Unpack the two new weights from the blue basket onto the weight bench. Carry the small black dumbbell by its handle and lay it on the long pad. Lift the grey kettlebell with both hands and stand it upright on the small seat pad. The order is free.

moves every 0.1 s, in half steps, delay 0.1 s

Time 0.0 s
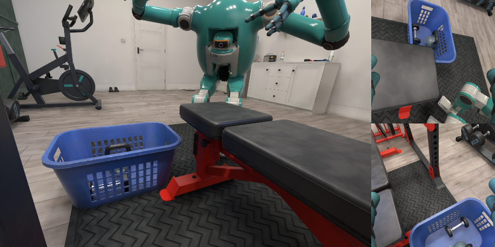C519 R453431450500555417400500499126t500425646i512574647m488574647e421415564 L568459426423563507474458587126t500575645i512426647m488426647e666462456

hold
R500504500 L500504500
R500512500e498520494 L500512500e504506499
R499524498e495540491 L500524500e507514497
R499534498e494554490 L499534498e507524495
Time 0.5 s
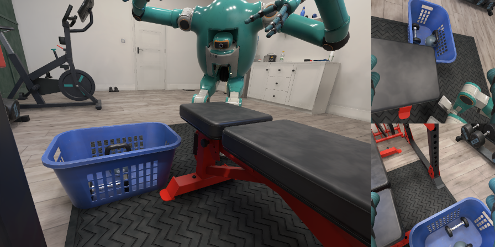C519 R453433450500555417400500500126t500425646i512574647m488574647e420417564 L568461426423563507474458587126t500575645i512426647m488426647e666463456

R499542498e494562490 L499540498500500500500e505534496
R500552500502500499500e494568490 L500550500e506542498
R499556498e494570490 L500556500502500499500e506546500
R499548498e494566490 L500548500e503544497
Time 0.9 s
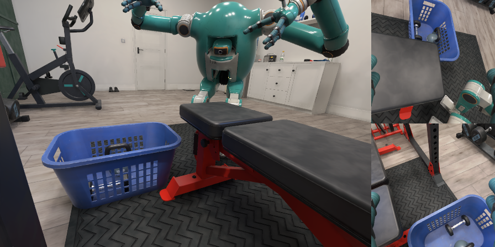C519 R453442449501556417400500499126t500425646i512574647m488574647e419430561 L568470426423563507474458587126t500575645i512426647m488426647e668470455

R500542500e496562489 L500542500e502542495
R500540500e496560489 L500540500e504540494
R499542498e496562489 L500544500e504542494
R499538498e495560487 L499540498e503542492
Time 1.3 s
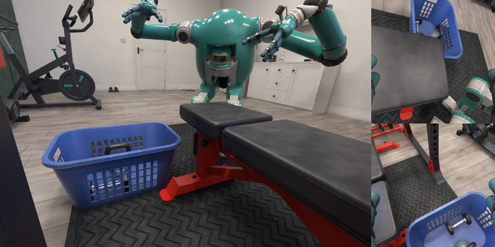C519 R453453449501556417400500500126t500425646i512574647m488574647e418444559 L568481426423563508474458587126t500575645i512426647m488426647e668479454

R500540500e495562487 L500540500e502542493
R500538500e496558489 L500538500e502540493
R500538500e496556489 L500538500e502542493
R500540500e495558487 L500540500e502544493
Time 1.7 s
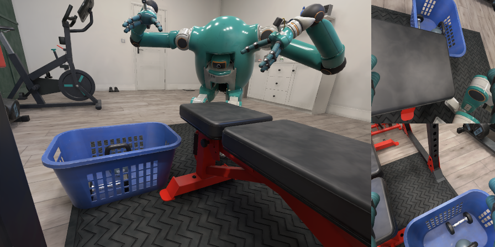C519 R453462449501556417400500499126t500425646i512574647m488574647e417457556 L568490426423563508474458587126t500575645i512426647m488426647e669489453

R500540500e495560487 L500540500e502544493
R500538500e495558487 L498538501e502542493
R501536502e496554489 L500538500e502540495
R501536502e496552491 L500538500e501540497
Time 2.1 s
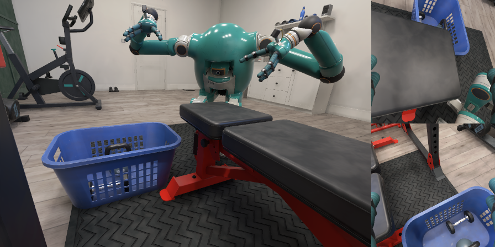C519 R453470449501556417400501499126t500425646i512574647m488574647e416470554 L568498426423563507474458587126t500575645i512426647m488426647e669498451

R501534502498500501500e496548491 L501534502498500501500e501538497
R500536500e499550492 L501536502e501540497
R501538502e499550492 L501538502e501540497
R499536503e500528506 L500534500e499536498
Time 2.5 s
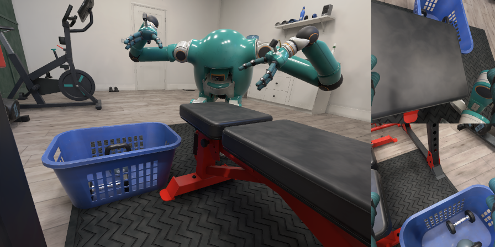C519 R453477449501555417400500499126t500425646i512574647m488574647e416482552 L568506426423563507474458587126t500575645i512426647m488426647e670507451

R500516500496500501500e507478536 L500528500e500528500
R507484495490498502500e514432553 L500520500e501518502
R504508499500500500500e517422549 L501510502e501508502
R497528503508500499500e513452529 Le501502502
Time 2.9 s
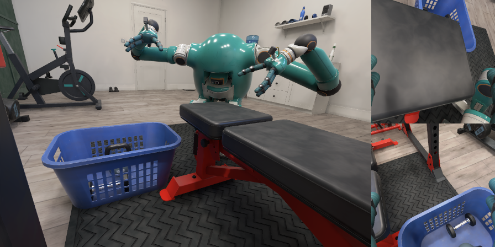C519 R454480449501552415400499499126t500425646i512574647m488574647e417479558 L568512426423563507474458587126t500575645i512426647m488426647e670513451

R497520503e505486513
hold
R500502500
R498502501t500504500i500496500m500496500
R494510500501502497500t500512500i500488500m500488500
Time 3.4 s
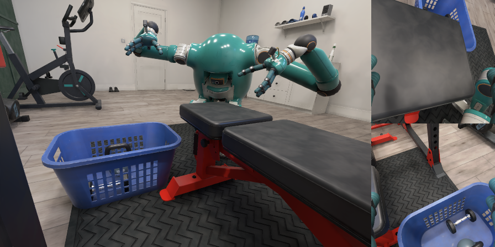C519 R453484450501555417400500499126t500425646i512574647m488574647e418472562 L568512426423563507474458587126t500575645i512426647m488426647e670513451

R489520498
R477536496499502496500t500510499i500489499m500489499
R466552496498504494500t500507499i500490499m500490499
R455570496497504493500t500506500i500489500m500489500
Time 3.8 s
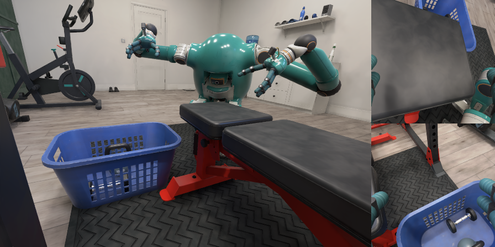C519 R450488449501555417400502500107t500437646i512561647m488561647e419474564 L568512426423563507474458587126t500575645i512426647m488426647e670513451

R448582494496504491500t500506500i500488500m500488500
R442590494496506491500t500506500i500487500m500487500e512512525
R441592493496506491500t500508500i500488500m500488500e506508517
R443592492496508491500t500508500i500488500m500488500e501514504 Le500496500
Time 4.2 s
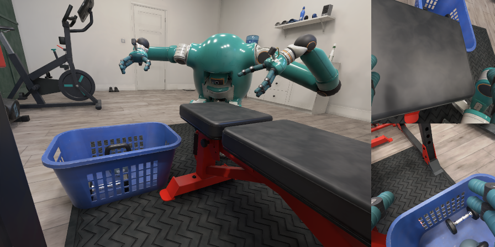C519 R439506448501553415400508504086t500445645i512547647m488547647e422478570 L568512426423563507474458587126t500575645i512426647m488426647e670514451

R444592494496508491500t500509500i500495500m500495500
R453596495500510489500t500509500i500495500m500495500
R463598493503514490500t500509500i500496500m500496500
R476602494506518489500t500509500
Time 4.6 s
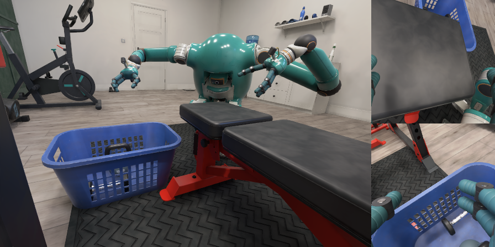C519 R428526446500552414402516509066t500454645i512538647m488538647e421482570 L568512426423563507474458587126t500575645i512426647m488426647e670513451

R487604494509520490500t500503500i500497500m500497500
R498606494513524491500t500512498i500489498m500489498
R508608493515526488500t500503500i500498500m500498500e520606473
R512610493515526488500t500513498i500492499m500492499e527604470
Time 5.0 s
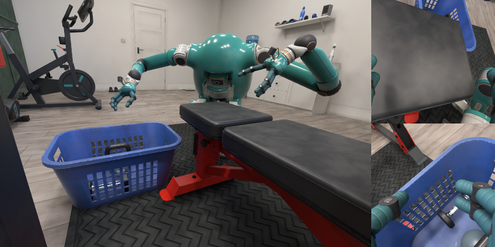C519 R424549445492557418406522525053t500463645i512533646m488533646e423501566 L568512426423563507474458587126t500575645i512426647m488426647e670513451

R510608494515526490500t500498501i500505501m500505501e535602469
R507606491515528490500e540598465
R506604487515528488500t500494501e545592461
R501602485514528486500e561598459
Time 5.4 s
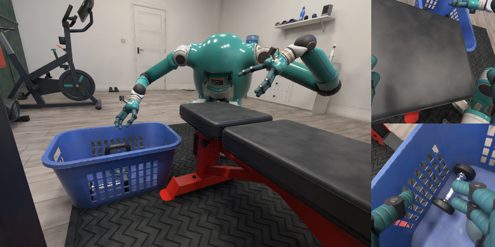C519 R426571443482566427414525543044t500469645i512530646m488530646e430524559 L568512426423563507474458587126t500575645i512426647m488426647e670513451

R495598481513530484500
R490596474511530485500i500501500
R484588470509530486500e555562436
R481584469509532484500e557556431
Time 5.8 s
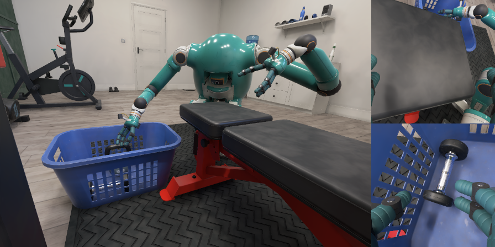C519 R425596439475576440431529566052t500465645i512534647m488534647e442542548 L568512426423563507474458587126t500575645i512426647m488426647e670513451

R481580469509530484500e547542428
R483568472508526486500e531526435
R488554479506520489500
R492538486505514492500
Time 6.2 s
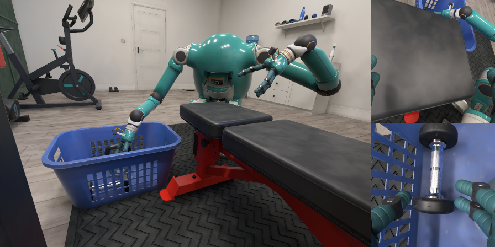C519 R421613432472582451450531581052t500465645i512534647m488534647e452552534 L568512426423563507474458587126t500575645i512426647m488426647e670513451

R494522490502510495500
R496510495
hold
hold
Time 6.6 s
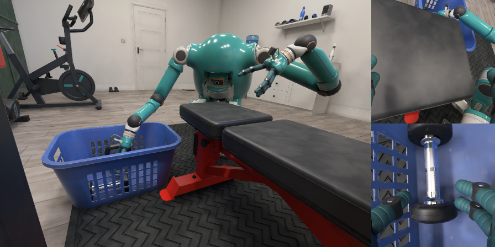C519 R420619430472585455458532585052t500465645i512534647m488534647e455553527 L568512426423563507474458587126t500575645i512426647m488426647e670513451

R497508497
R495516491
R492524484503500501500
R489534476
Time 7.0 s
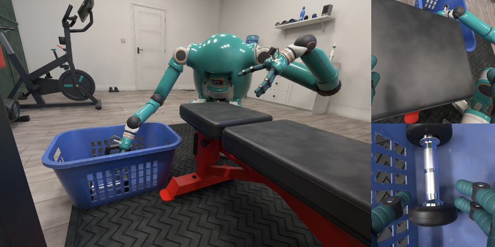C519 R420621429472585455458531585052t500465645i512534647m488534647e455553526 L568512426423563507474458587126t500575645i512426647m488426647e670513451

R485546472
R481552469502498499500
R482552470
R484548474
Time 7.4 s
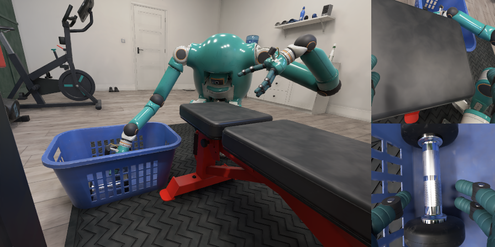C519 R417629424472585456458530585052t500465645i512534647m488534647e456552514 L568512426423563507474458587126t500575645i512426647m488426647e670513451

R488542479
R489532483t500504500i500496500m500496500
R491526488t500505500i500495500m500495500
R495518491t500505500i500495500m500495500
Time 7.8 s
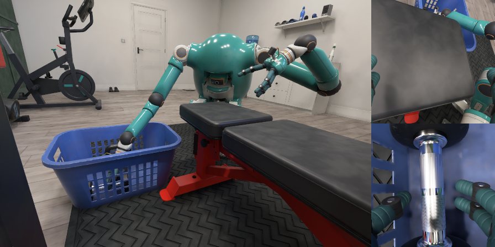C519 R414639419473586456457530585052t500465645i512534647m488534647e458548500 L568512426423563507474458587126t500575645i512426647m488426647e670513451

R496512495t500505500i500495500m500495500
R497506497t500505500i500495500m500495500
Rt500505500i500495500m500495500
Rt500505500i500495500m500495500
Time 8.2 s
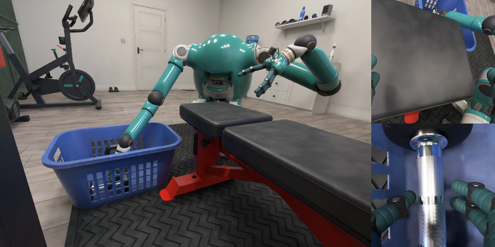C519 R412642417473586456457530585039t500471646i512528647m488527647e459545492 L568512426423563507474458587126t500575645i512426647m488426647e670513451

R500502500t500505500i500495500m500495500
Rt500505500i500495500m500495500
Rt500505500i500495500m500495500
Rt500505500i500495500m500495500
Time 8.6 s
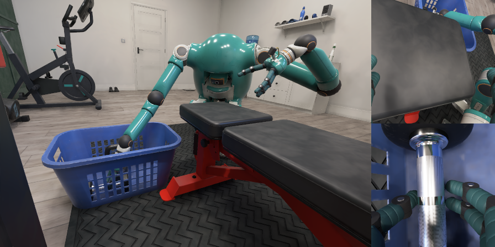C519 R412643417473586456457530585028t500477645i512522647m488522647e459544491 L568512426423563507474458587126t500575645i512426647m488426647e670513451

Rt500505500i500495500m500495500
Rt500500499i500495500m500495500
Rt500499500i500499500m500495500
Rm500495500
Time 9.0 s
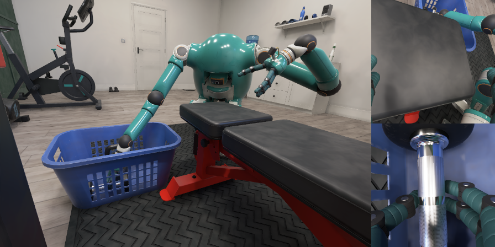C519 R412643417473586456457530585019t500481646i512518647m488516647e459544491 L568512426423563507474458587126t500575645i512426647m488426647e670513451

Rm500495500
Rm500495500
Rm500495500
Rm500495500
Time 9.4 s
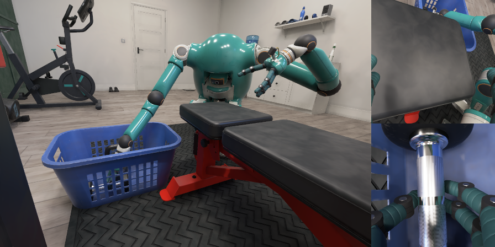C519 R412643417473586456457530585018t500479646i512518647m488511647e459544491 L568512426423563507474458587126t500575645i512426647m488426647e670513451

R500498500t500501500i500499500m500497500
R500492500t500511496i500491497m500493496
R502486499t500519492i500485494m500487493
R503472501t500523489i500481492m500483490
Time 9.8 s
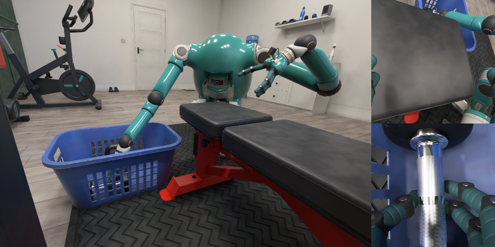C519 R412642417473586456457530585016t500480646i512518647m488508647e459545492 L568512426423563507474458587126t500575645i512426647m488426647e670513451

R503454503t500523489i500478491m500480489
R501428497t500524487i500476489m500478488e477516573
R502408493494500502500t500524487i500474488m500476487
R509386501494498500500
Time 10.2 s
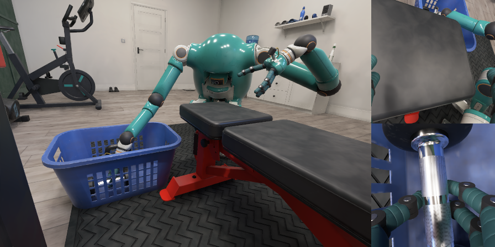C519 R414637420473586458458529586012t500486644i512520648m488510647e456549504 L568512426423563507474458587126t500575645i512426647m488426647e670513451

R515380505491496499500
R518378502489494498500
R523380498487494494500e472492545
R523372498484494493500e471488541
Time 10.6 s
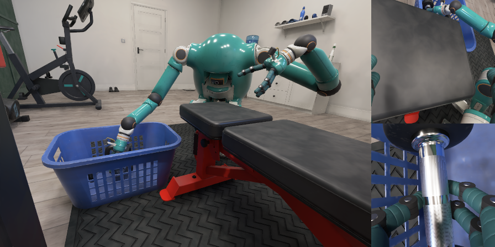C519 R417617421475585453457533584011t500486643i512520648m488510647e452550519 L568512426423563507474458587126t500575645i512426647m488426647e670513451

R525370497484492493500e471484537
R527372498484492493500e473484530
R527372498483492494500e473482525
R529372497483492494500e475482518
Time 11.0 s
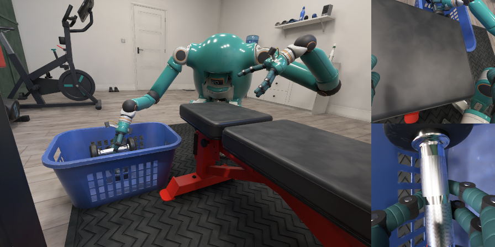C519 R423594421483581444455544578011t500487643i512520648m488510647e447548528 L568512426423563507474458587126t500575645i512426647m488426647e670513451

R527370498484492493500e475480512
R529370497484490493500e474480506
R529374497484490493500e474478499
R537380490486490492500e476480488
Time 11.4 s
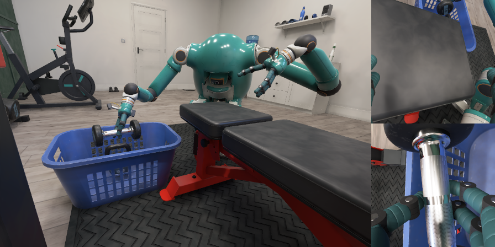C519 R429571421491576435454554570011t500488643i512521648m488511647e442545531 L568512426423563507474458587126t500575645i512426647m488426647e670513451

R543386483487488494500e479480474
R555394475490486497500e480480459
R561402468493484498500e480478443
R570410460495480498500e484478431
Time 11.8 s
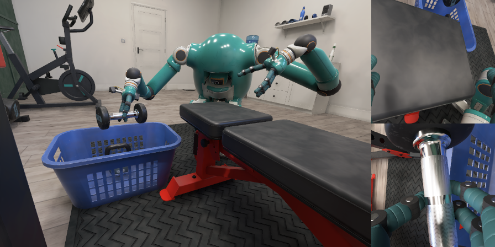C519 R439550418500571429452562562010t500489642i512521648m488512647e439541527 L568512426423563507474458587126t500575645i512426647m488426647e670513451

R573418457497480499500e489476423
R576420453498480501500e494472417
R576420453498480501500e498470413
R574420454500480500500e503466409
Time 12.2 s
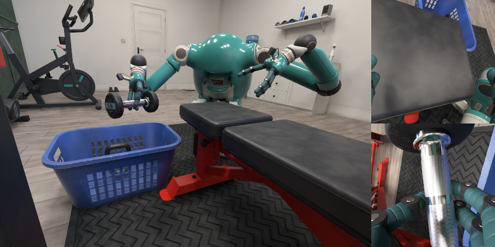C519 R455535408512569429444564553010t500489642i512522648m488512647e437537511 L568512426423563507474458587126t500575645i512426647m488426647e670513451

R577420455499478498500e509464411
R575418456497480499500e516462413
R576420453498480501500e521456410
R576422453498480501500e526454413
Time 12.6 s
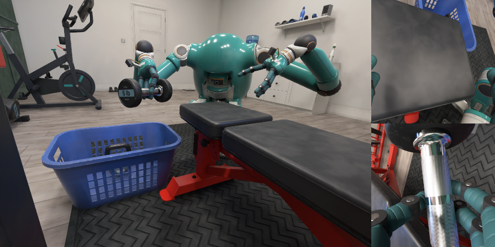C519 R472521398524568431438565543010t500490642i512522648m488512647e440530492 L568512426423563507474458587126t500575645i512426647m488426647e670513451

R579428455498480501500e531456419
R584438457498484501500e540460425
R589452457498486501500e545466433
R591468458497490499500e551476444
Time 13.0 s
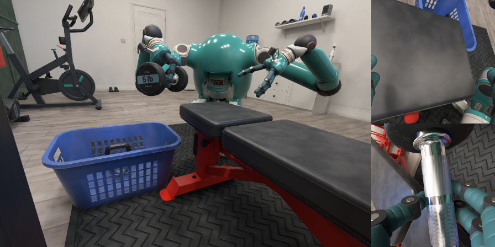C519 R490509387533568434433566534010t500490642i512522648m488512647e448522475 L568512426423563507474458587126t500575645i512426647m488426647e670513451

R596482459497494499500e556484451
R598492460498496501500e559484454
R600496459498496501500e563484457
R600498459e566482460
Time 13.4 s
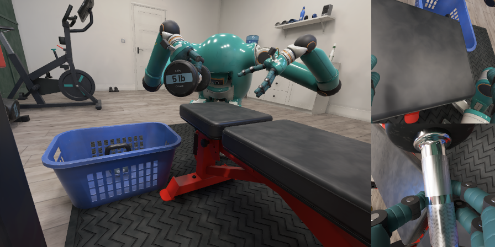C519 R511509378538567436431567530010t500490642i512522648m488512647e461519464 L568512426423563507474458587126t500575645i512426647m488426647e670513451

R603498460498498501500e570484464
R603498460498496501500e571478466
R601496461e569472469
R600496459497498499500e572468470
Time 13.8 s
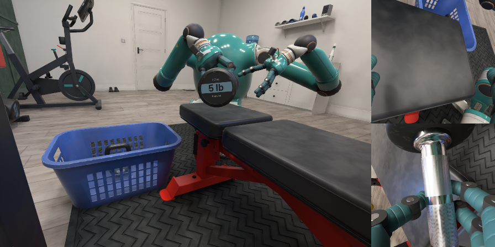C519 R533513368539567437431567528010t500490642i512522648m488512647e476516456 L568512426423563507474458587126t500575645i512426647m488426647e670513451

R603496460497496499500e578466474
R603498460e581458477
R603496460498498501500e585450480
R595500463498498501500e582446485
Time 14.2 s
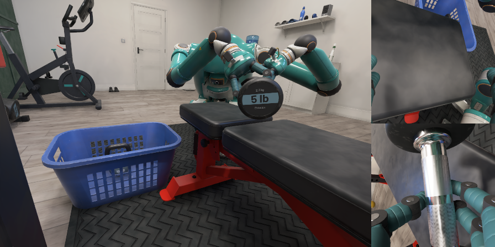C519 R555516359541567438431567527010t500490642i512522648m488512647e493509451 L568512426423563507474458587126t500575645i512426647m488426647e670513451

R584506468497496499500e578450491
R571512473e571452496
R558516478e565452501
R540518487496498501500e550466502
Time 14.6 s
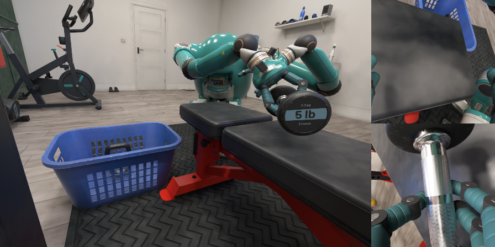C519 R574522351543566439431568525010t500490642i512522648m488512647e511499450 L568512426423563507474458587126t500575645i512426647m488426647e670513451

R523518493e531480503
R511512496
R506502498
R504500500
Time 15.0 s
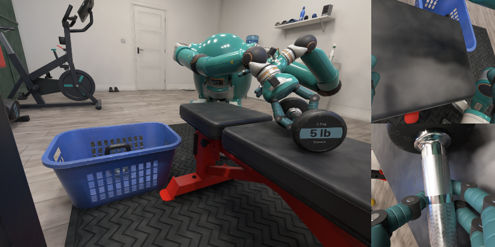C519 R580530349544566439431568524009t500490642i512522648m488511647e519495451 L568512426423563507474458587126t500575645i512426647m488426647e670513451

R503500501
Rt500519490i500473489m500478490
hold
Rm500483492
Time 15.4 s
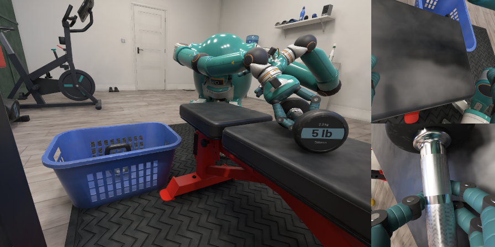C519 R580531348543566438431568524003t500492641i512518647m488506645e520494451 L568512426423563507474458587126t500575645i512426647m488426647e670513451

hold
R500502500t500513493i500482493m500488495
Rt500504498i500494498m500496498
Rt500499500i500501500m500501500
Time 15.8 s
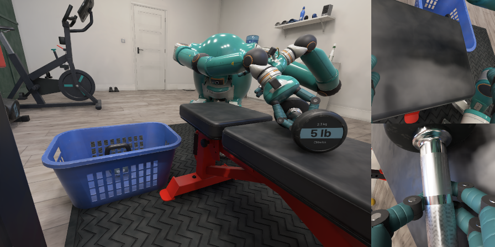C519 R580531348544565438431568523001t500492641i512517647m488505644e520494451 L568512426423563507474458587126t500575645i512426647m488426647e670513451

Rt500498500i500503500m500502500
Rt500497500i500503500m500503500 L500500500
Rt500496500i500504500m500503500
Rt500484503i500512500m500520501
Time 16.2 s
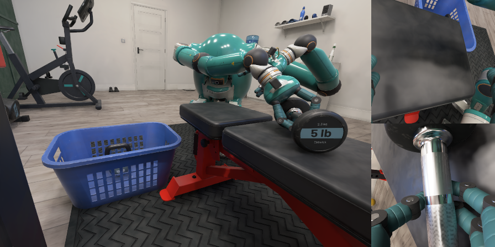C519 R580531348544565438431568523007t500490642i512520647m488508645e520494451 L568512426423563507474458587126t500575645i512426647m488426647e670513451

Rt500483503i500515499m500525501
Rt500485503i500509500m500521501
Rt500492501i500501499m500509500
R500502500t500496501i500497500m500501500
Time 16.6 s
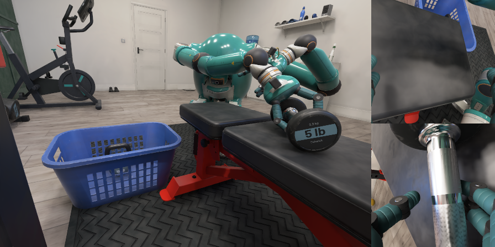C519 R580531348543566438431568523040t500474644i512533647m488529646e520494451 L568512426423563507474458587126t500575645i512426647m488426647e670513451

hold
Rt500494500i500503500m500503500 Lt500496500i500504500m500504500
R499498503t500492500i500507500m500506500 Lt500488500i500512500m500512500
R497494508 Lt500488500i500512500m500512500
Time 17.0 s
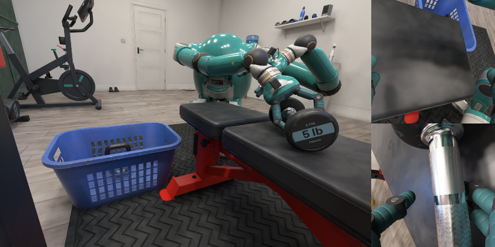C519 R580531348543566438430568523044t500469645i512531647m488531646e521494451 L568512426423563507474458587126t500574646i512427647m488427647e670513451

R490488513i500504500 Lt500490500i500511500m500511500
R485482517 Lt500493500i500511500m500511500
R483472524 Lt500494500i500511500m500511500
R481462529 Lt500494500i500511500m500511500
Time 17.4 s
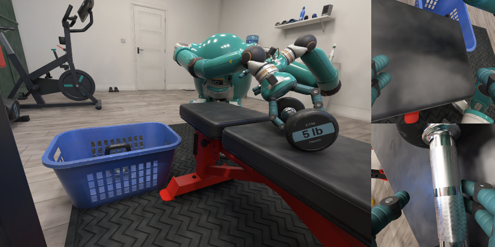C519 R578528351543566438430568523057t500463645i512536647m488536646e515500451 L568512426423563507474458587102t500561646i512441647m488441647e670513451

R474450532503502501500 Lt500494500i500511500m500511500
R469440538e455508494 L498500501t500493500i500511500m500511500
R462444540503502501500e456512498 L496502501500502500500t500492500i500511500m500511500
R451454540503502501500t500502500i500497500m500497500e470526505 L494502500501502502500t500491500i500511500m500511500
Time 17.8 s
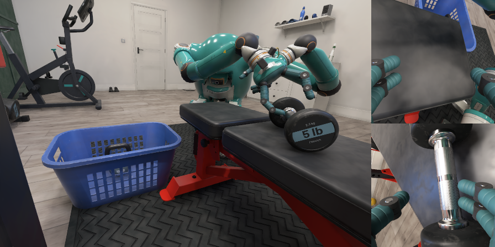C519 R573518358542566438430567525058t500462645i512537647m488538646e506505450 L568512426423563507474458587082t500554646i512455647m488455647e670513451

R440462540503502501500t500506500i500496500m500496500e484538513 L492504501t500491500i500505500m500505500
R430472542503502503500t500502500i500498500m500498500e485542517 L490504502499502503500t500491500i500504500m500504500
R418488544503502503500t500507499i500494499m500494499e476548520 L488506502500504504500t500492500
R408502546503502501500t500498500i500500499m500500501 L485508501501504504500t500501500
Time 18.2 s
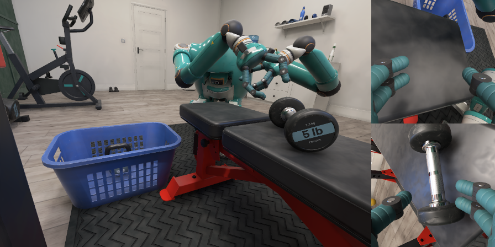C519 R562510366541567438430567527052t500465645i512535647m488535646e500512453 L567513426422562508475458587064t500544646i512463647m488463647e669514450

R403512548503502501500i500501500m500501500 L484506502501502504500t500493499i500508499m500508499
R404514550 L484506502501502504500t500497500i500501500m500501500
R402516551m500501500e434542534 L484508502501504504500t500491499i500506499m500506499
R401518549503500501500e432536535 L484508502500504504500t500498500i500497500m500497500
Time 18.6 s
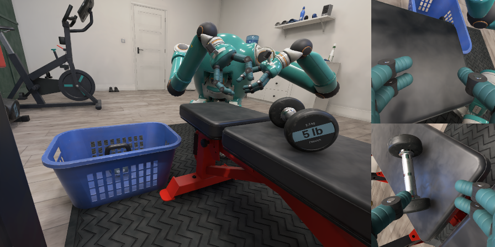C519 R540510378539568438430566529052t500465645i512534646m488534646e489524459 L563514427420559511479456588052t500537646i512468646m488468646e667516449

R401516549503502501500e435532538 L482508503500504504500
R401516549 L482508505501504504500
R399516550e429524544 L484508502501502504500t500501500
R401516549503500501500e426518548 L484508502501502504500
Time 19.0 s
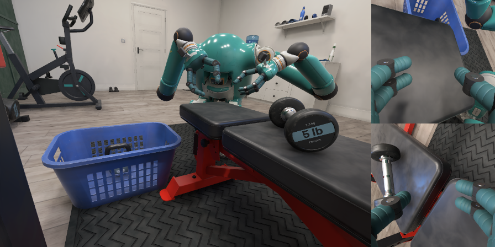C519 R518514389538569439430565530053t500464645i512535646m488535647e475531467 L559516428419557513483455588052t500535646i512466646m488466646e665518448

R401514549e434518551 L484508502501504504500
R404514550e445516551 L484506502500504504500
R402516551503500501500e446516555 L484506502500504504500
R404516550503502501500 L482508503
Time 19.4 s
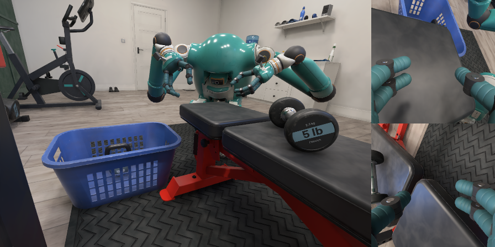C519 R496517400538570439430565530053t500464645i512535646m488535647e460536479 L555518428417554516487455588053t500535646i512466646m488466646e663521447

R404516550503502501500 L482508503501502502500
R406518551503502501500e434498573 L478506504501504504500
R412524555505506502500e435496581 L472502504
R418530560506508504500e448498582 L465500505499502498500
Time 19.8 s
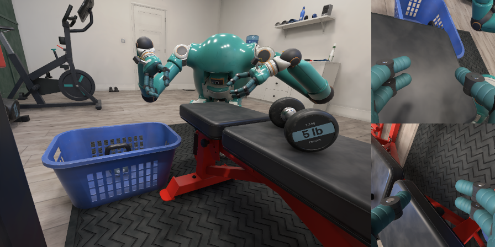C519 R475520411537571440430564532053t500464645i512535646m488535647e448538493 L551519429417552518490454588053t500535646i512466646m488466646e660523445

R426536563508510505500e461502582 L458496508500500494500
R432542567512512508500e468502583 L450494509500500494500
R439548571514514509500e466496595 L443492509499500492500
R445554573514518509500e473492596 L437488509498500490500
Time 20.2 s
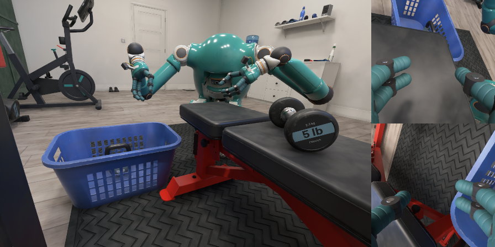C519 R458528425529576441430559541053t500464645i512535646m488535647e438538511 L542519430418555519490454588053t500535646i512466646m488466646e652522437

R447556574514518509500e490502590 L433486511499500487500
R448556576517518511500e502508583 L432486511499500487500
R448556576517520511500 L432486511498500488500
R448556576517520511500 L432486511498500490500
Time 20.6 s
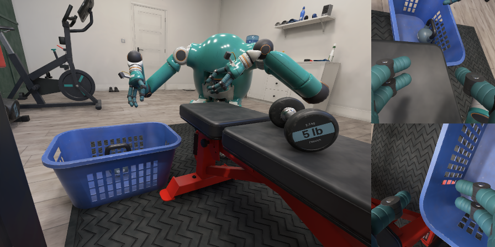C519 R445540441515584447433548557053t500464645i512535646m488535647e435538531 L527516433424562519486456589053t500535646i512466646m488466646e635518425

R448558576517518511500 L431486510500500489500
R449560573514518509500 L433486511499498487500
R452562566514520509500 L433486511498498488500
R455564556517520511500 L433486511498500490500
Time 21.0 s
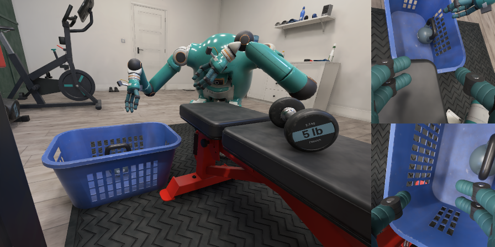C519 R433553458502590456439536571053t500464645i512535646m488535647e439539548 L512513435430569519482458589053t500535646i512466646m488466646e615513416

R461570543517518511500 L435488510498500490500
R467574532515518511500 L438488511498500490500
R473572519513518510500 L444488511498500490500
R481568507512516508500e522522491 L452490508499500492500
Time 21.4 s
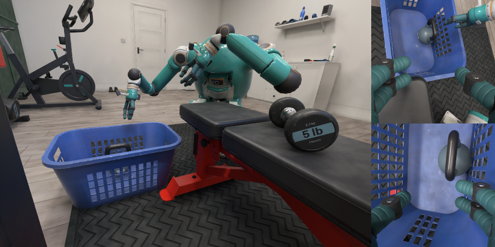C519 R424569468489594468448522582053t500464645i512535646m488535647e443540556 L498511437436574518479460589053t500535646i512466646m488466646e597507414

R489558498511512506500e519522482 L461492504500500494500
R493546494508508505500 L472494504500500496500
R495532493504506505500 L480496503
R498522494503504501500 L487498501499500498500
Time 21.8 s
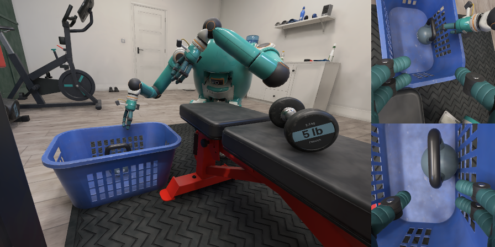C519 R421582469482596477455513588053t500464645i512535646m488535647e447544554 L489509439440578518477462590053t500535646i512466646m488466646e586502414

R499510498 L494498500
R500504500
hold
R500500500
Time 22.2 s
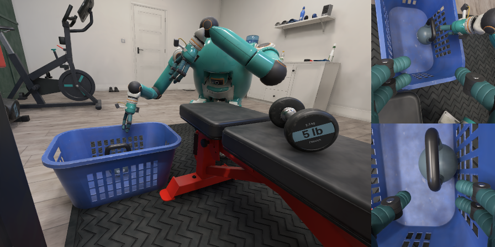C519 R421585468481596478456512589053t500464645i512535646m488535647e447545553 L487509439441579518477462590053t500535646i512466646m488466646e584501414

hold
Le513474489
Le528444478
L500498500e532426477
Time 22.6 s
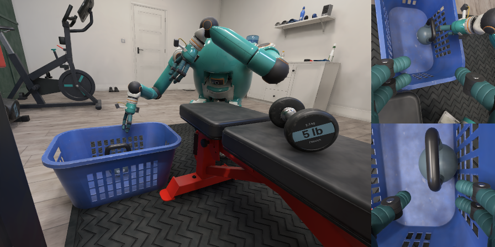C519 R421585468481596478456512589053t500464645i512535646m488535647e447545553 L487509439441579518477462590053t500535646i512466646m488466646e585499413

Le530426482
Le527426487
Le521424492
Le516426496
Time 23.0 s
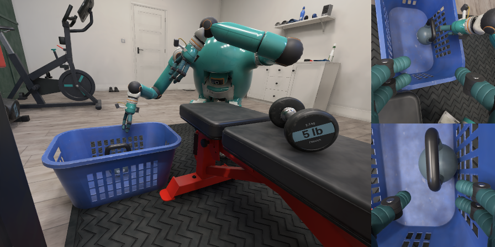C519 R421585468481596478456512589053t500464645i512535646m488535647e447544553 L487509439441579518477463590053t500535646i512466646m488466646e591483409

Le513422501
Le512422504
Re501498502 Le508426510
Le505428513
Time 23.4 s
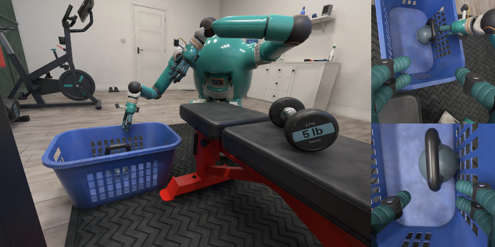C519 R421584468481596478456512589053t500464645i512535646m488535647e447545553 L487509439441579518477463590053t500535646i512466646m488466646e594466409

L500498500e502430516
L501498502e499432520
L500500500500498500500e495444519
Le496468512
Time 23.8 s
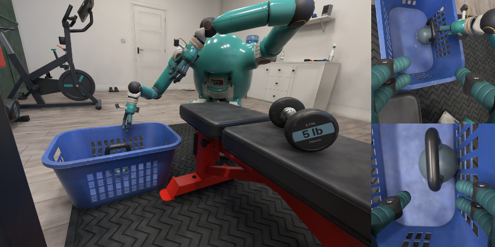C519 R421585468481596478456512589053t500464645i512535646m488535647e447545553 L487509439441579517477463590053t500535646i512466646m488466646e595451413

hold
hold
hold
R497508499
R496518495
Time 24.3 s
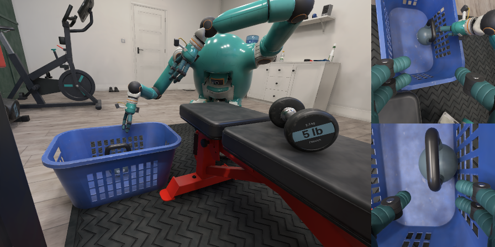C519 R421585468481596478456512589053t500464645i512535646m488535647e447545553 L487509439441579517476463590053t500535646i512466646m488466646e594446414

R495530491
R489540489501500502500
R488554485
R488562485
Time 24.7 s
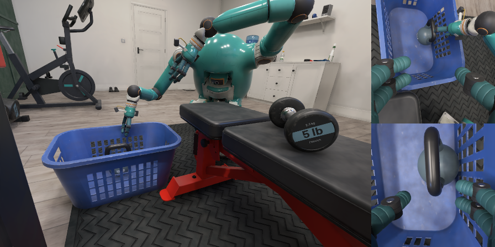C519 R419591467481596479456511589053t500464645i512535646m488535647e448546551 L487509439441579517476463590053t500535646i512466646m488466646e594447414

R488560485498500501500
R489554487t500504500i500496500m500496500e506506487
R490544491t500505500i500495500m500495500
R493532494m500495500
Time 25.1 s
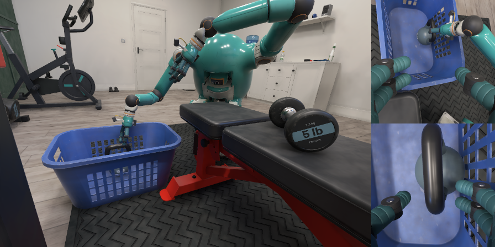C519 R417604464480596478456511589052t500465645i512534646m488534647e451548548 L487509439441579517476463590053t500535646i512466646m488466646e594446414

R496520495t500505500i500495500m500495500
R497512497t500505500i500495500m500495500
R499506498t500505500i500495500m500495500
Rt500505500i500495500m500495500
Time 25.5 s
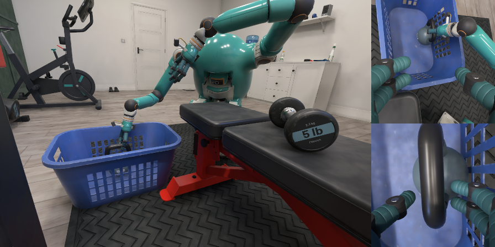C519 R415609463480596478456511589042t500470645i512529647m488529647e451549546 L487509439441579517476463590053t500535646i512466646m488466646e594446414

Rt500505500i500495500m500495500
Rt500505500i500495500m500495500
Rt500505500i500495500m500495500
Rt500504500i500495500m500495500
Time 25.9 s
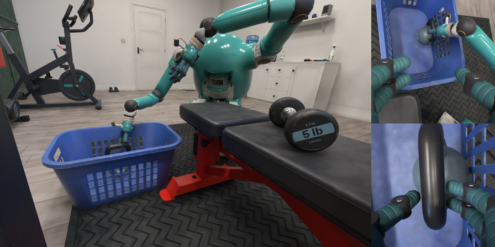C519 R415609462480595478456511589029t500477645i512523646m488523647e451549546 L487509439441579517476463590053t500535646i512466646m488466646e594446414

Rt500504500i500495500m500495500
Rt500504500i500495500m500495500
Rt500504500i500501500m500495500
R500498500t500499500i500501500m500495500
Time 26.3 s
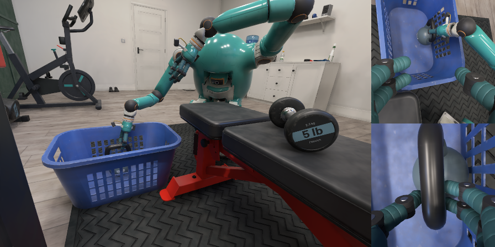C519 R415609462480595478456511589020t500481645i512519647m488517647e451549546 L487509439441579517476463590053t500535646i512466646m488466646e594446414

R500494500t500499500m500498500
R500490500t500511496i500489497m500492497
R500486500t500523490i500481493m500484493
R499484498t500531484i500475490m500477489
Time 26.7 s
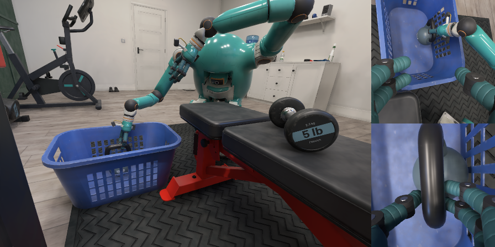C519 R415609463480596478456511589020t500481646i512519647m488516648e451549546 L487509439441579517476463590053t500535646i512466646m488466646e594446414

R499484498t500529484m500476488
Rt500529484i500475489
Rm500476488
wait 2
R500480500
R502480499
R508478499
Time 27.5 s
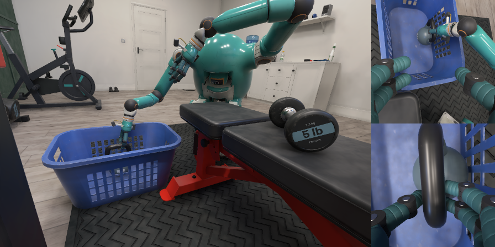C519 R416609463481596479456511589017t500483645i512518647m488515647e451549546 L487509439441579517476463590053t500535646i512466646m488466646e594446414

R517474500
R528472500
R534470500
R538470498
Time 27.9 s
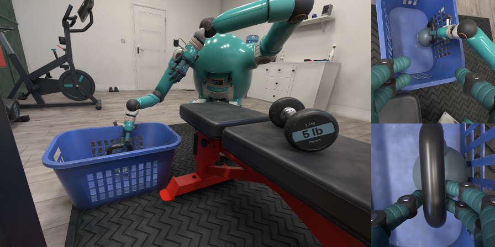C519 R419608464481596479456511589017t500483645i512519647m488516648e453550548 L487509439441579517476463590053t500535646i512466646m488466646e594446414

R541452501
R539452500e505500513
R531456497e503500507
R518464497e501500504
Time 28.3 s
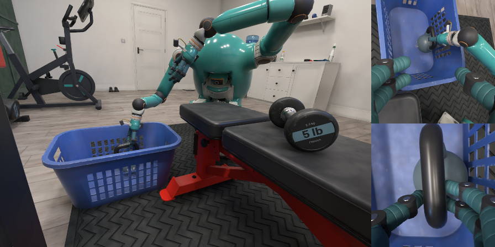C519 R427607465481596480456510589017t500484645i512520648m488516648e456551551 L487509439441579517476463590053t500535646i512466646m488466646e594447414

R509466496e499498503
R506468498e496496501
R503466497e496496501
Re496498500
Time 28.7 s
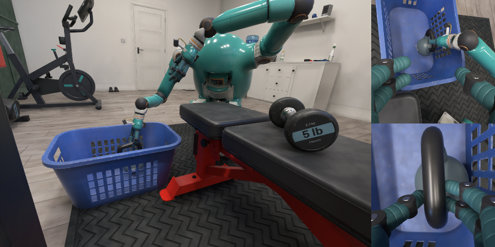C519 R430606465481596479456511589018t500483645i512520648m488517648e457551551 L487509439441579517476463590053t500535646i512466646m488466646e594446414

hold
R504470499
R506472500
R511474500
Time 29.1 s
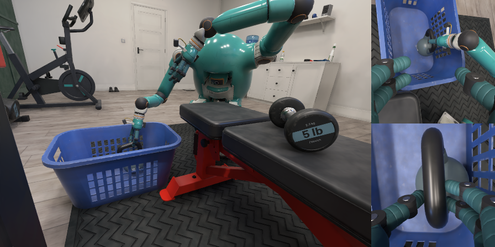C519 R430606465481596479456511589018t500483645i512520648m488517649e457552551 L487509439441579517476463590053t500535646i512466646m488466646e594447414

R518474502e501498504
R525476503e504500505
R532478505e508502505
R541478506e514504508
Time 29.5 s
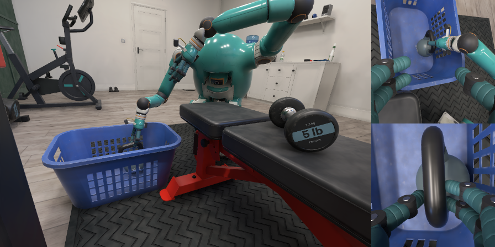C519 R433606466480596478456511589019t500484645i512521648m488518649e459552552 L487509439441579517476463590053t500535646i512466646m488466646e594446414

R549478505e518506508
R553478505e521506509
R557480508e521506509
R552482508e521506509
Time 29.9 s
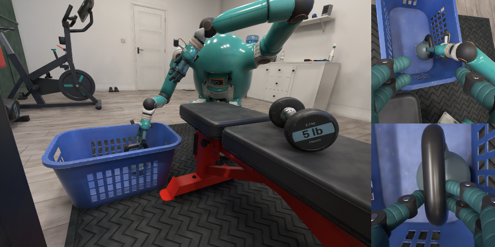C519 R441606467480595478456511589019t500484645i512521648m488518649e463553554 L487509439441579517476463590053t500535646i512466646m488466646e594446414

R550484507e522506507
R545486506e532510505
R541488506e539512502
R536490505e535510502
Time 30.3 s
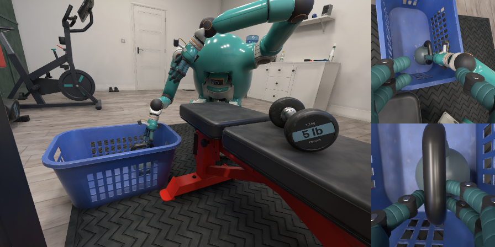C519 R450607468479595478456511589019t500484645i512521648m488518649e469555556 L487509439441579517476463590053t500535646i512466646m488466646e594447414

R531494503e524506501 L501498502
R527496503e513502501
R519498504e507500502
R515498505e503500501
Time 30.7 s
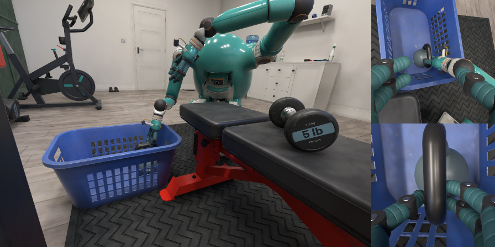C519 R455607468478595477456511589019t500484645i512521648m488518649e475557556 L487509439441579517476463590053t500535646i512466646m488466646e594446414

R515498505e499500503
hold
hold
R504514500t500522490i500479492m500479491
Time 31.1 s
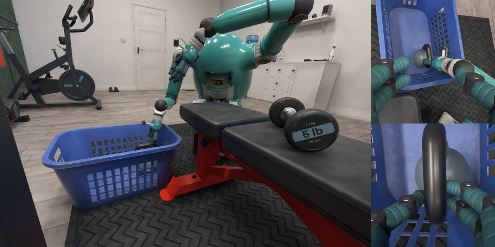C519 R455608468478595477456512589019t500484645i512521648m488518649e475557556 L487509439441579517476463590053t500535646i512466646m488466646e594446414

R497512499t500508497i500492498m500493497
R501506502t500498500i500500501m500501500
Rt500497500i500502500m500503500
Rt500496500i500502499m500503500
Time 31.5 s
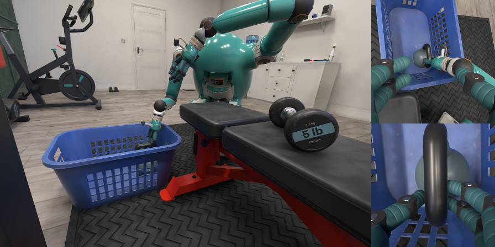C519 R454608468479595477456512589020t500484645i512523648m488519649e474557556 L487509439441579517476463590053t500535646i512466646m488466646e594446414

Rt500495500i500503499m500504500
Rt500488501i500509499m500512499
Rt500488501i500510499m500511498
R501504504i500505499m500508498
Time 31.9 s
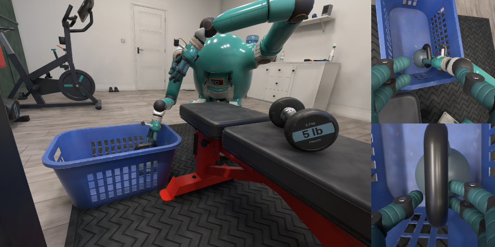C519 R455608468480595477456512589031t500478645i512527648m488525649e474557555 L487509439441579517476463590053t500535646i512466646m488466646e594446414

Rt500495500m500502499
Ri500498500
Rt500495500i500502500m500503500
R501496502t500496500 L499504503
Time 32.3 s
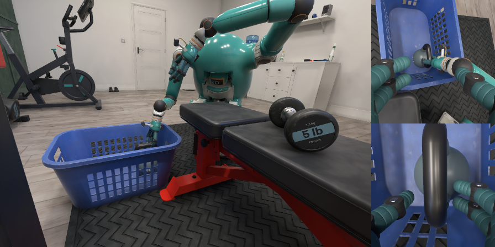C519 R455609468480595478456511589047t500468646i512532647m488532647e474557556 L487509439441579517476463590053t500535646i512466646m488466646e594446414

R503492503 L495510504e494514496
R504484505 L490520508499500498500e486526492
R504478505 L487528509499500496500e477536492
R498472505500498496500 L480538516498500494500e464532497
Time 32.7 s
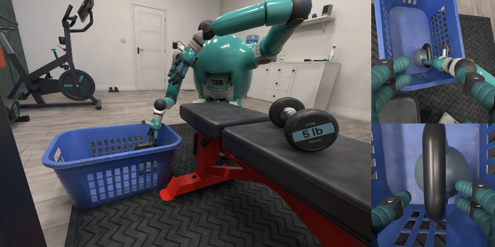C519 R455607469480595478456511589052t500465646i512534647m488534647e474557556 L486511440441579517476463590053t500535646i512466646m488466646e592449414

R493472503500496489500 L474548521498498494500e456526502
R484472502499496485500 L467558526496498495500e445520508
R477474500498496479500 L464568529495498493500e437520514
R467480498498494473500 L461574532495498493500e428526519
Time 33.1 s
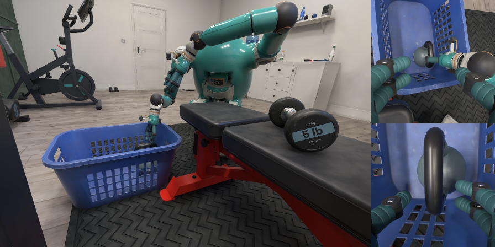C519 R453600470489597477455516588053t500465646i512534647m488534647e471556556 L480523445445582515474466590053t500535646i512466646m488466646e583455414

R459486494499492468500 L459580533495498491500e424528525
R454488492498492467500 L457580534495498491500
R451490491497492465500 L456582536495498491500
R451492491497492465500 L460582535495496491500
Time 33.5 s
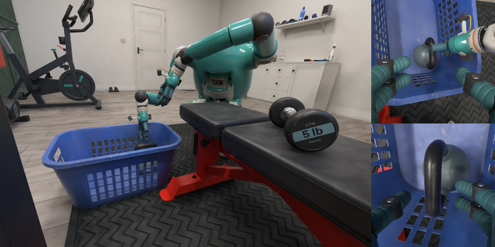C519 R445597468514596476455528585053t500465646i512534647m488534647e462553553 L471541453451586511471471591053t500535646i512466646m488466646e567462419

R454490492498492467500 L464582535495496491500
R460492492498492473500 L469582538493496492500
R467494493498494477500 L478582537490496491500
R475496497499496481500 L487580537487494490500e444534554
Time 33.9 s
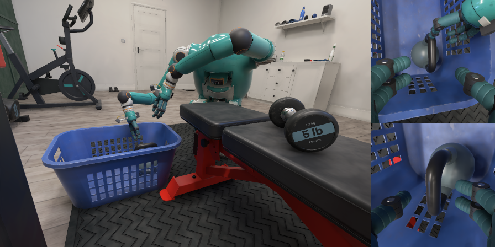C519 R436595466537590476458539582053t500465646i512534647m488534647e453551545 L463559461456590506466478592053t500535646i512466646m488466646e552473427

R480496497499496485500 L494580539485492489500
R486496497498498490500 L500574539485492489500
R490498497500498494500 L507570534485494489500
R493500498500498496500 L506556528488494492500
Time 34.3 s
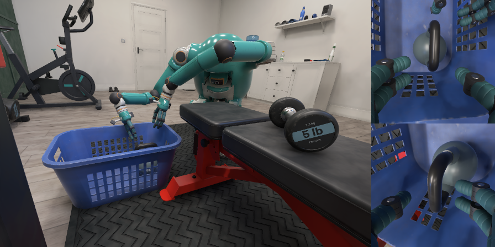C519 R432594465547585476461544581053t500465646i512534647m488534647e449549541 L463576469465593494460491591053t500535646i512466646m488466646e541481439

R496500500 L505546524491496493500
R498500501501500497500 L503532514492496495500
R498500501 L502518510
L501508504
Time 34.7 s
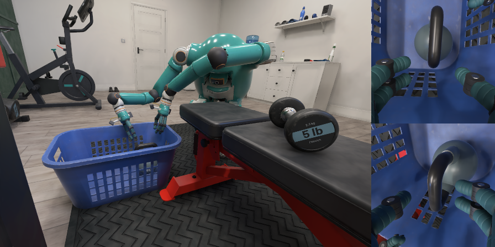C519 R431594465549584477462545581053t500465646i512534647m488534647e448548539 L464585473469594486457499590053t500535646i512466646m488466646e536488448

L501504502
hold
hold
R502502499 L498506501499500498500
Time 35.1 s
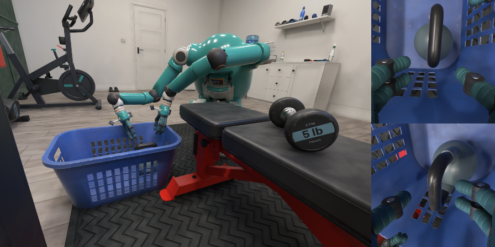C519 R431594465549584477462545581053t500465646i512534647m488534647e447548539 L464586473469594486457499590053t500535646i512466646m488466646e535489449

R504506499 L496514500
R506510498500502500500 L493524498499502498500
R508514499 L490534497499502498500
R512522498 L489542498497502499500
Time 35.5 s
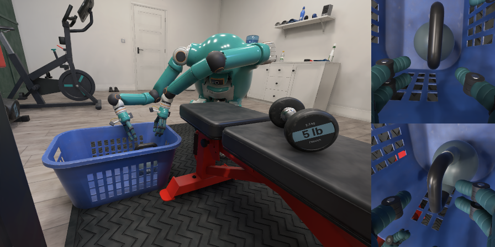C519 R432595465549584476462545581053t500465646i512534647m488534647e448548539 L463589473471595486458500591053t500535646i512466646m488466646e535492450

R515526494497502499500 L486548497497502499500
R514526492 L488544496499502498500
R513524495500502500500 L490536497499500498500
R511518496 L492526497
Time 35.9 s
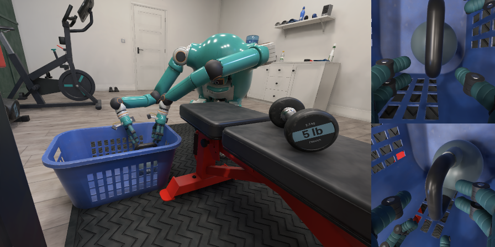C519 R435601464549583475463546581053t500465646i512534647m488534647e451550539 L460599473472595486459502591053t500535646i512466646m488466646e534501456

R507512497 L495516498
hold
hold
R500500500
L500500500
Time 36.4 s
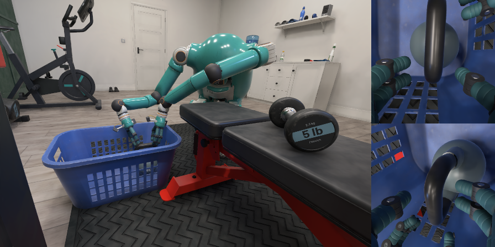C519 R437603463549584475463546581053t500465646i512534647m488534647e452551539 L459602472472595485459502591053t500535646i512466646m488466646e534505459

L500502500
R502504499 L498506501
R506508498 L496510500
R509514495 L492516497
R512520493t500504500i500496500m500495500 L492522497t500496500i500504500m500504500
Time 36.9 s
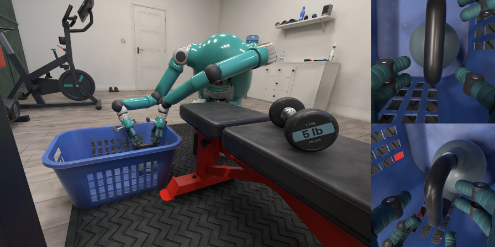C519 R437604463549584475464546581053t500465646i512534647m488534647e453551539 L459603472472595485459502591053t500535646i512466646m488466646e534506461

R513522495t500505500i500495500 L492526497t500495500i500505500m500505500
R512520493t500505500i500495500m500495500 L490524497t500495500
R509516495t500505500i500495500m500494500 L492518497t500495500i500505500m500505500
R506510498t500505500i500495500m500494500 L497512497t500495500i500505500m500505500
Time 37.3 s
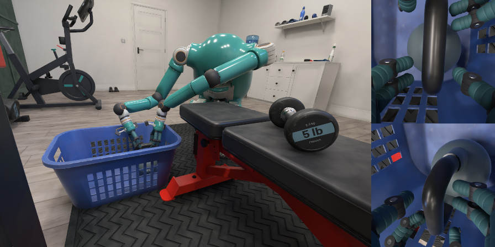C519 R440608462549584475464546581045t500469646i512530647m488530647e454552537 L457609471472595485459502591045t500531646i512469647m488469647e535512467

R504506499t500505500i500495500m500494500 Lt500495500i500505500m500505500
Rt500505500i500498500m500494500 Lt500495500i500505500m500505500
Rt500505500i500500499m500494500 L498500501t500495500i500505500m500505500
Rt500505500m500494500 Lt500495500i500505500m500505500
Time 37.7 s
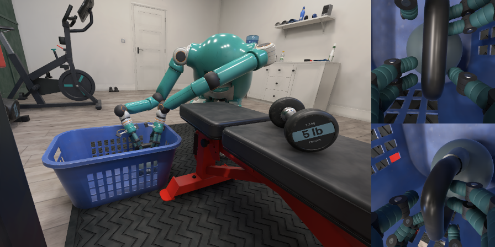C519 R441610462549584475463546581034t500474646i512527647m488524647e455553537 L456610471472595485459502591034t500526646i512475646m488475646e535514469

Rt500505500m500494500 Lt500495500i500505500m500505500
Rt500505500m500494500 Lt500495500i500505500m500505500
Rt500505500i500501501m500494500 Lt500495500i500505500m500505500
Rt500505500m500499500 Lt500495500i500505500m500505500
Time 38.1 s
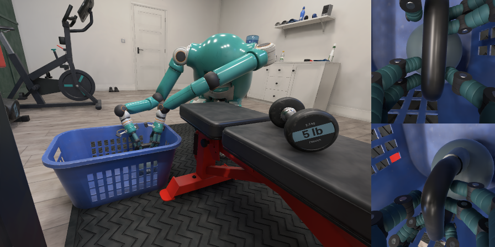C519 R441610462549584475463546581026t500479646i512528646m488518647e455553537 L456610471472595485459502591024t500520646i512480646m488480646e535514469

Rt500505500m500499499 Lt500495500i500501500m500505500
Rt500510496i500492498m500490496 Lt500495498i500504499m500503499
Rt500520490i500483495m500480492 Lt500485493i500512495m500511495
Rt500527484i500476492m500474488 Lt500475486i500521491m500519491
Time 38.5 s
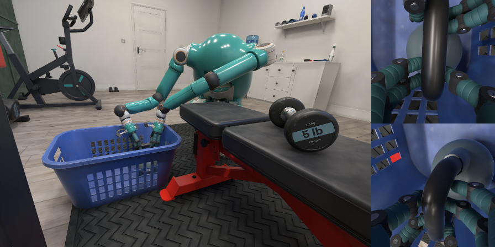C519 R441610461549584475463546581020t500484646i512528647m488516647e455553537 L456610471472595485459502591016t500516646i512482647m488483647e535514469

R498498501 Lt500472484i500523490m500522490
Ri500478493m500475489 Lt500473485
R498494501500500500500t500526486
R498490501 L502490499
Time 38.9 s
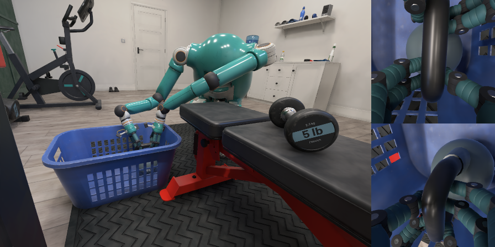C519 R441610461549584476464545582017t500486644i512526646m488514647e455553537 L456611471472595485459502591012t500514644i512485646m488485646e535515470

R498482501 L504482499
R501468497 L505468496
R503450492 L506448493501502502500
R506428487496502500500 L509426486
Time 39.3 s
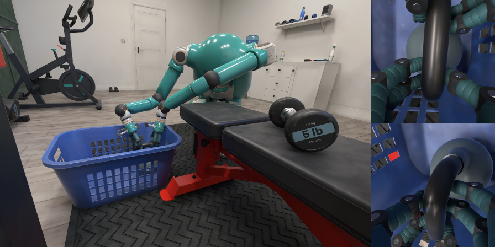C519 R442609462549584477464544582017t500487644i512527647m488516648e455553537 L457609471473595486459502591013t500515645i512485646m488485646e535513467

R508402486496504500500 L512412482501504502500
R511394485496504501500 L521390481501506502500e502394422
R515400483496506501500e484490504 L524390480501506502500
R516416485497506499500e475486507 L523408482501506502500
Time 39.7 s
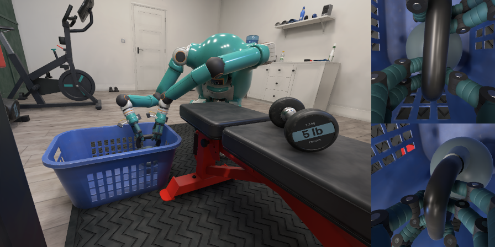C519 R445593459548584475466544583017t500488644i512527647m488516648e455552539 L461593468472595486463502593013t500515645i512485646m488485646e535498452

R510432487e478488504 L518426485
R505444490496502500500e487492499 L511440489501502502500
R500456494e491494499 L508452493501502502500
R497470497e494496500 L505464496
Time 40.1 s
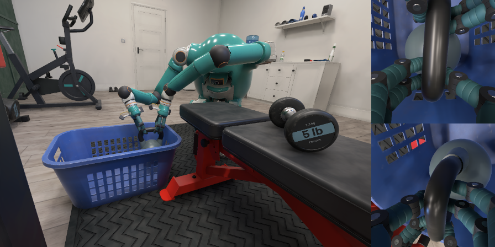C519 R449583457547584473470544585017t500488644i512528647m488516648e452551539 L465583465471595487466502594013t500515645i512485646m488485646e537486444

R494476496496500501500e496498500
Re496498500
hold
hold
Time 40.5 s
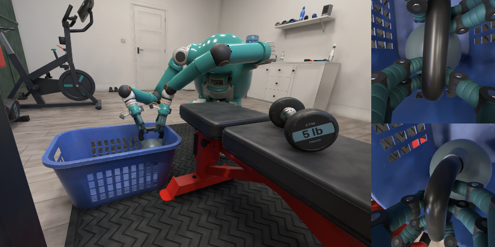C519 R449582457547584473470544585017t500488644i512528647m488516648e452551539 L465583465472595488466502594013t500515645i512485646m488485646e538485443

R493478498 L499472498
R493470498e488486502 L499466498e508486488
R493462498e486476503 L500458500e510482487
R493452498e488472502 L499448498e511472489
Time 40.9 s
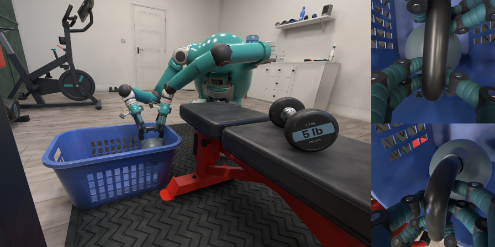C519 R449581457547584474470544585017t500488644i512528647m488516648e451550539 L465581465472595488466502594013t500515645i512485646m488485646e538485443

R493444498e487466501 L498440501e512462491
R493436498e487460501 L500430500e512456493
R493428498e487454499 L499424498499500503500e512450493
R492424497e489452498 L499420498e513444495
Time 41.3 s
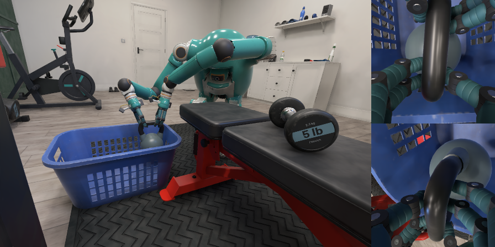C519 R449572457547584473470544585017t500488644i512528647m488516648e450543539 L465573465472595487466502594013t500515645i512485646m488485646e540480442

R492426497494500502500e490450497 L499422498e512444498
R493434498e494450500 L499428498e511446500
R493440498e494450500 L500434500e511448502
R493440498e495450498 L500434500e511450502
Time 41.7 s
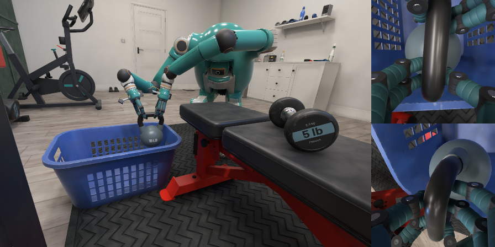C519 R449562457547584473470544585017t500488644i512528647m488516648e449534540 L465562465472595487466503594013t500515645i512485646m488485646e542471443

R492438497e496450500 L499434498e510448505
R492436497e496448500 L499434498e510446505
R492440497e497448499 L499436498e510448505
R495438498494498502500e497448499 L500434500e510446505
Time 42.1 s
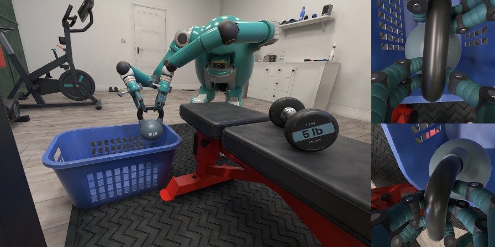C519 R449551457547584473470544585017t500488644i512527647m488516648e449523540 L465552464472595487466503594013t500515645i512485646m488485646e543462446

R495440498e498448501 L500436500e510448505
R493438498e496448500 L500432500e510446505
R493440498e497450499 L500434500e510448505
R493442498e497450499 L500438500e508450505
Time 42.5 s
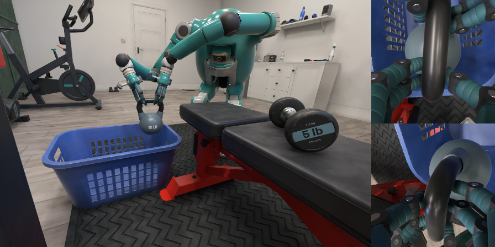C519 R449542456547584473470545584017t500488644i512528647m488516648e450513540 L465543464472595487466503594013t500515645i512485646m488485646e545454449

R495444498e498450501 L500440500e508450505
R493442498e497450499 L499436498e510448503
R493442498e497452499 L500436500e510448503
R495440498e497452499 L502436499e510448503
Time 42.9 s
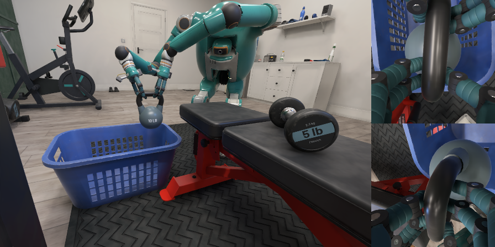C519 R449535456547584473469544584017t500488644i512528647m488516648e450503540 L465535464472595487466503594013t500515645i512485646m488485646e546445451

R493440498e497452499 L502436499e509448501
R493442498e497452499 L500438500e507450502
R493440498e496452500 L500436500e507450502
R493440498e496454500 L500436500e508450499
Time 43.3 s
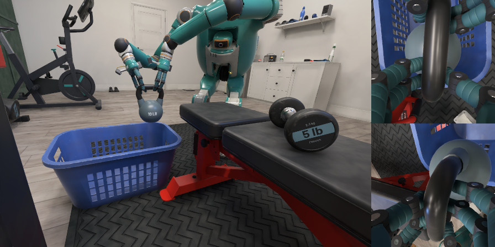C519 R449525456547584473469544584017t500488644i512528647m488516648e451493540 L465526464472595487466503594013t500515645i512485646m488485646e547437454

R493442498e495454498 L500436500e506450500
R493442498e497454497 L500438500e506450500
R493440498e497454497 L500436500e508450499
R493440498496500501500e495454498 L502434499e507448497
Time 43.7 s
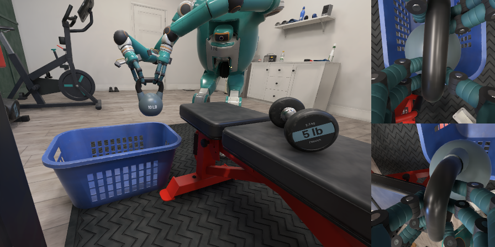C519 R449518456547584473469544584017t500488644i512528647m488516648e451484540 L465518464472595487466503594013t500515645i512485646m488485646e548429456

R494440500e495454498 L502434499e507448497
R494444500e497456499 L501438502e507452497
R493448498e497458499 L500444500e506456500
R493458498e497464499 L500452500e506462500
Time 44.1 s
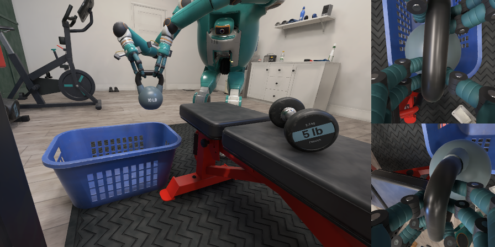C519 R449509456547584473470544584017t500488644i512528647m488516648e452475539 L465510464472595487466503594013t500515645i512485646m488485646e548421457

R496466500e500480500 L503462501e503484501
Re499492498 Le504494499
hold
R493478498496500500500 L500472500501500504500
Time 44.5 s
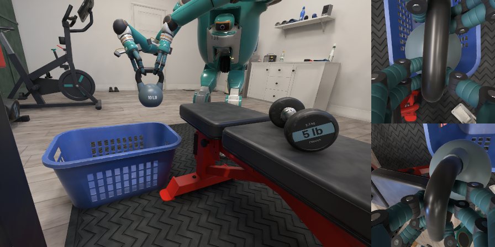C519 R449506457547584473470544585017t500488644i512528647m488516648e453471540 L465507465472595487466503594013t500515645i512485646m488485646e549419458

hold
hold
R500472494496498501500 L507468495
R508468486 L515462490501498502500e511466474
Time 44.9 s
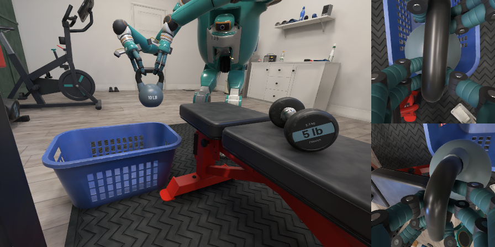C519 R449506457548584473470544585017t500488644i512528647m488516648e453471539 L465507465472595488466502594013t500515645i512485646m488485646e549419458

R523460476494496502500 L527454481501496502500
R535454469494494502500 L541448473499494503500
R551446459496492501500 L555440464499492503500
R560440451496490500500 L564434460501490502500
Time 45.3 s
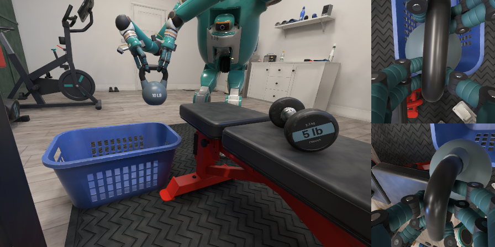C519 R456502452548584475467543584017t500488644i512528647m488516648e454471536 L472502460472595487463502593013t500515645i512485646m488485646e553414452

R566436449494490500500 L569428456501490502500
R570434447494490500500 L573428457499490503500
R575440450496490500500 L576434458499490503500
R576448453496490501500 L579442461501490502500
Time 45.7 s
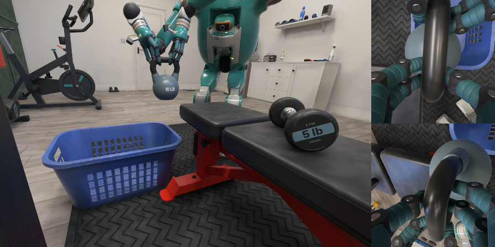C519 R472493441550584478461544581017t500488644i512528647m488516648e457470524 L487493451473595484456503590013t500515645i512485646m488485646e566405440

R580456456496490500500 L583450466501490502500e575462460
R585462459496490500500 L587456469501490502500e577464466
R589470464496490500500 L590464472499490503500e579466472
R591474465494490500500 L593468475500490504500e587460475
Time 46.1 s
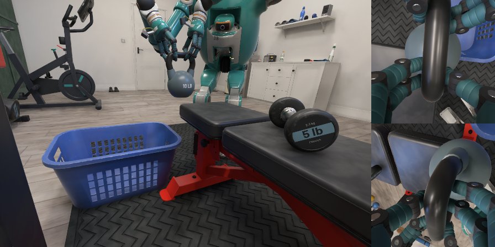C519 R491488433551584483455543578017t500488644i512528647m488516648e464469513 L505489443475595483450502587013t500515645i512485646m488485646e582399432

R592478467496490500500 L594472477501492502500
R590478467496492500500 L592472477501492502500
R592478467496492500500 L592472477499490503500
R590478467496490500500 L589474476499490503500e592474494
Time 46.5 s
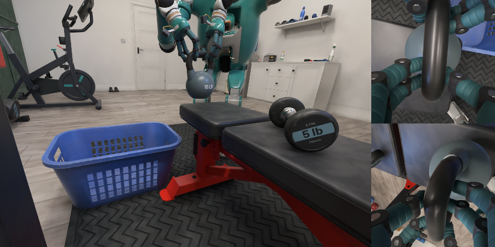C519 R509488427552584486451543576017t500488644i512528647m488516648e474468505 L523489438475595482445502584013t500515645i512485646m488485646e599395427

R580484469493490498500 L582480479499492503500e584476500
R569492473493494498500 L568488482499494503500e572484502
R553500477496496500500e517498483 L554496485499496503500e553504503
R538508483496496500500e521494488 L541502489501496502500e539512502
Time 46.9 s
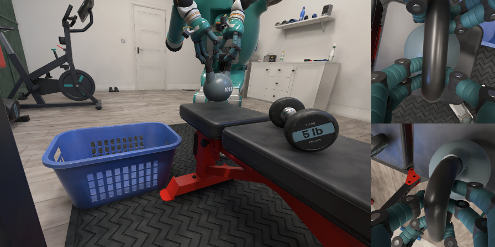C519 R529490421553584489446544572017t500488644i512527647m488516648e484467497 L543491433477595480440502580013t500515645i512485646m488485646e616394427

R522508485e519494495 L525504493e522510502
R511510489495498498500e509498501 L514506497e509510501
R504506494e501500502 L506502500e504510500
R499498496e498500501 L503494501e502504499
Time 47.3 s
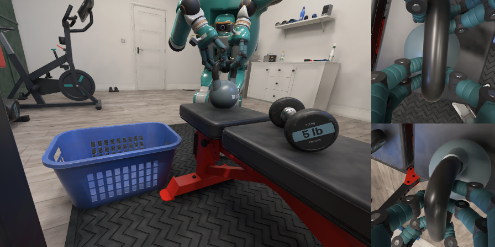C519 R535497419553584490445544571017t500488644i512528647m488516648e488467496 L548497431478595480438502579013t500515645i512485646m488485646e621398427

R499490496e497498499 L501486502e500498500
R496488495e497498499 L500482500e500496500
Re497498499 L500482500499500503500e500496500
Le503484501
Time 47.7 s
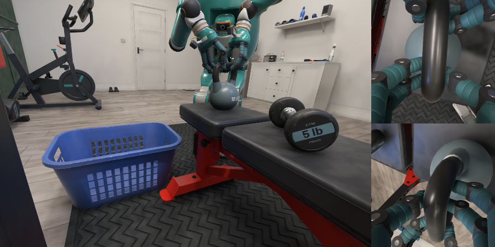C519 R535498419553584489445544571016t500488644i512527647m488515648e488467496 L548499431477595480438502579013t500515645i512485646m488485646e621400427

hold
hold
R499498496t500519490i500482494m500481491 L496498501t500479489i500516493m500516493
Rt500507497i500494499m500493498 Lt500493497i500506498m500506498
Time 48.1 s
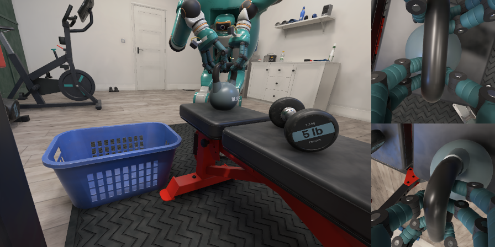C519 R535498419553584489445544571016t500488644i512527647m488515648e489467496 L548499431477595479438502579012t500515645i512485646m488485646e621399427

Rt500499500i500501500m500501500 L498494501t500502501i500499500m500499500
Rt500498500i500502500m500502500 Lt500505501i500498500m500497500
Rt500497500i500503501m500503500 Lt500505501i500497500m500496500
Rt500497499i500503500m500504499 Lt500505500i500497499m500496500
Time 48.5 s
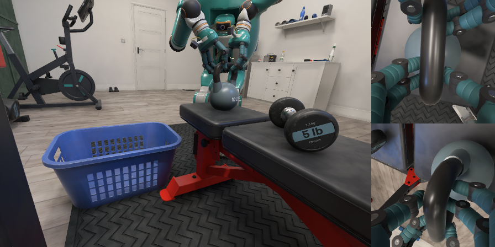C519 R535498418553584488445545570023t500484645i512531647m488517648e489467496 L548499431476595479438502579018t500516645i512480647m488483646e621400427

Rt500485500i500511500m500516499 Lt500512500i500491499m500487500
Rt500482500i500513499m500514499 Lt500513500i500488498m500486500
Rt500485500i500509499m500510499 Lt500511500i500488499m500490500
Rt500495500i500500499 Li500495500
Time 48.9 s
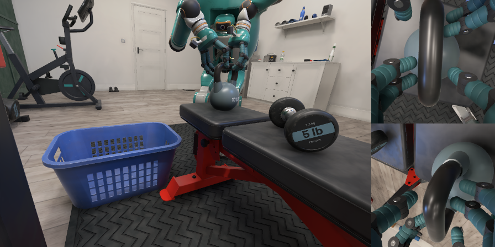C519 R535498418554584488445545570049t500470645i512541647m488530647e488467496 L548498431476595479438502579040t500528645i512471646m488471647e621399427

Ri500494500
Ri500492501 Li500502500
Ri500492501 Li500502500
Ri500494500
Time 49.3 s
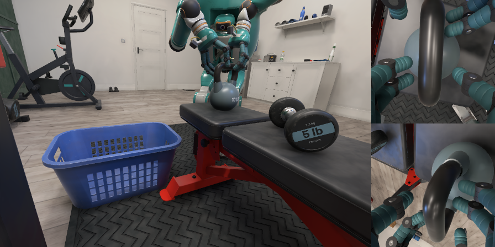C519 R535498418554584488445545570049t500468645i512536647m488531647e488467496 L548498431476595479438502579046t500532645i512468646m488469647e621400427

Rt500494501i500502500m500506500 Lt500505500i500496500m500495500
R496496501i500505500m500507500 L503496501t500507500i500493500m500493500
R494492502t500494500i500505500m500506500 L503490501
R490484502 L503480503
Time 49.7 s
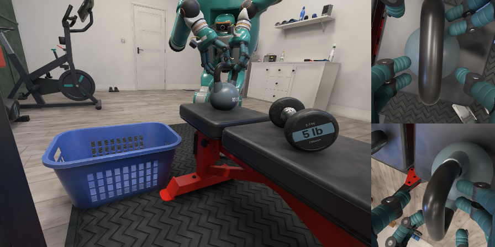C519 R534498418554584488445545570056t500463646i512536647m488536647e488467497 L548498431476595479438502579055t500537645i512465646m488465647e621399427

R484476502 L507472506
R475464503 L510460509
R467452502 L513448510
R462446502e489490494 L513440512e523454508
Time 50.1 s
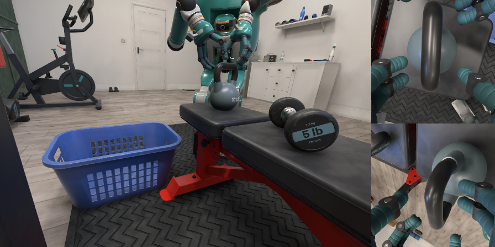C519 R530491419554583488445546570060t500461645i512538647m488538647e486467496 L550490433476595479438502579059t500539645i512462646m488463647e624395427

R462446502e472480487 L513438512e521452511
R466450500 L513444510500500500500e520460512
R468458500 L510452509e517466511
R478470500 L507464508
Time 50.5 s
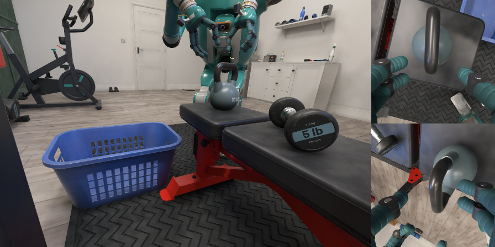C519 R522480419554583488445546570060t500461645i512538647m488538647e480463494 L552478435476595479438502579059t500539645i512462646m488462647e629386430

R484478498 L504474505
R491492499 L503490501
R497496499
hold
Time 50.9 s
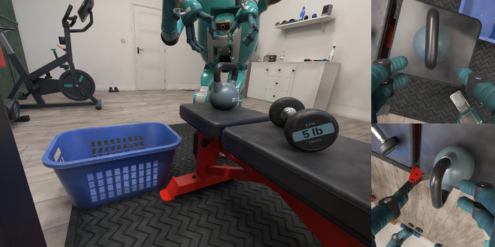C519 R519476419554583488445546570060t500461645i512538647m488538647e478461493 L553473436476595479438502579059t500539645i512462646m488462647e632382431

hold
hold
hold
hold
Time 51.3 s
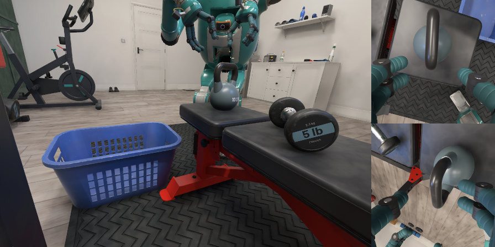C519 R519476419554583488445545570060t500461645i512538647m488538647e478460492 L553473436476595479438502579059t500539645i512462646m488462647e632382431

hold
hold
hold
hold
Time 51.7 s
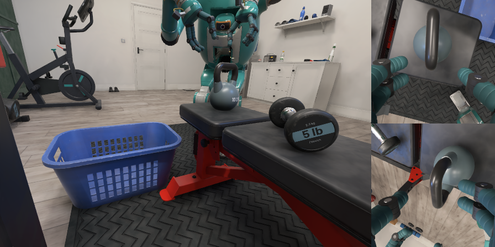C519 R519476419554583488445545570060t500461645i512538647m488538647e478460493 L553473436476595479438502579059t500539645i512462646m488462647e631382431

done
